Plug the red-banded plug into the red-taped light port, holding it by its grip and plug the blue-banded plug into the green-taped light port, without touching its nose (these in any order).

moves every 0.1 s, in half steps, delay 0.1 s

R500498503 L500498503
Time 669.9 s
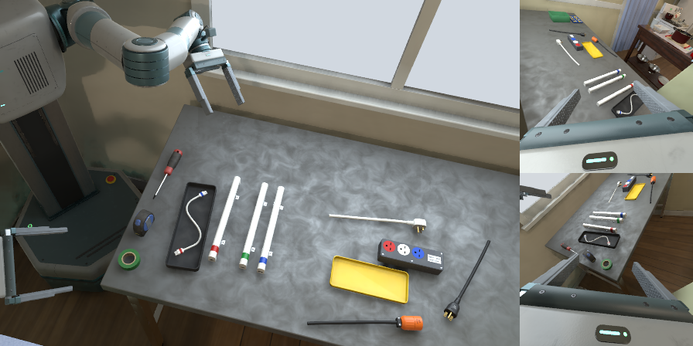C555 R396759364568561541517541410128e291770367 L489747481543554428434465434128e442680453

R500494503 L500496503
R500486503e503488500 L500488503e496490495
R498474501e503476500 L500476503e497478497
R498460501e503462500 L500462503e497464497
R498448501e504452499 L498450504e495452497
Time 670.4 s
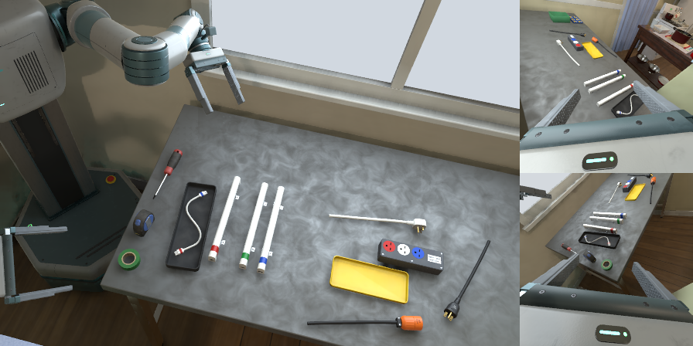C555 R397757364568561541517541410128e291767367 L489745481543554428434465434128e442677453

R500436503e505442496 L498436504e492444496
R500434503e505440496 L497434503e492440496
R500434503e506440498 L498434501e492440496
R500438503e504442499 L498440501e495442497
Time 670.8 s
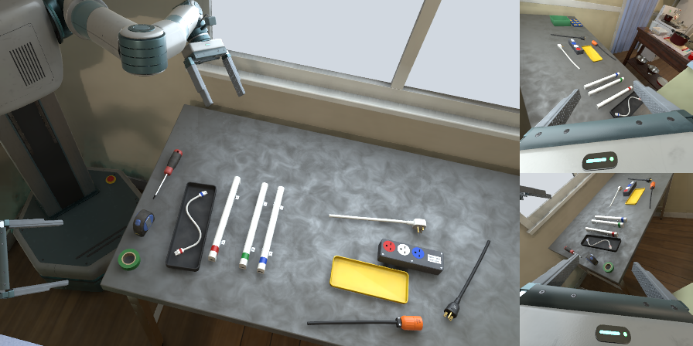C555 R397748364568561541517541410128e291760367 L489737481544554428434465434128e442670453

R500440503e504442499 L500440503e495444497
R500444503e503444500 L500444503e497448497
R497442503e503444500 L500442503e497446497
R497440503e503442500 L500442503e497446497
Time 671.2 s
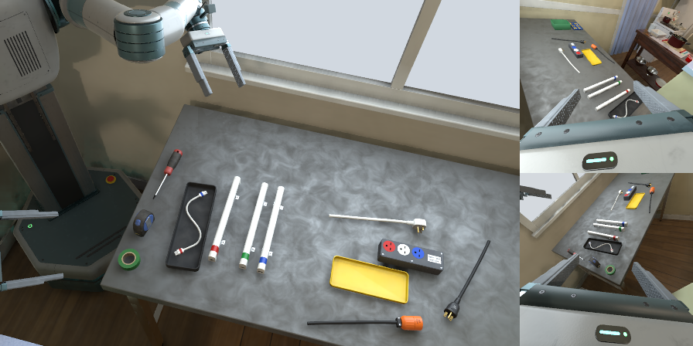C555 R397738364568561541517541410128e291748366 L489726481543554428434465434128e441659453

R498440501e504442499 L498440504e497444497
R500442503e504444499 L498444504e497446497
R500446503e503446500 L498446504e497448497
R500446503e503446500 L498446501e496448495
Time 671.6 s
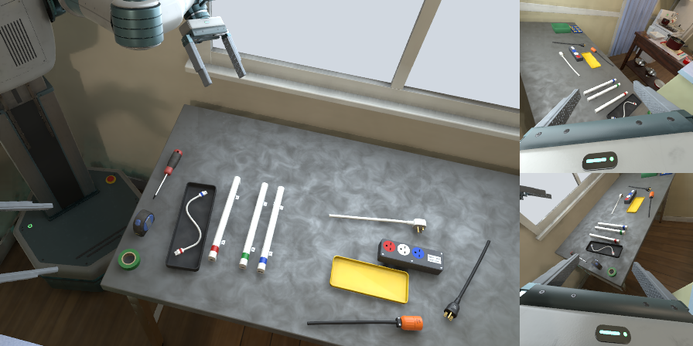C555 R396729364568561541517541410128e291740366 L489717481543554428434465434128e442650453

R500442503e503444500 L498442501e496446495
R500440503e504442499 L498440501e496444495
R500440503e504442499 L500442503e497444497
R500440503e504442499 L500442503e497444497
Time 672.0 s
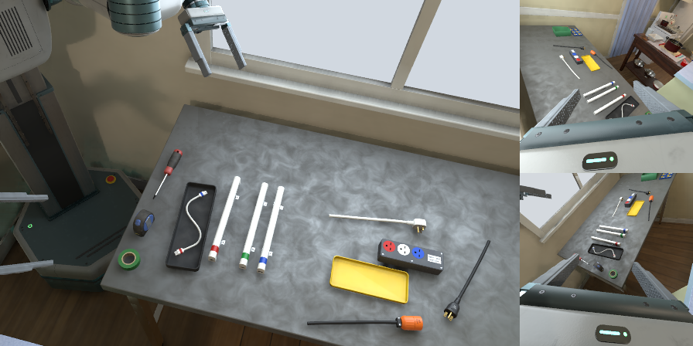C555 R397720364568561541517541410128e291730366 L489708480543554428434465434128e441641453

R500442503e503442500 L500444503e497446497
R500444503e504444502 L500446503e497446497
R497452503e501448504 L498454504e500452497
R497464503e501460504 L498464504e500464497
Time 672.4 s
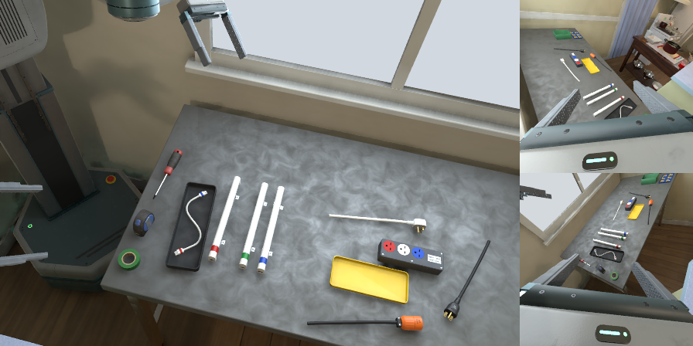C555 R397712364568561541517541410128e291724367 L489701480543554428434465434128e442634453

R500476503 L498478504
R500488503
hold
hold
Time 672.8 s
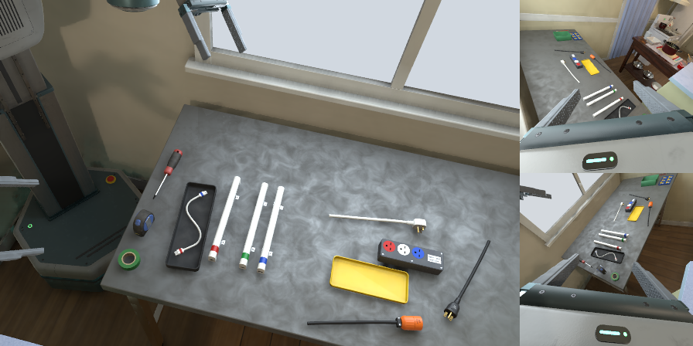C555 R397708364568561541517541410128e291719367 L488696481543554428434465434128e442629453

hold
hold
L502514490500496503496e484488493
L508534475501492507487e473474489
L514560452502488514500e460458486
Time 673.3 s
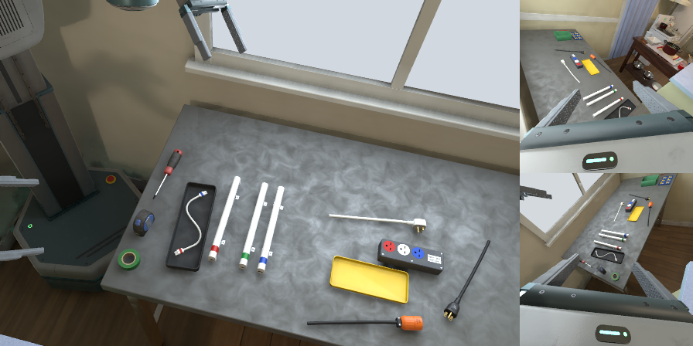C555 R397708364568561541517541410128e291719367 L489698479544554429435464433115e441628453

L520580434503484519490e457454489
L523594421505480522500e448476478
L523602416505478522491e444506464
L524606413505476522500e441536450
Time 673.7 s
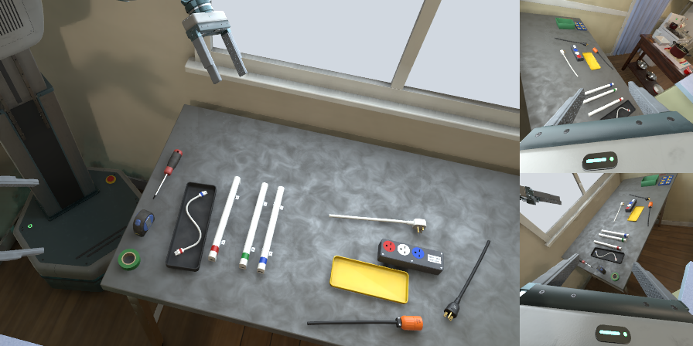C555 R396708364568561541517541410128e290719367 L493712467544560433446458427096e434623450

L524608413505476522491e443548451
L524610413505474522500e450552456
L525610414505474522491e454552460
L525610414504472520500e461552465
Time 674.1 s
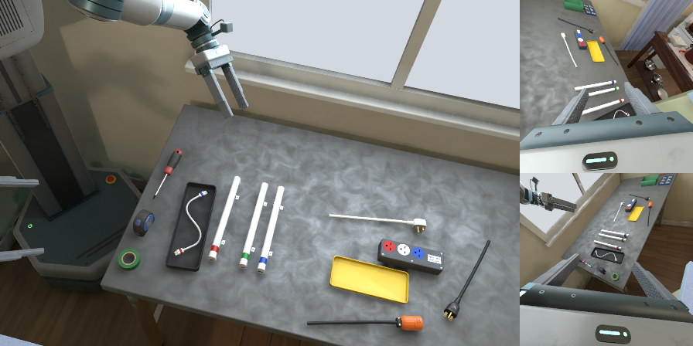C555 R396708364568561541517541410128e290718367 L498730453545567441461454420078e427631443

L523610416504472520490e467554470
L522610414504472520500e474554475
L521610415505472519492e485554482
L514610413507472520500e486550483
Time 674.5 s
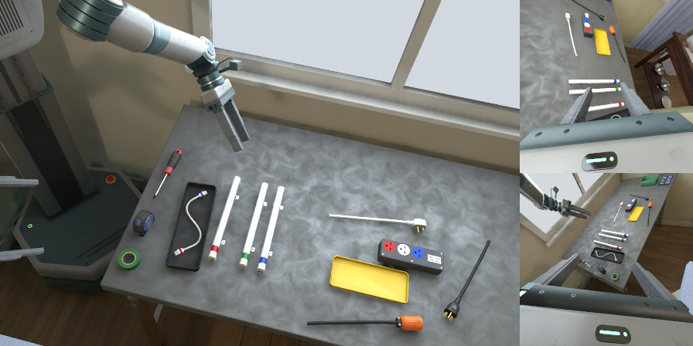C555 R396708364568561541517541410128e290719367 L501746441545572448477453415059e424636440

L504610414508472522492e497544490
L488612416509472526500e503538495
L474610418511472529495e503542495
L455606423514474533500e491550489
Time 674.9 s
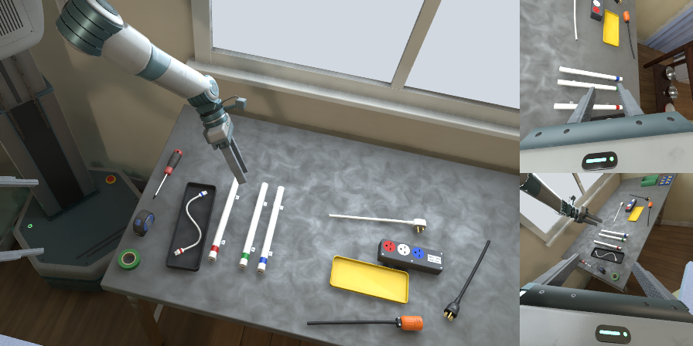C555 R396708364568561541517541410128e290719367 L501766425541582459499455411047e422645437

L440600428517476533496e483558486
L428592435518478534500e477560485
L419582443519480536497e479560487
L412576451519482536500e481558490
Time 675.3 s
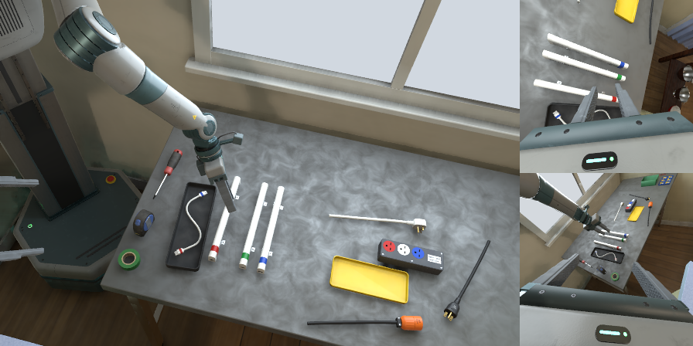C555 R396708364568561541517541410128e290719367 L491782413528592471518465408040e418653435

L408570455521482537500e480564491
L400570458523482538500e481572493
L396570459525482539495e485580497
L396568462526482538500e494588502
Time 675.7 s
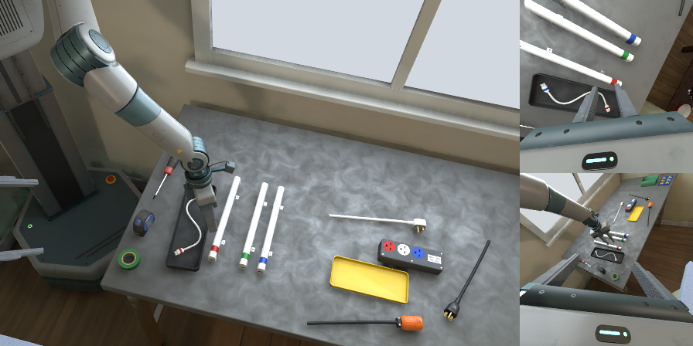C555 R396708364568561541517541410128e290719367 L475794405509598484533482407035e415663433

L400566464527482535500e496598508
L415556469524484529500
L431544477519488523500
L453526487513492515500
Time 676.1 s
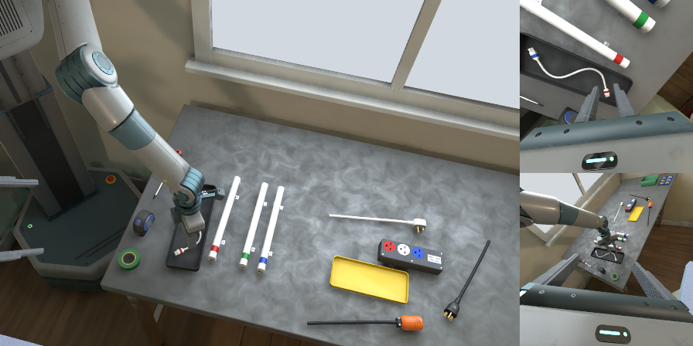C555 R396708363568561541517541410128e290718367 L461803398493600497542501409035e414677434

hold
L488504502
hold
hold
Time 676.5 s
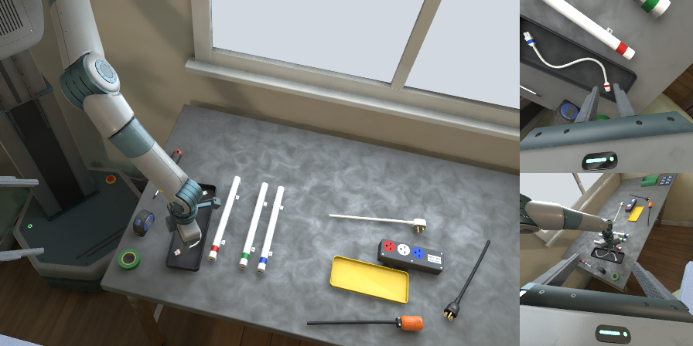C555 R396708364568561541517541410128e290718367 L458805397489599500544505410035e414680435

hold
hold
hold
L501496504
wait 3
L498514504497498497492
L498530504495496494490
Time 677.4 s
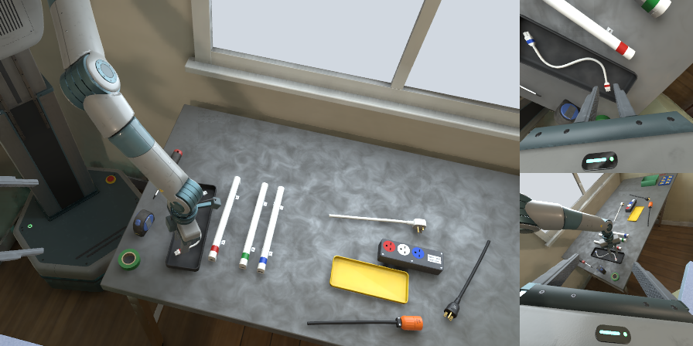C555 R396708364568561541517541410128e290718367 L458805397489599500544505410035e414680435

L495542504496496493500
L498542504
L500538503
L500532503
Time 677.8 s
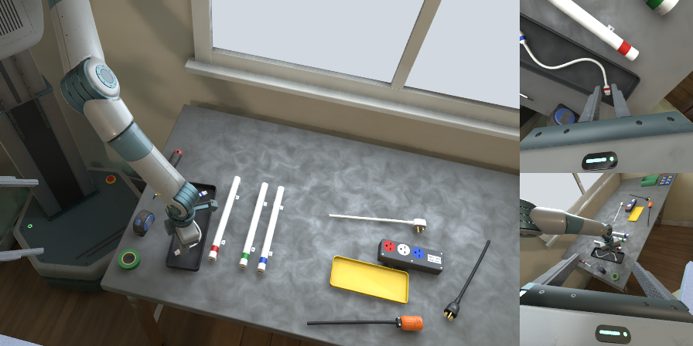C555 R396708364568561541517541410128e290718367 L458812397492600498546502411025e413686436

L500522503
hold
hold
L500498503499498498475
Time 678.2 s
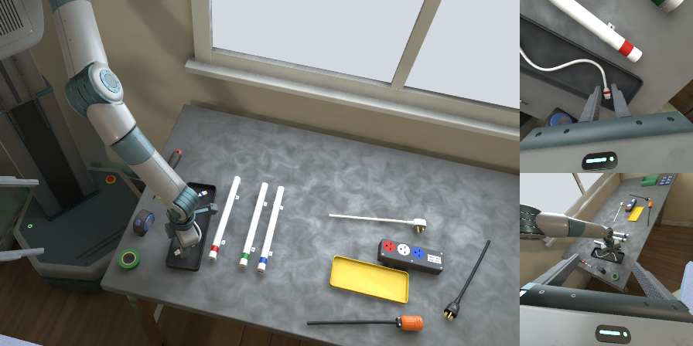C555 R396708364568561541517541410128e290718367 L458816397493600498546502411025e414689437

hold
hold
hold
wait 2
L501478504500502503500
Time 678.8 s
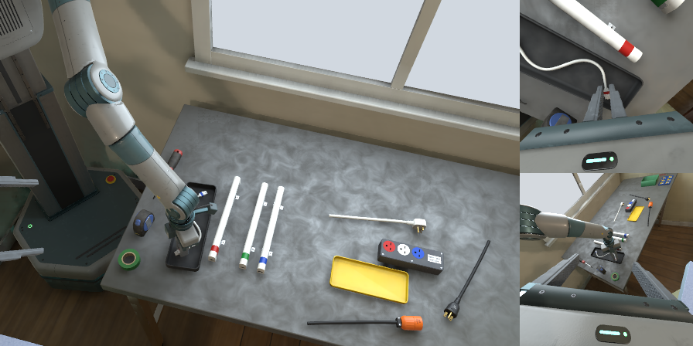C555 R396708364568561541517541410128e290718367 L458816397493600498546501411015e414689437

L504456505
L510426502501502504500
L514404501504500507500
L522382498505500509500
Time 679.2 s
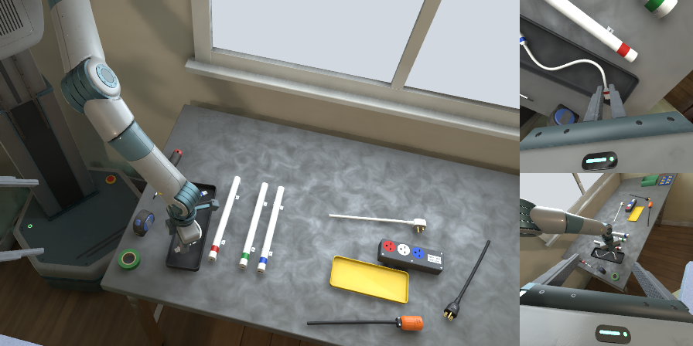C555 R396708364568561541517541410128e290718367 L459807397491600498546502411015e413681435

L527366498505500509500
L530358496504500507500e520412496
L533354496504500507500
L533352493
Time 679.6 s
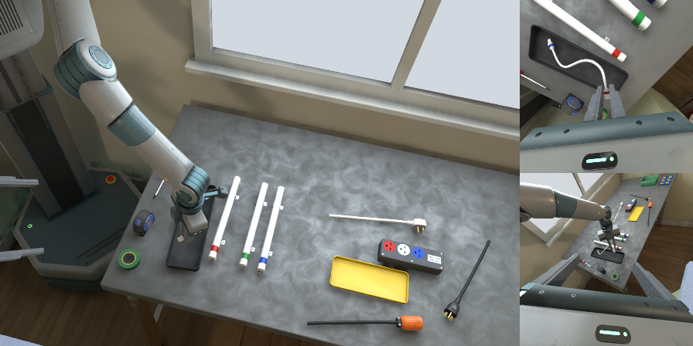C555 R396708364568561541517541411128e290718367 L464785396487599500546506411015e415666433

L532352492500502503500
L532350489500504500500
L530352486499508498500
L530352486499510496500e505426509
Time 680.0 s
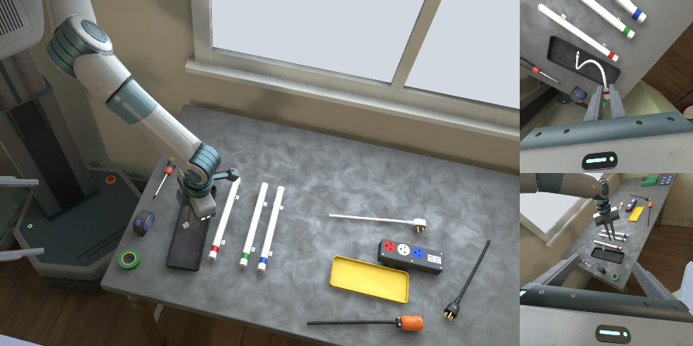C555 R396708364568561541517541411128e290718367 L469762394487599500544506410015e415652434

L531352484498512494500e509424514
L530352483498514494500e508428516
L530352483498514494500e511436517
L527356483498516494500
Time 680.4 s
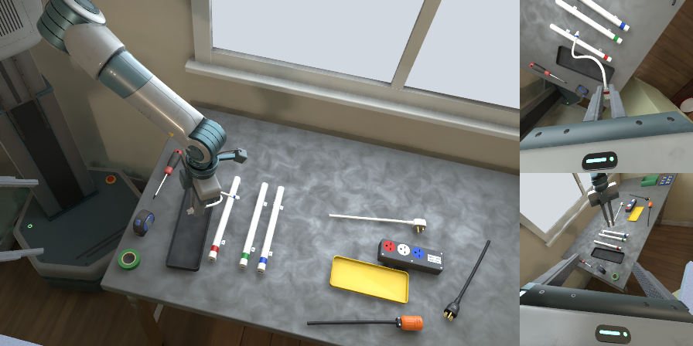C555 R396708364568561541517541410128e290719367 L474739390490600500537504407015e415639436

L526364484498514494500
L521386488498512494500
L518414493499508496500
L512446498
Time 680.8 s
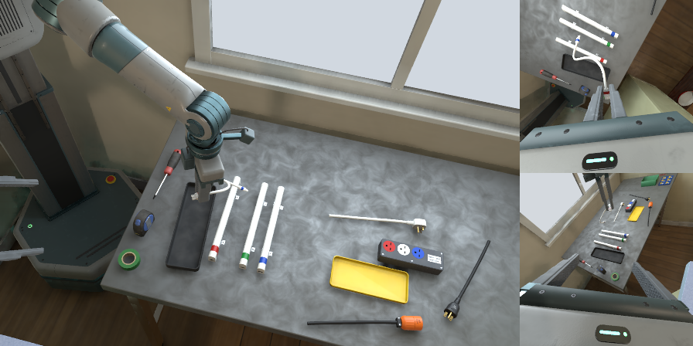C555 R396708364568561541517541410128e290719367 L478719388493600500531502405015e415631438

hold
hold
hold
hold
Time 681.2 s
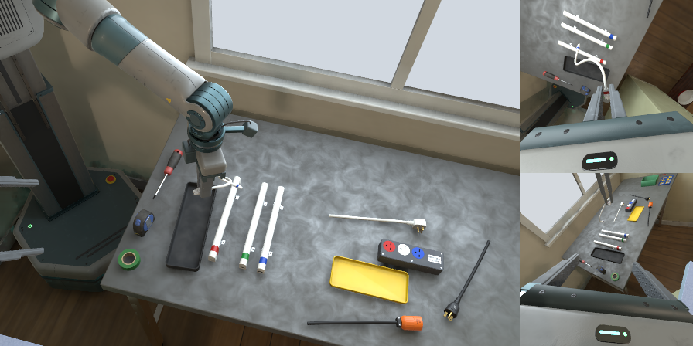C555 R396708364568561541517541410128e290719367 L479716387494600500530502405015e416630438

hold
L498498504
hold
L498498504
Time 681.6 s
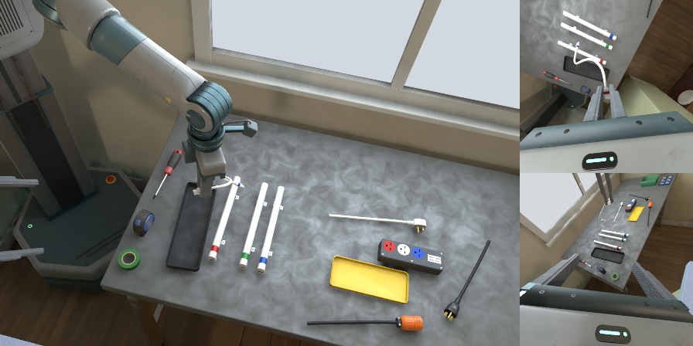C555 R396708364568561541517541410128e290719367 L478716387494600500530502405015e415630438

hold
hold
hold
L499498506
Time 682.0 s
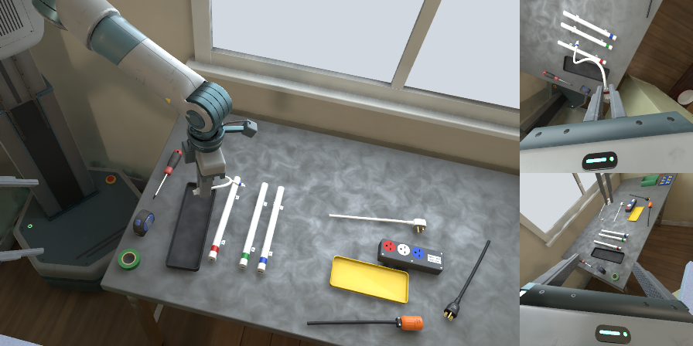C555 R396708364568561541517541410128e290719367 L478716387494600500530502405015e415630438

hold
hold
hold
L498500504
R501504504e504506499 L498504504e510512502
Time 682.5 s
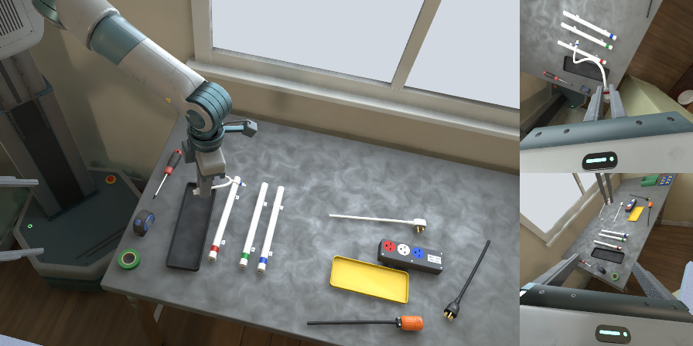C555 R396708364568561541517541410128e290719367 L478716387494600500530502405015e415630438

R501512504e504514499 L499514506e510522502
R500524503e504526499 L499524506e511534501
R500536503e504538499 L499536506e511546501
R500546503e504548499 L500546503e510558500
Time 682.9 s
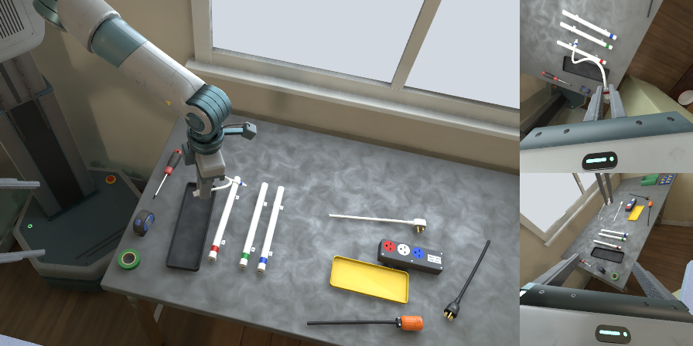C555 R396711364568561541517541410128e290722367 L478720387494600500530501405015e415633438

R500558503e504556502 L500558503e510566500
R501562504e503558503 L501562504e510570500
R501562504e503558503 L499562506e509568498
R501554504e503554500 L499554506e508564501
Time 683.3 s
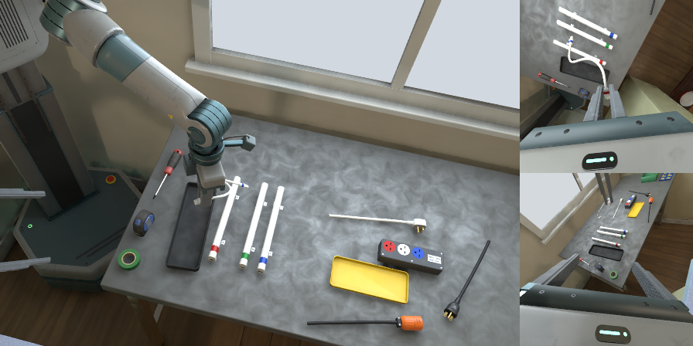C555 R396721364568561541517541410128e290731368 L478730387494600500530502405015e416642438

R499550506e504552499 L498552504e508564501
R498550504e504552499 L498552504e508564501
R500550503e504552499 L498552504e508564501
R500550503e504552499 L501550504e508564501
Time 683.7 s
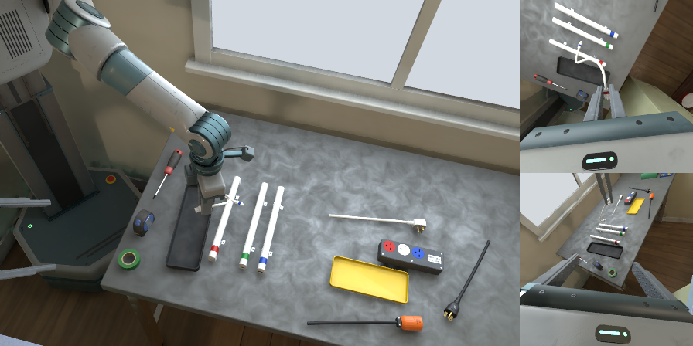C555 R396730364568561541517541410128e290740368 L478738387494600500530502405015e415650438

R500550503e506552498 L501550504e508562501
R501552504e504554499 L501552504e508564501
R501552504e504554499 L498552504e508564501
R501552504e504554499 L498552504e508564501
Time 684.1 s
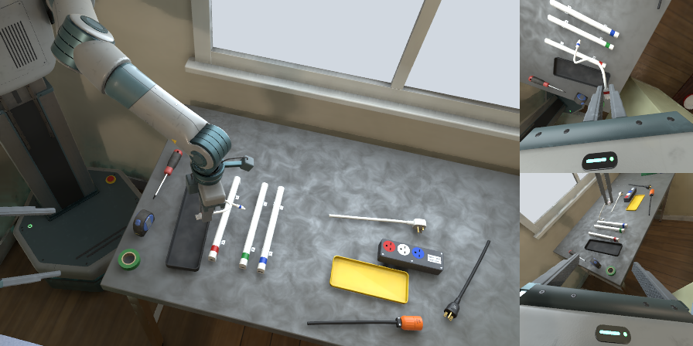C555 R396737364568561541517541410128e290746368 L478746387494600500530501405015e416657438

R500552503e504554499 L498554504e508564501
R500552503e504554499 L500552503e508564501
R500550503e504554499 L501552504e508564501
R500552503e504554499 L501552504e508564501
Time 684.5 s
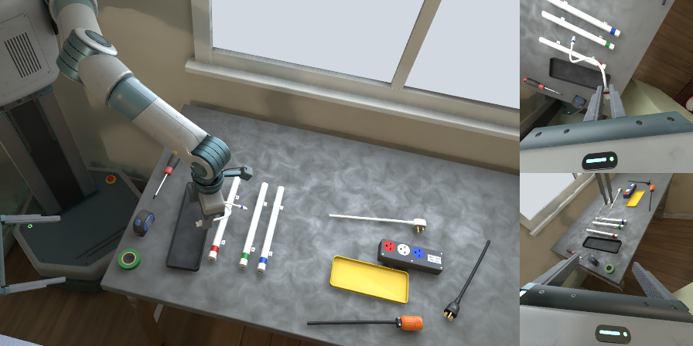C555 R396746364568561541517541410128e290755368 L478755387494600500530502405015e415665438

R500550503e504554499 L501552504e508564501
R501552504e504554499 L500552503e508564501
R501552504e504554499 L500552503e508564501
R501552504e504554499 L498552504e507564499
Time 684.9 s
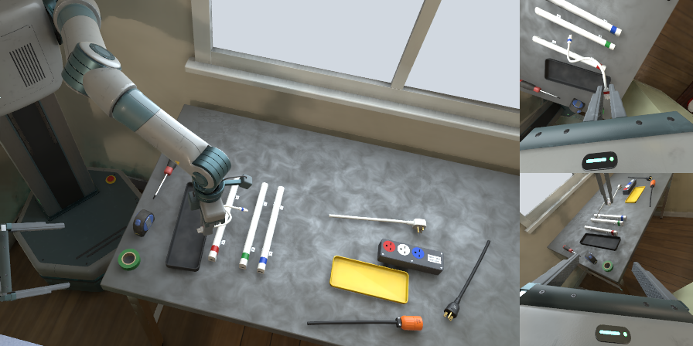C555 R396755364568560541517541410128e290765368 L478764387494600500530501405015e416676438

R500552503e504554499 L499552506e507564499
R500552503e504554499 L499552506e507564499
R500552503e504554499 L500552503e508564501
R500552503e504554499 L500552503e508564501
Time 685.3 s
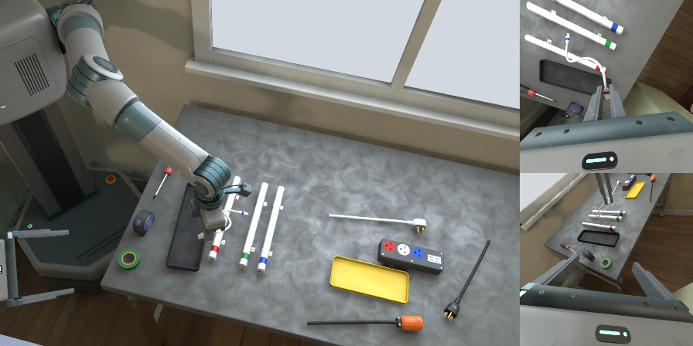C555 R396764364568561541517541410128e290774368 L478773387494600500530502405015e416685438

R500550503e504554499 L500552503e508562501
R500546503e506552498 L500546503e508560501
R500536503e509546495 L500536503e507554502
R501526504e507534496 L500524503e507542502
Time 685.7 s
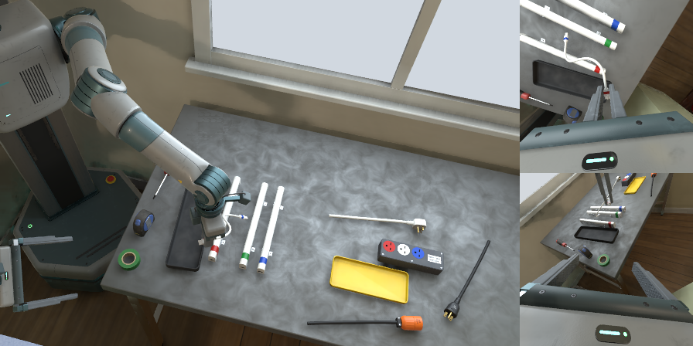C555 R396772364568561541517541410128e290782367 L478781387494600500530502405015e416693438

hold
hold
L499502506
hold
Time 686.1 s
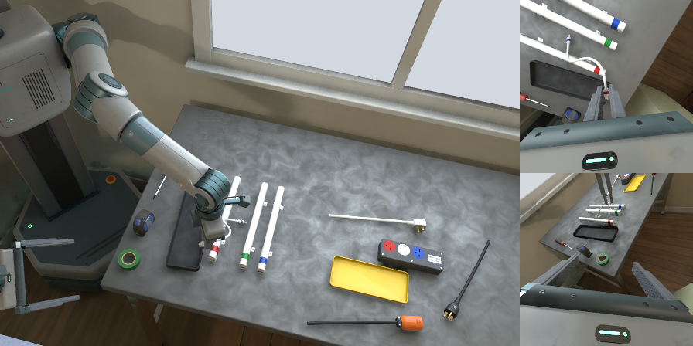C555 R396774364568561541517541410128e291785367 L478782387494600500530502405015e416695438

hold
L500500503
R500498503
L500502503499502498500
L500516497499508498500
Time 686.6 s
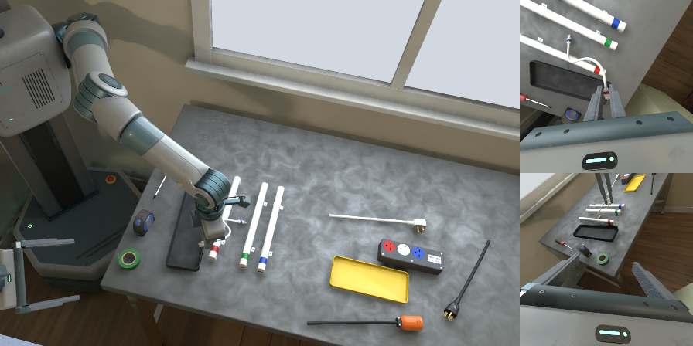C555 R396774364568561541517541410128e291785367 L478783387494600500530502405015e416695438

L501534492499514498500
L505540488497526497500
L510538487496536495500
L511528485495546497500e515544496
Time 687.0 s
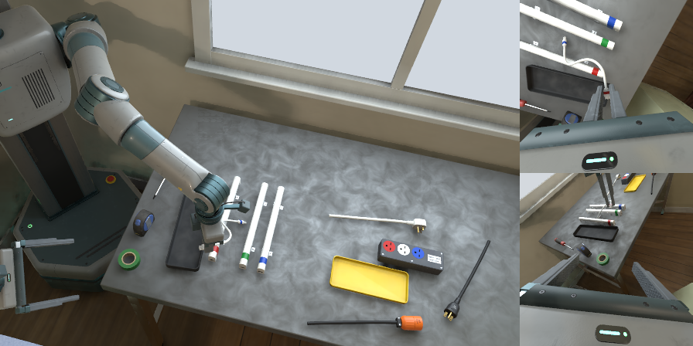C555 R396774364568561541517541410128e291785367 L479788386495600500521501402015e417699438

L513522484495550497500e516546497
L513520484496552495500e523542499
L514520483495552494500e524534501
L516520484495552494500e520540499
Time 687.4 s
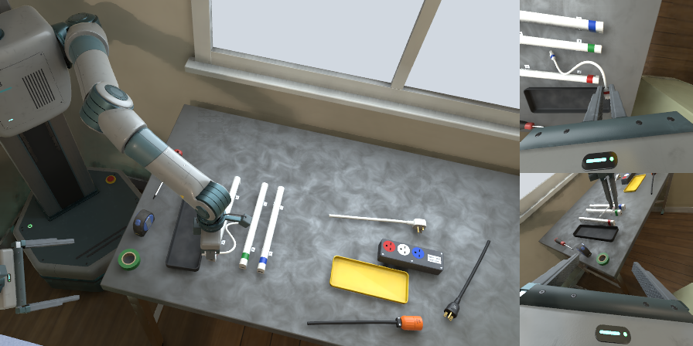C555 R396774364568561541517541410128e291785367 L481791383497600499494498400015e419704437

L514518486495552494500
L514518486498552494500
L513520484498552494500
L514518483498552494500
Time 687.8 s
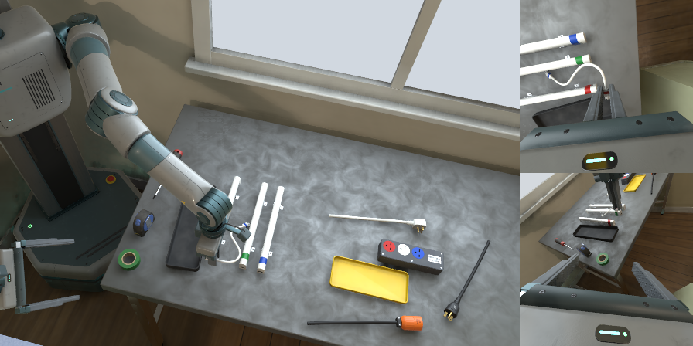C555 R396774364568561541517541410128e291785367 L483795380499600497466497406015e421709437

L514520486498552494500e527546504
L513518487498552494500e521546503
L508516491498552494500e521540501
L505514493498552494500e517530502
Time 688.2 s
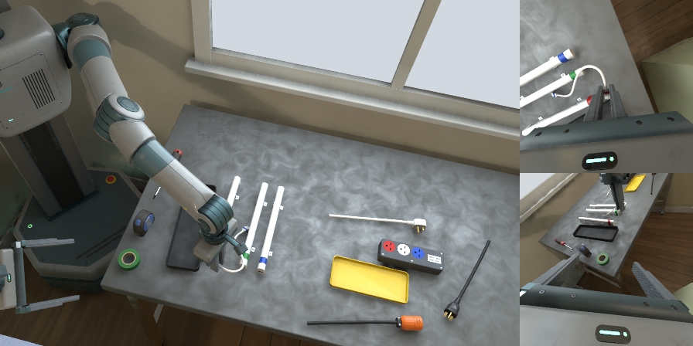C555 R396774364568561541517541410128e291785367 L485798377501600497443498418015e423713437

L503514497499552496500e517522504
L502512499501552494500
L502512499501552494500
L502512499501554494500
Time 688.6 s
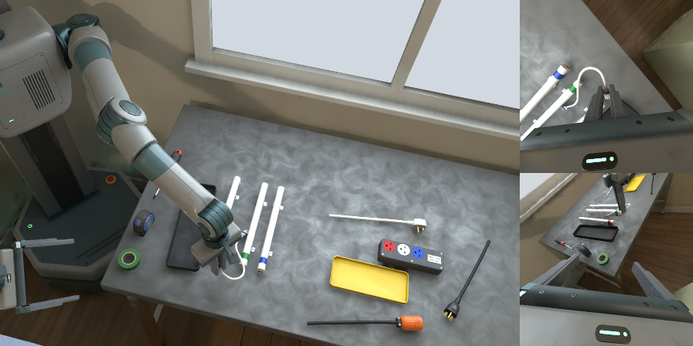C555 R396774364568561541517541410128e291785367 L486800375503600496420500440015e424716437

L502512499501554494500
L503512500501552494500
R500498503 L501512502501552494500
L500512500501552494500e503526497
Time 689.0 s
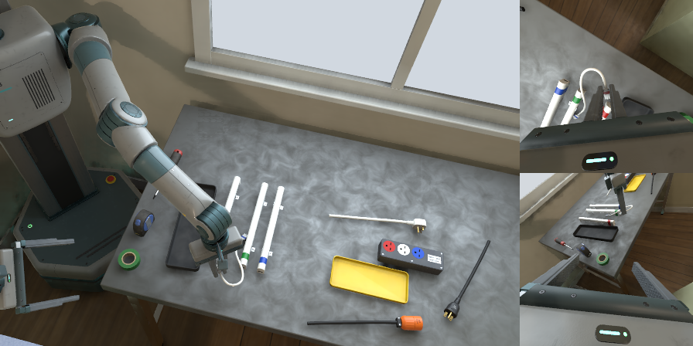C555 R396774364568561541517541410128e291785367 L487803375505600495407503463015e424717437

L500510500502552493500e503524497
L500512500502552493500
L500512500502552493500
L500512500503552495500
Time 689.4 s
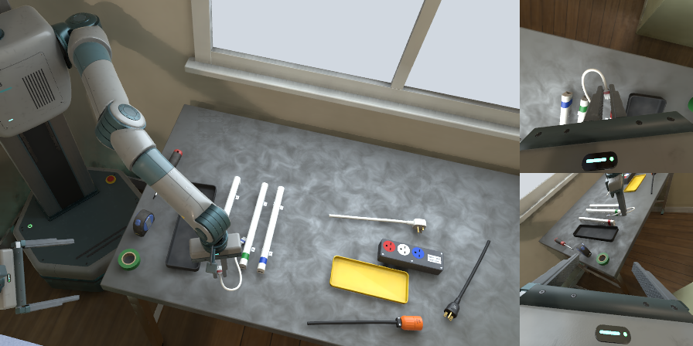C555 R396774364568561541517541410128e291785367 L487805374507600495400507495015e423719437

L502512499503552495500
L502512499503552495500
L502512499503552495500
L500510500503552495500
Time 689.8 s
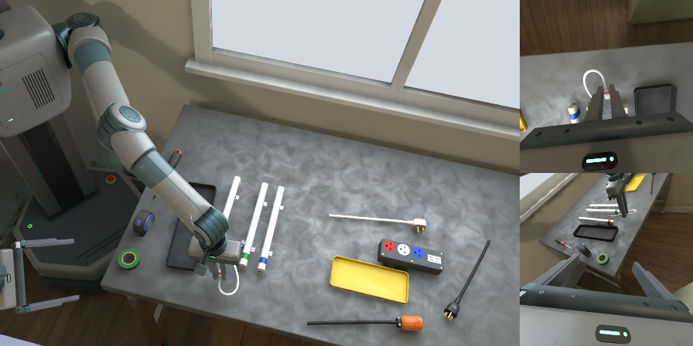C555 R396774364568561541517541410128e291785367 L487807373508600495402509520015e423720437

L500510500502554493500
L500512500502552493500
L498512501503548495500
L488514507504526499500
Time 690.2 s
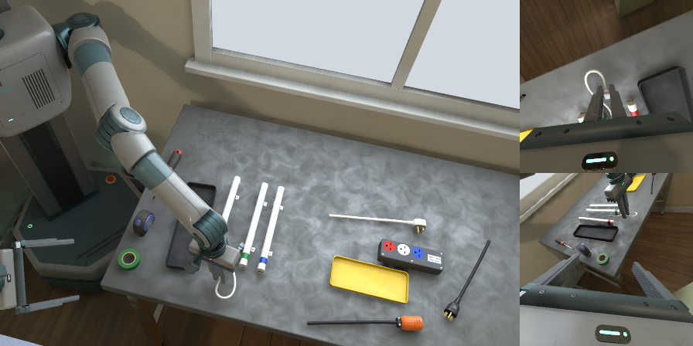C555 R396774364568561541517541410128e291785367 L488809372510599494415512550015e423721436

L477516514505502503500
L467514517507480505500
L466512518508468506500
L464510519506462508500
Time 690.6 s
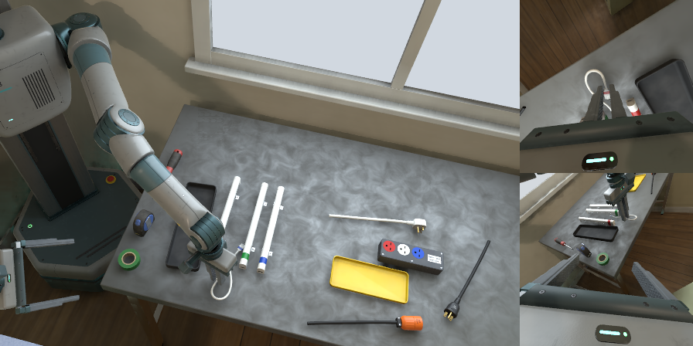C555 R396774364568561541517541410128e291785367 L484812373509600497415509552015e420722435

L467510520506460508500
L468508521506460508500
L472508526508464506500
L483506530507474505500
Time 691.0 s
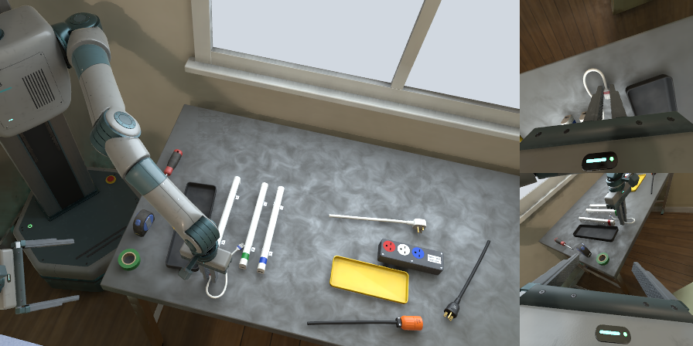C555 R396774364568561541517541410128e291785367 L479814376505600502406504533015e419723435

L494504536
L500500528
hold
hold
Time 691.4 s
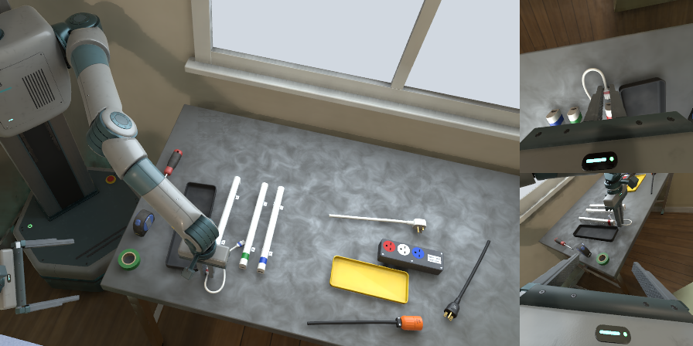C555 R396774364568561541517541410128e291785367 L478815380503600504403502525015e417722434

hold
L499498506
hold
hold
L500498510
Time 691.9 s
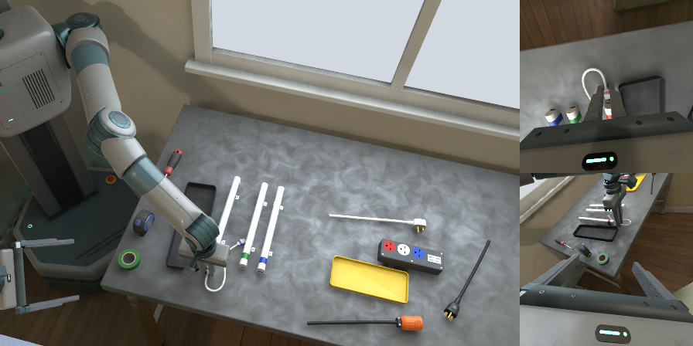C555 R396774364568561541517541410128e291785367 L478815381503600505403502525015e417722434

L502498514501498502500
L503498519
L504498520
L504498520
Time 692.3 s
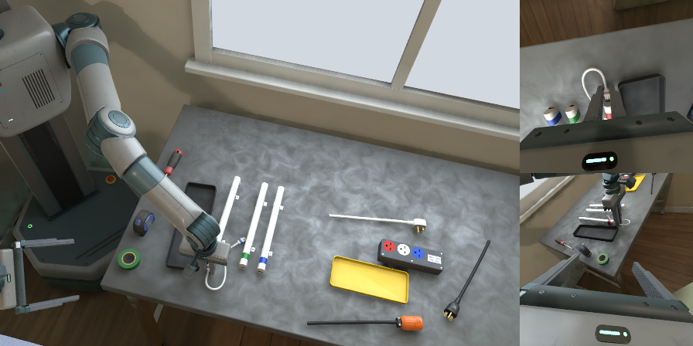C555 R396774364568561541517541410128e291785367 L478815382502600505403501524015e417721434

L503498519
L503498519
L503498519
L501498517
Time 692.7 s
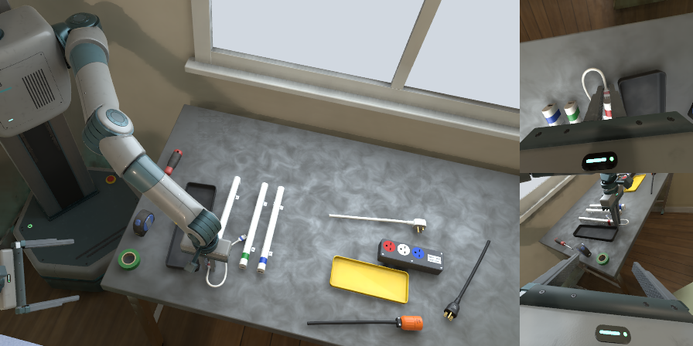C555 R396774364568561541517541411128e291785367 L479815384502600505403501524015e415719434

hold
hold
hold
L503500519506498501500
L505500525507498499500
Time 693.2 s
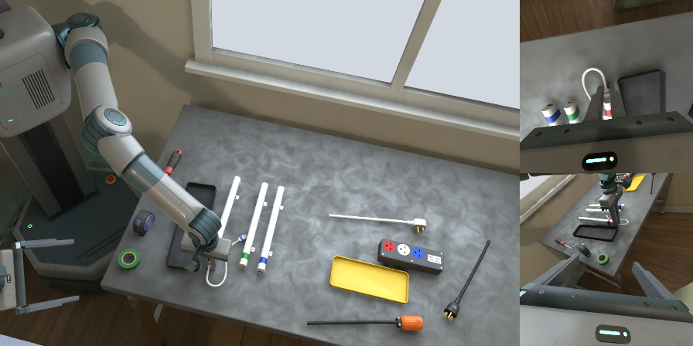C555 R396774364568561541517541410128e290785367 L479815384502600504403501524015e415718433

L506500532509498498500
L507500533509500498500
L507500533
hold
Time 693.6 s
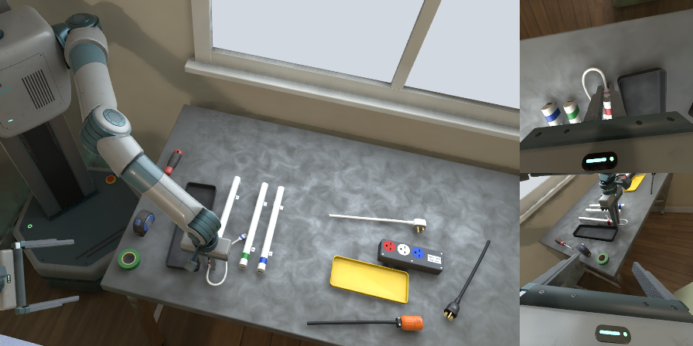C555 R396774363568560541517541411128e290785367 L479815386503600506403502524015e414718433

hold
hold
R499496506 L503500519506498501500
L502500512501498502500
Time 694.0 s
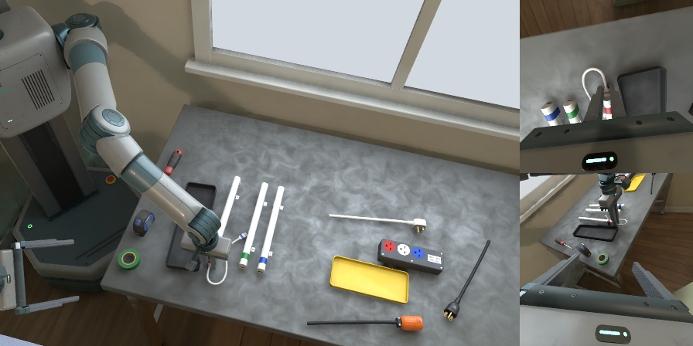C555 R396774363568560541517541411128e291785367 L479815386503600506403502525015e414718433

L499500506500498503500
L498500501498498501500
L498500501
R501498502
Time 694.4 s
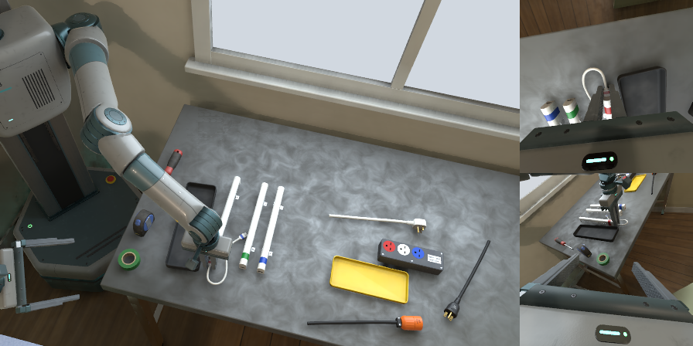C555 R396774364568561541518541410128e291785367 L479815386502600505403501524015e415719434

L500500503
R500498500 L498500501498500501500
hold
hold
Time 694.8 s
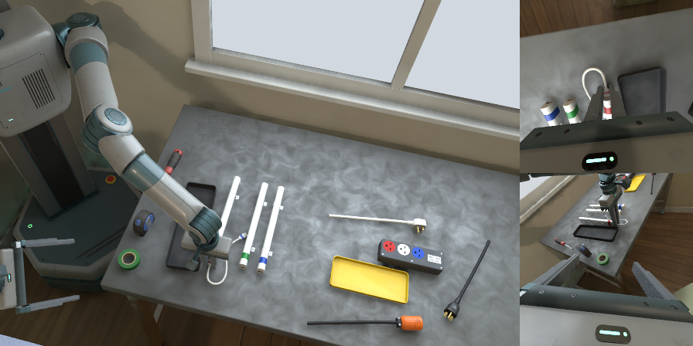C555 R396774364568561541517541410128e291785367 L479815386502600505403501524015e415719434

R500498503
R501498504 L499500506498500501511
hold
hold
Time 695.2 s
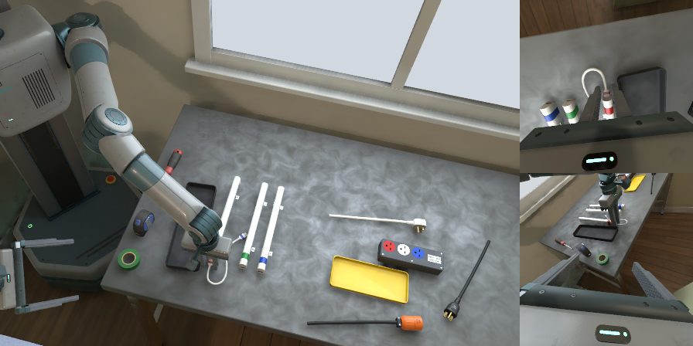C555 R396774364568561541517541410128e290785367 L479815386502600505403501524026e415719434

hold
R501498504 L501494504
L500478503
L500460500
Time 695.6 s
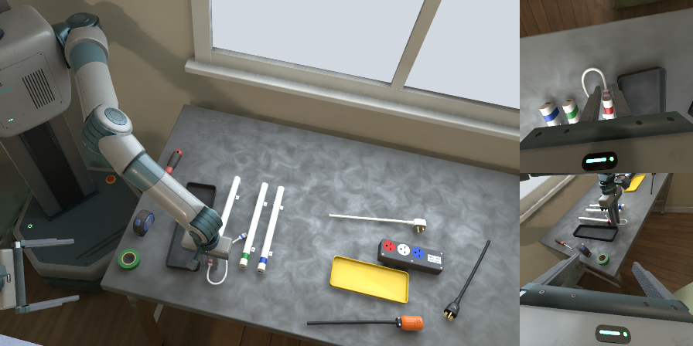C555 R396774364568561541517541410128e290785367 L479815386502600505403501524026e415718434

L499438498e505468506
L500426500500502500500
L509430508497512500500
L519444520494524499503
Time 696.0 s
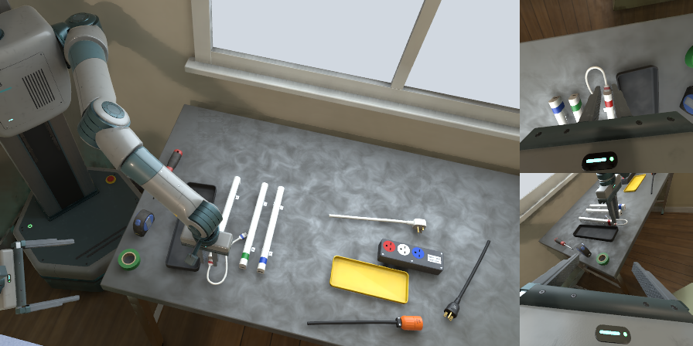C555 R396774364568561541517541411128e291785367 L479806385502600505403501524026e414713434

L530464533491534502500
L536480537490540500500
L540492542490542500500
L540498542490544500500
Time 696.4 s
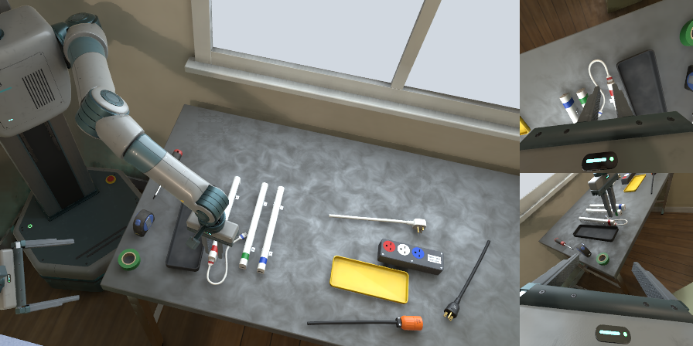C555 R396774364568561541517541410128e291785367 L484800390502600500409502541029e415706435

L540498542489544499500
L541500544489544499503
L541500544487544497500
L543500545489544496500e537486519
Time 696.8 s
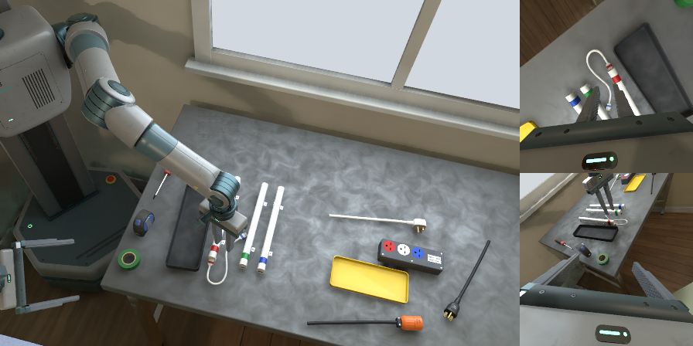C555 R396774364568561541517541410128e290785367 L491801397502600492424506564032e421699439

L540504548489542496500e534494516
L539508551492538496500e531504513
L531516550493526498500e525512508
L523520546496516498500
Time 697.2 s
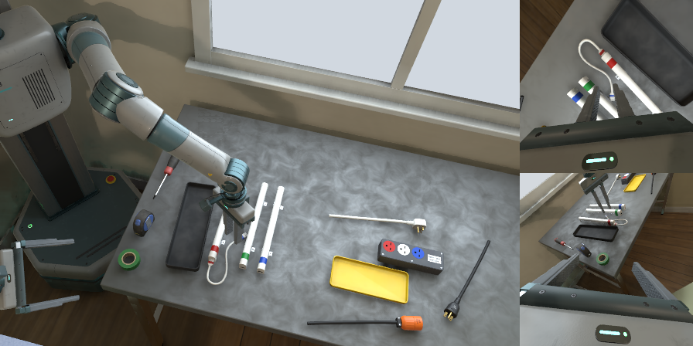C555 R396774364568561541517541410128e290785367 L497802404501599487439511578032e425697442

L512518534
hold
L500502510
hold
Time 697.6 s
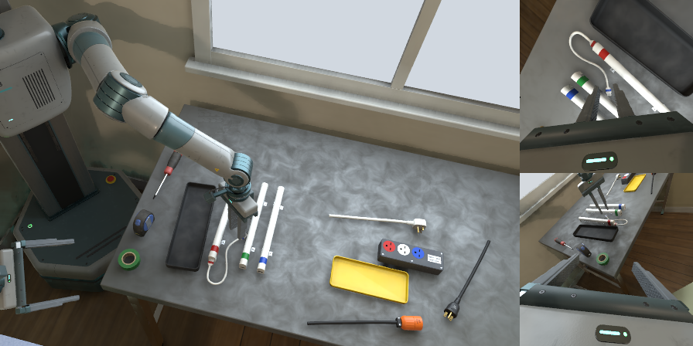C555 R396774364568561541517541410128e290785367 L499804408501599486442512580032e426698442

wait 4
L501498502
hold
L501498502
hold
hold
L503516500500498500490
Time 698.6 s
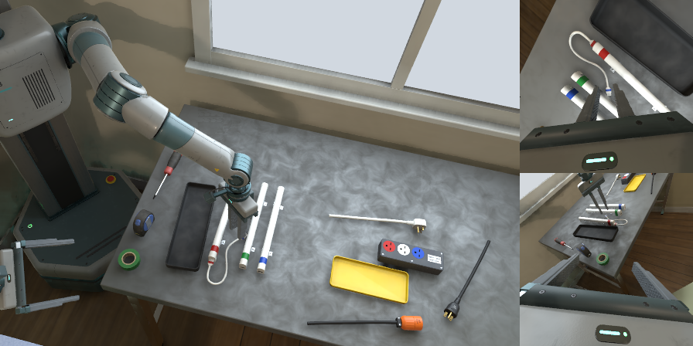C555 R396774364568561541517541410128e290785367 L499804408501599486442512580032e426698442

L503532497
L503544497
L503544500500498500495
L501540502
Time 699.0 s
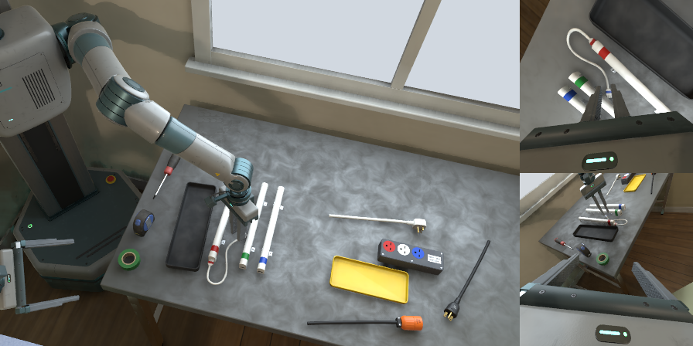C555 R396774364568561541517541410128e290785367 L499809407501599486441512580016e427701442

L498534504
L499528506
L505522506
L510514509
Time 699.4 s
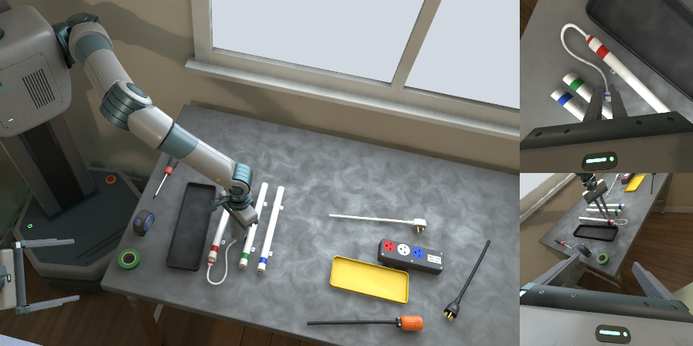C555 R396774364568561541517541410128e290785367 L500815407502599486441512579017e428705441

L512508511e508522501
Le506522498
hold
hold
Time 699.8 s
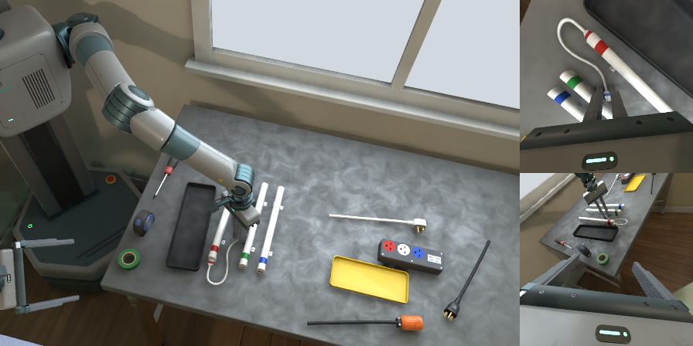C555 R396774364568561541517541410128e290785367 L501816408501599486440512579017e429707441

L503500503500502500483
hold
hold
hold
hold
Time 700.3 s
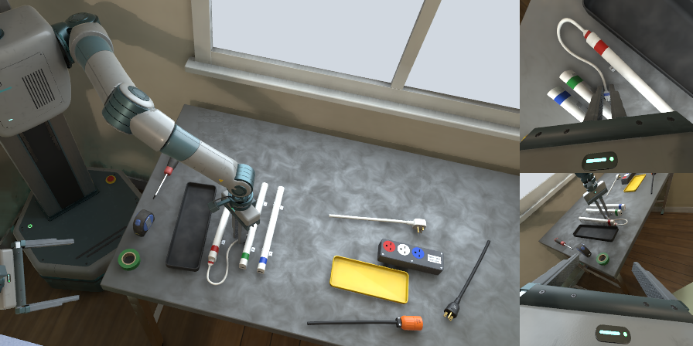C555 R396774364568561541517541410128e291785367 L501816408501599486441512580015e429708441

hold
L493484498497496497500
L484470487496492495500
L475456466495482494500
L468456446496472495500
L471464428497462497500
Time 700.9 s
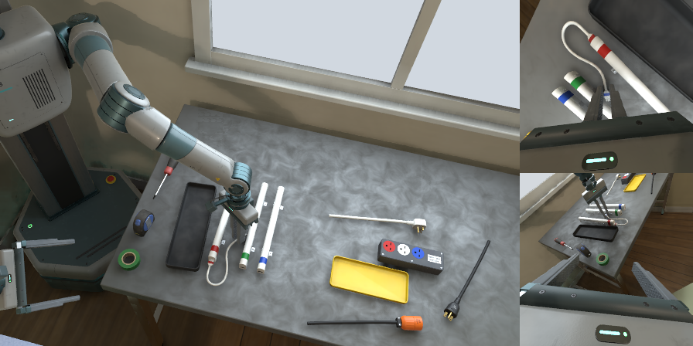C555 R397774364568561541517541410128e291785367 L499812405504599485437514576016e423704439

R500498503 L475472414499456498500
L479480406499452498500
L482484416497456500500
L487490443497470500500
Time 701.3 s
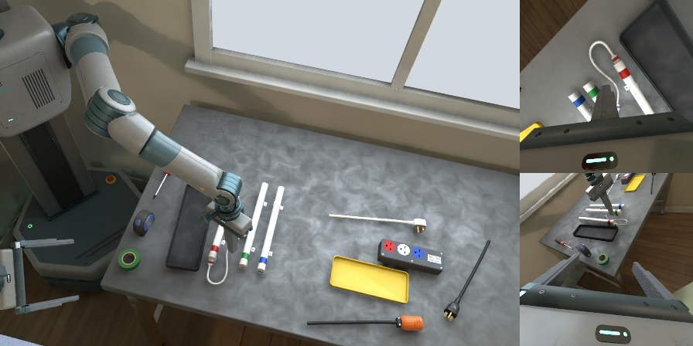C555 R396774364568561541517541410128e290785367 L495808393508599486422515561000e418707436

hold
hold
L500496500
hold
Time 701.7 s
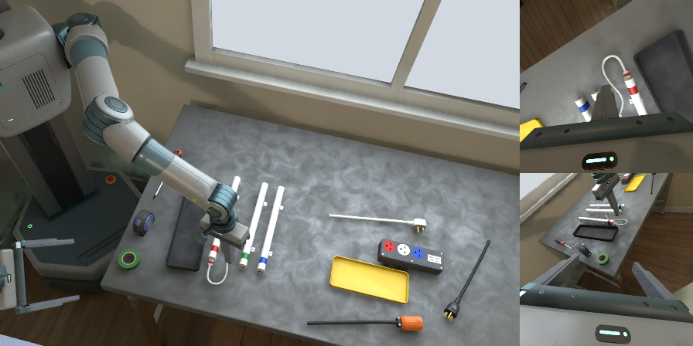C555 R396774364568561541517541410128e291785367 L494807386510599486415516551000e417711435

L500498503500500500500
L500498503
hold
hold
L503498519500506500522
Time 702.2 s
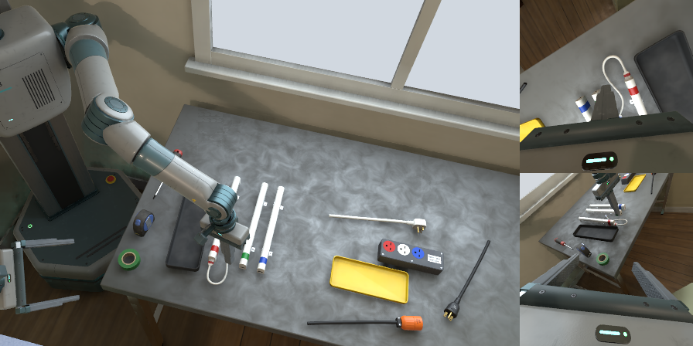C555 R396774364568561541517541410128e291785367 L494807386510599486415516550000e417711435

L507498536501514502500
L513496559501524504500
L519494576502532506500
L522496589501536507500
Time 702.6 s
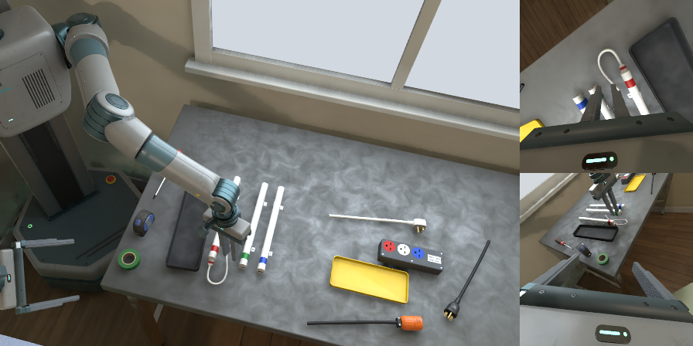C555 R396774364568561541517541411128e291785367 L496807393507599486421514559022e419707437

L520500590501538507500
L519516576501530504500
L515534555501522504500
L510544534
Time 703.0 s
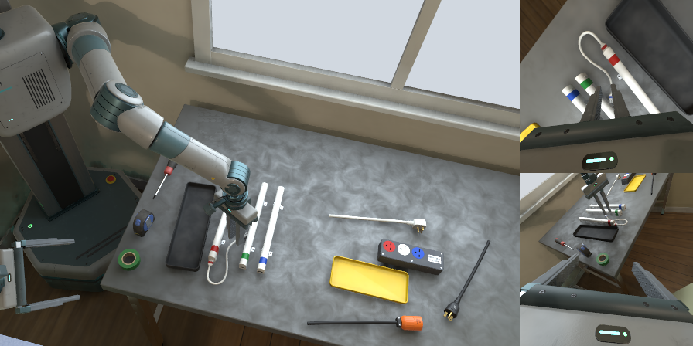C555 R396774364568561541517541410128e291785367 L498809405502599485432512572022e425704440

L507544520
L503530510500502500500
hold
hold
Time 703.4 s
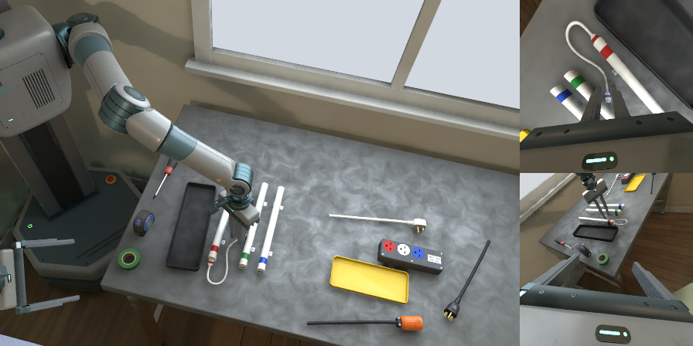C555 R397774364568561541517541410128e291785367 L499815407501599486434511574022e427707440

hold
hold
L499504506500504500500
L502508509500508500500
L505508512500508500500
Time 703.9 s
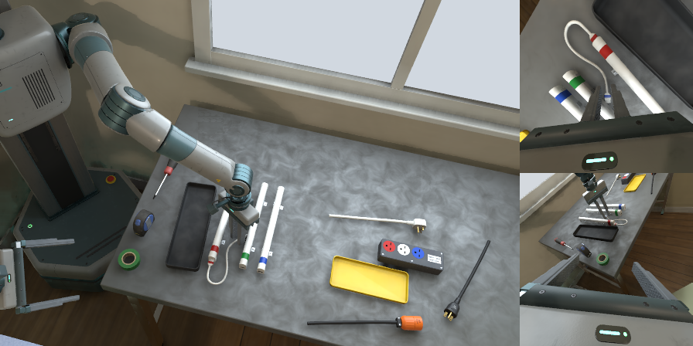C555 R396774364568561541517541410128e290785367 L499815407501599486435511575022e427707440

L507506512
L506502511
L503500510
L500500510500498500500
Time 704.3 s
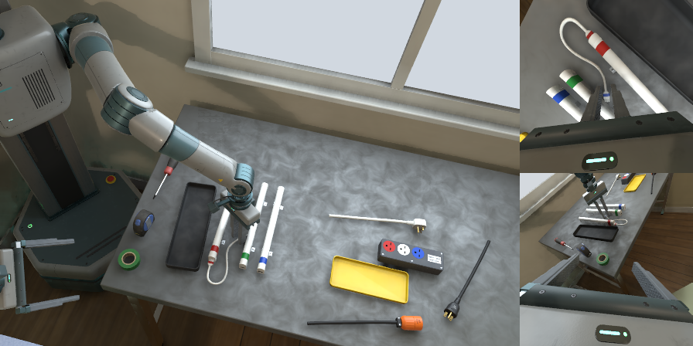C555 R396774364568561541517541410128e290785367 L500816409501599486437511577022e428708441

L497500513
L499500511500496500500
L500500510
L504500507500496500500
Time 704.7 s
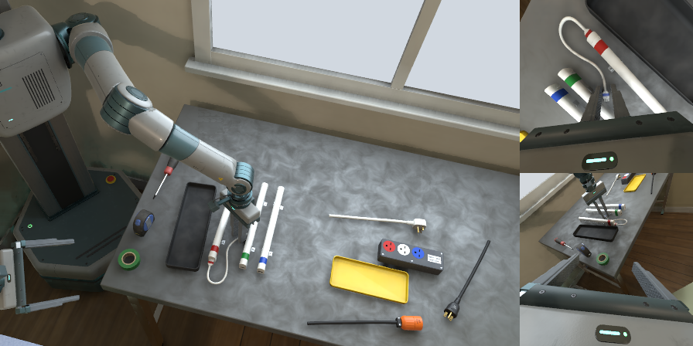C555 R396774364568561541517541410128e291785367 L500816410501599486436511576021e428707441

L505500506
L504502505500498500478
hold
hold
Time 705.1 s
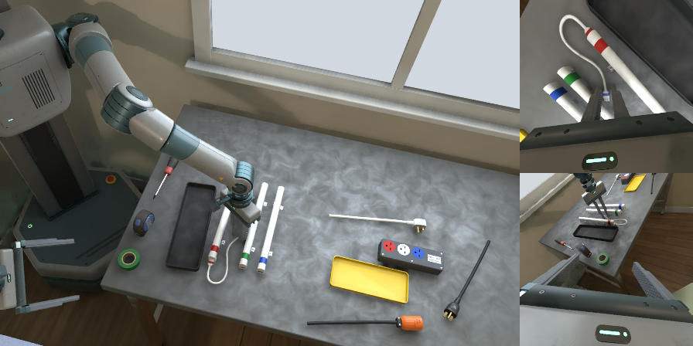C555 R396774364568561541517541410128e291785367 L500816410501599486435511575014e428707441

hold
hold
L503500503
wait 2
L500500497500510500500
L498500491500520500500
L495498488499526498500
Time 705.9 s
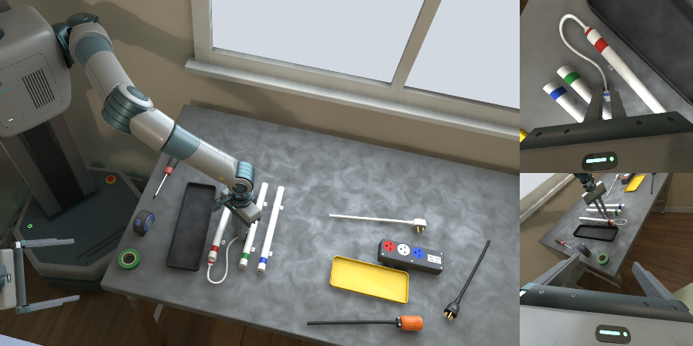C555 R396774364568561541517541410128e291785367 L501816410500599486435511575015e429708441

L493498485497528500500
hold
L498498494498512501510
L499498498500504500506
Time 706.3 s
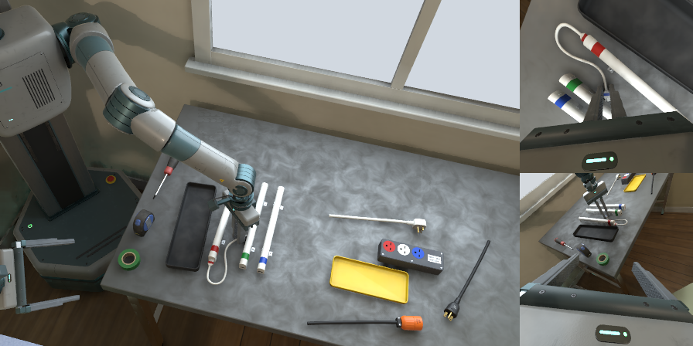C555 R396774364568561541517541410128e291785367 L500816408499599486447511584016e430708442

L500500503500502500500
hold
hold
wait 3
L498500504497494500500
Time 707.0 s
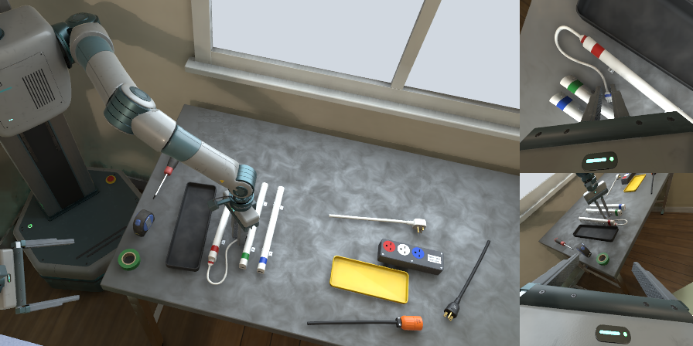C555 R396774364568561541517541410128e290785367 L500816408498599486448511585021e430708442

L501500507497490500500
L505500509
L509500511500494500500
L509502511
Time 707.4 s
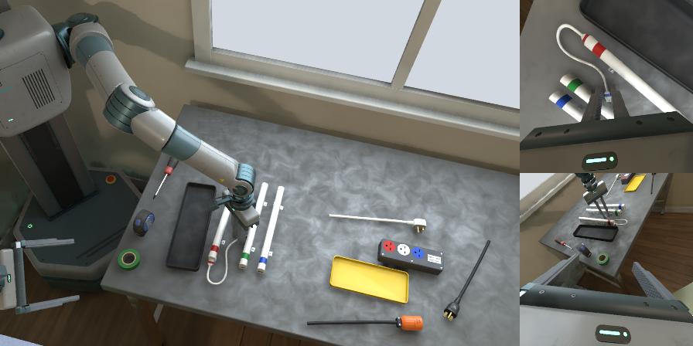C555 R396774364568561541517541410128e290785367 L500816408499599485445512582020e430708442

L508502509
hold
hold
L505502506500500500479
hold
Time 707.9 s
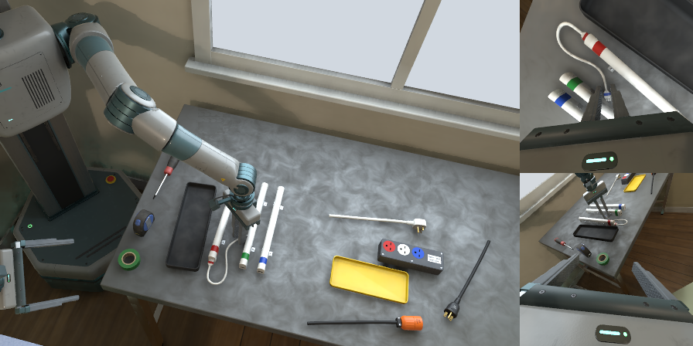C555 R396774364568560541517541410128e291785367 L500816408499599485444512582016e430708442

hold
hold
L505502506
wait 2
L497490503496496495500
L492478496492494491500
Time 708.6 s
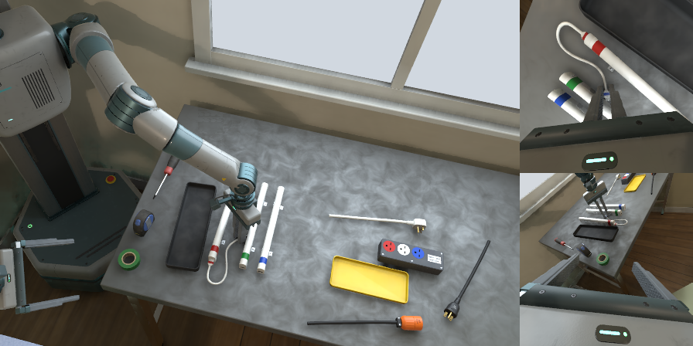C555 R396774364568561541517541410128e291785367 L501816409499599485444512582015e430708442

L483466486487490487500
L475458474485484489500
L474464456491474492500
L477472438496464495500
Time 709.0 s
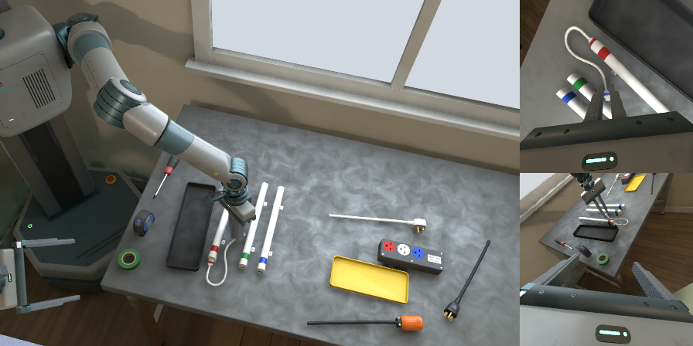C555 R397774364568561541517541410128e291785367 L498812406506598479440520577015e425702441

L482480422499458498500
L484484415499454498500
L481486412497452500500e474534485
L481486412496452498500e491530489
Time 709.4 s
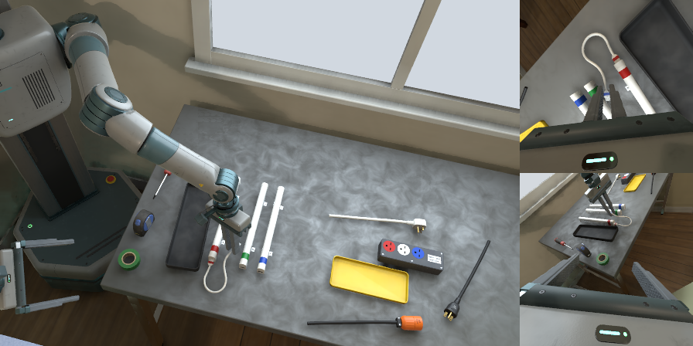C555 R396774364568561541517541410128e290785367 L495808391512597481422521559015e416706436

L490488412496452498500e502542493
L501498413495454497500e512564493
L518514415495456497500e537586503
L530528423492462496500e560604510
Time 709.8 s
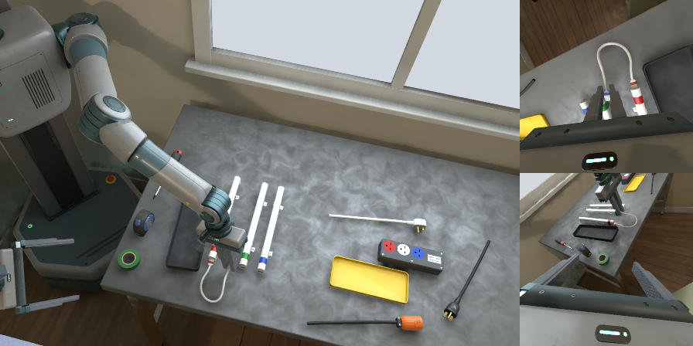C555 R396774364568561541517541410128e291785367 L495808377518597484410523537015e417713435

Re504500499 L536536452495472497500
L534536485497480500500
L525528511
L516522526501494502500
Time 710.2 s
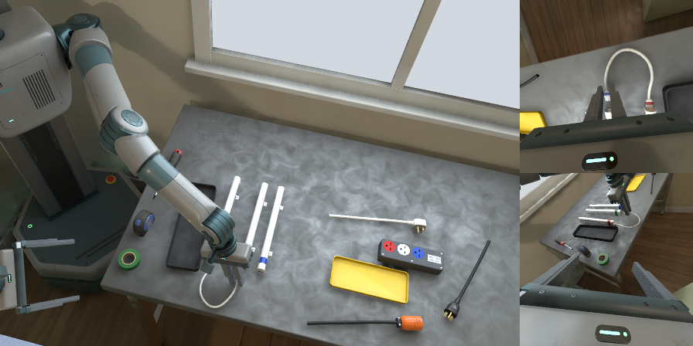C555 R397774364568561541517541410128e291785367 L501813371521597485406524524015e425724437

L508512525
hold
hold
hold
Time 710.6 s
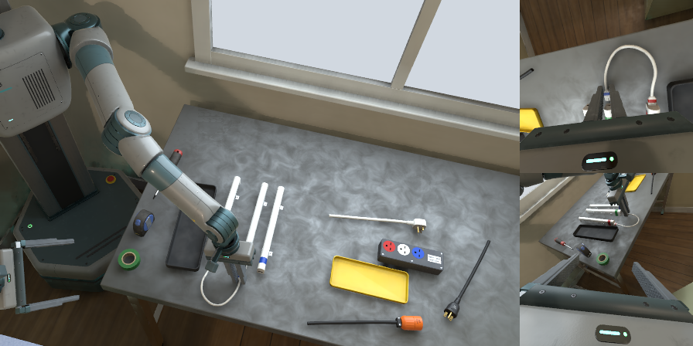C555 R396774364568561541517541410128e290785367 L502815374521597486406524523015e425725438

hold
hold
hold
L499498506
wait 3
L498496507500500503500
L499494508499500506500
L498494510501500507500
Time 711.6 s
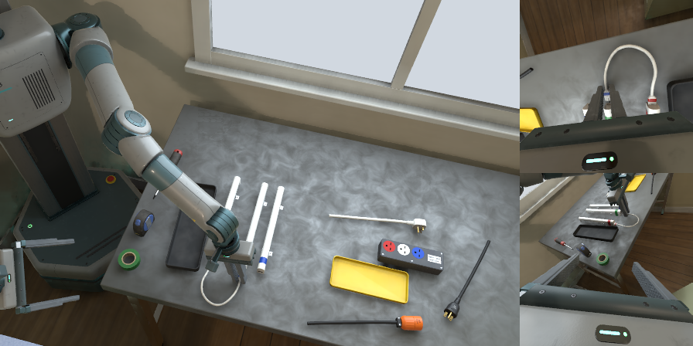C555 R396774364568561541517541410128e291785367 L502815374520597486406523523015e426725438

L498494510502500509500
L498496510502500509500
L500496513
L500496516501500504500
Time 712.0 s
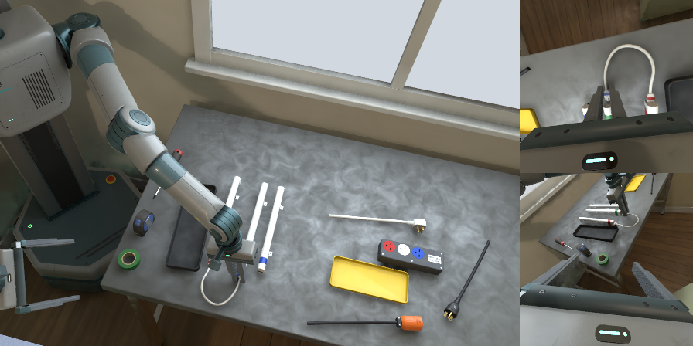C555 R396774364568561541517541410128e290785367 L502815375516598487405519524015e429726439

L500496518
L501496520
L504498520
hold
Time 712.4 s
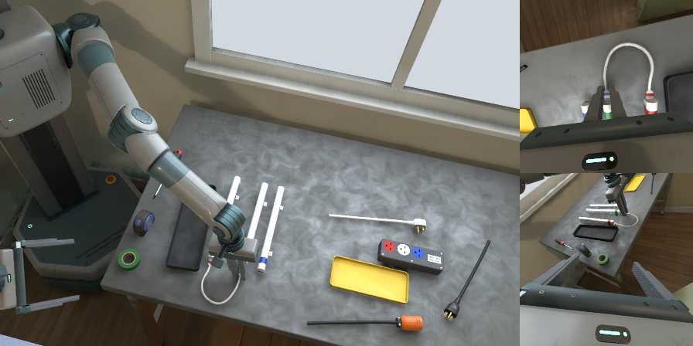C555 R396774364568561541517541410128e290785367 L502815377514598487404517524015e429724439

L503498516
hold
hold
L502498514
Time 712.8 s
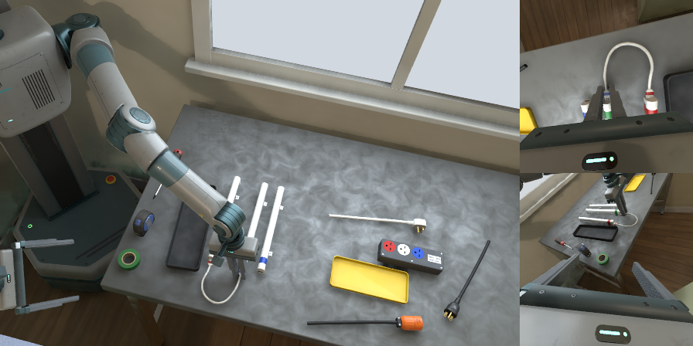C555 R396774364568561541517541410128e290785367 L502815377514598486404517524015e428723439

hold
L502498514503500500500
hold
L504498520
L506498526506498501500
L507498530507498499500
L508500535509498498500
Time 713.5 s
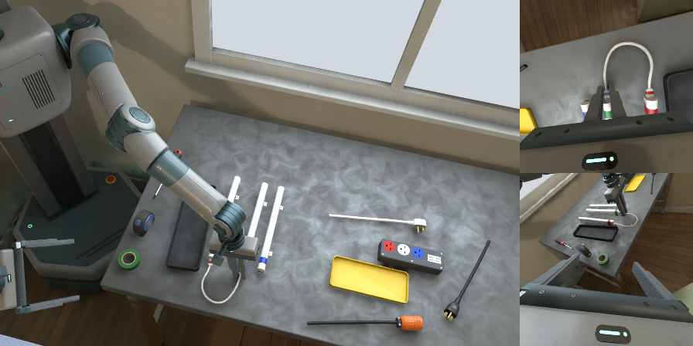C555 R396774364568561541517541411128e291785367 L502815378514598486405517524015e428723439

L507500533509498498500
hold
hold
L504498517503498500500
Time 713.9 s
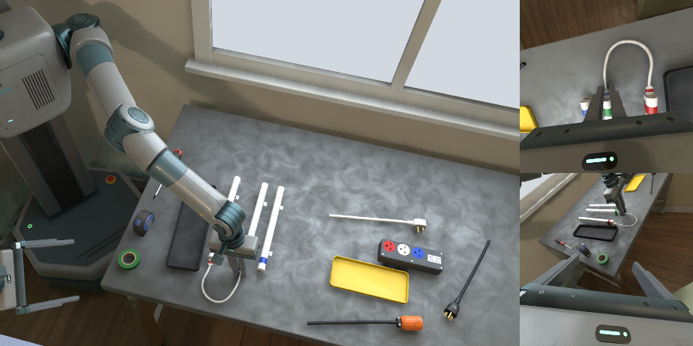C555 R396774363568561541517541411128e290785367 L502815379515598487405517525015e428722439

L502498512501498502500
L499498506498498501500
L498498501497500503500
hold
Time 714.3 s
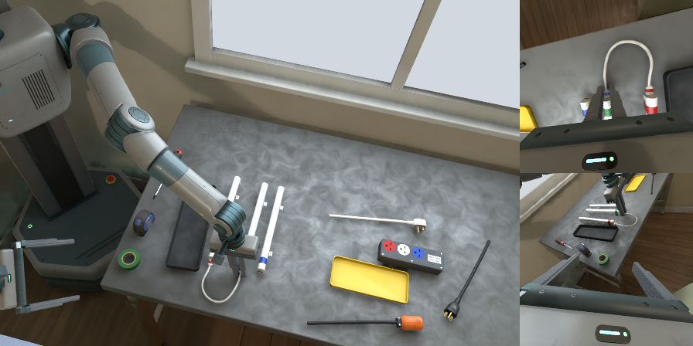C555 R397774364568561541518541410128e291785367 L502815379514598487404517524015e428722439

L500498503
hold
L498498501
hold
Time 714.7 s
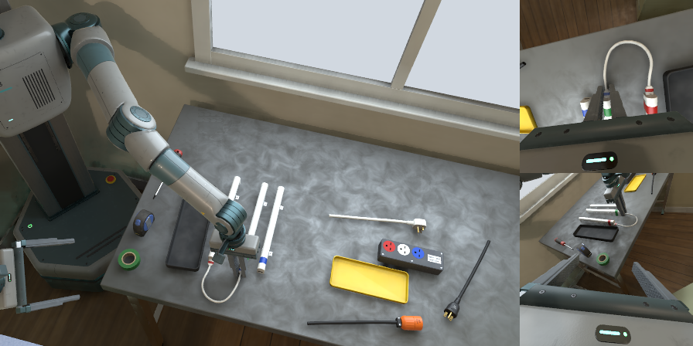C555 R397774364568561541517541410128e291785367 L502815379513598486404517524015e429723439

hold
L500498503
R501498504 L501498504499500498511
hold
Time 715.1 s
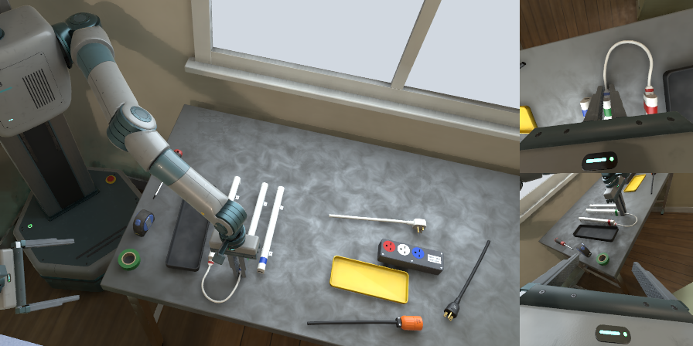C555 R396774364568561541517541410128e290785367 L502815379514598487404517524017e429723439

L499498506
hold
R501498504 L499494506
R500498503 L497478505
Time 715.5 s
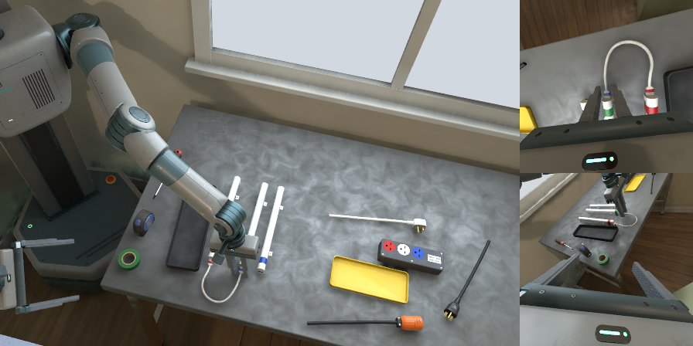C555 R396774364568561541517541410128e290785367 L502815379514598486405517524026e428722439

L492456506
L491432508
L492418509496500498504
L506408513488500492500
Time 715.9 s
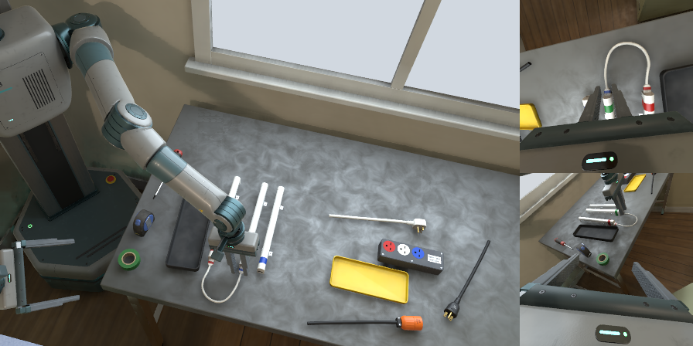C555 R396774364568561541517541411128e290785367 L501810379514598486405517524026e426718438

L524408519479500484504
L543410524471500477500
L553418526467500473504
L560422528466500471500
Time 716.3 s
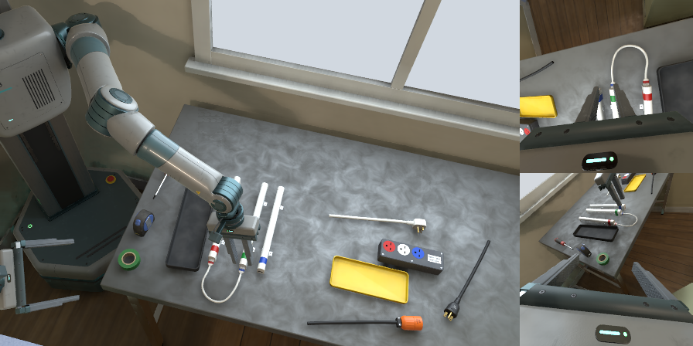C555 R396774364568560541517541411128e290785367 L505794381523594474407529522038e418700438

L558430530467498470500
L549440527472498476500e504440523
L536454522479498481500e506462516
L523472515487500487500
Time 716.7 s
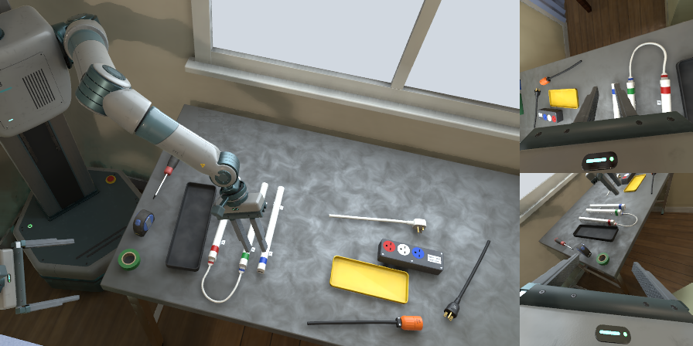C555 R396774364568561541517541410128e290785367 L514783385536584459412545515038e418688442

L512484508494500492503
L505494506
L501496504
hold
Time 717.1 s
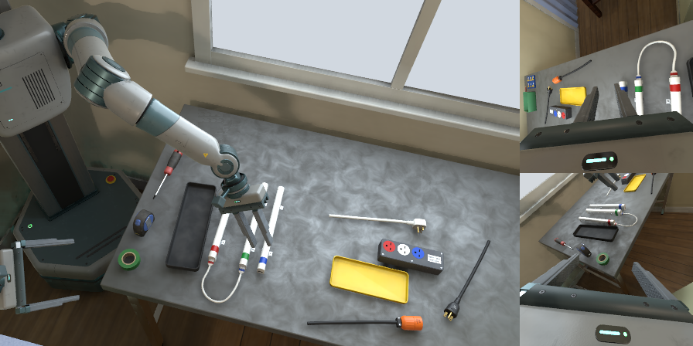C555 R396774364568561541517541410128e290785367 L516781386540580456414550513038e418687443

hold
hold
hold
hold
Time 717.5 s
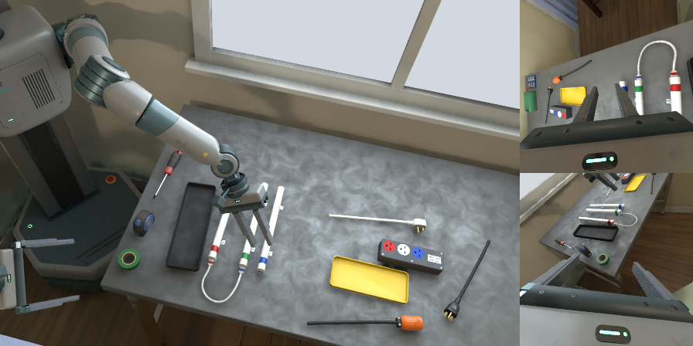C555 R396774364568561541517541410128e290785367 L516781386540580456414550513041e418686443

hold
hold
hold
L500500503
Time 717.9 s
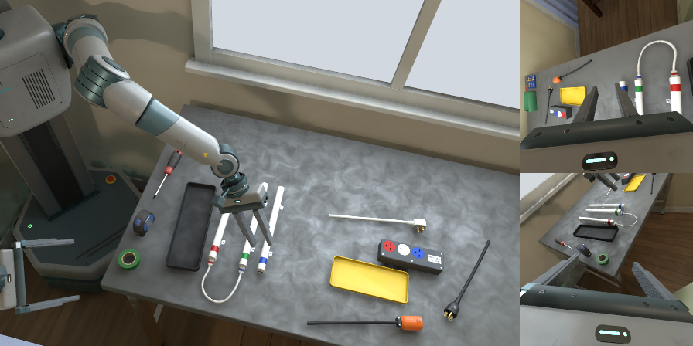C555 R396774364568561541517541410128e290785367 L516781386540580456414550513041e418686443

hold
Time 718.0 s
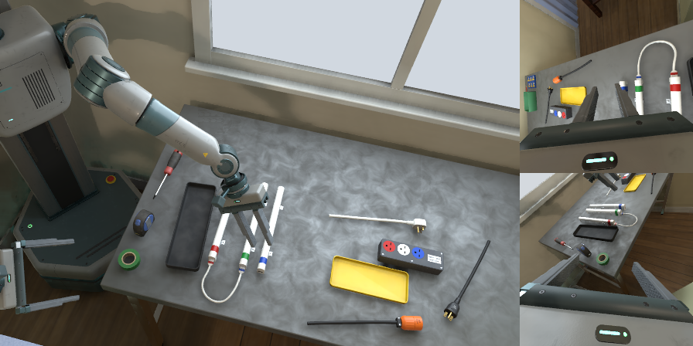C555 R396774364568561541517541410128e290785367 L516781386540580456414550513041e418686443

hold
L500498503
hold
hold
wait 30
done
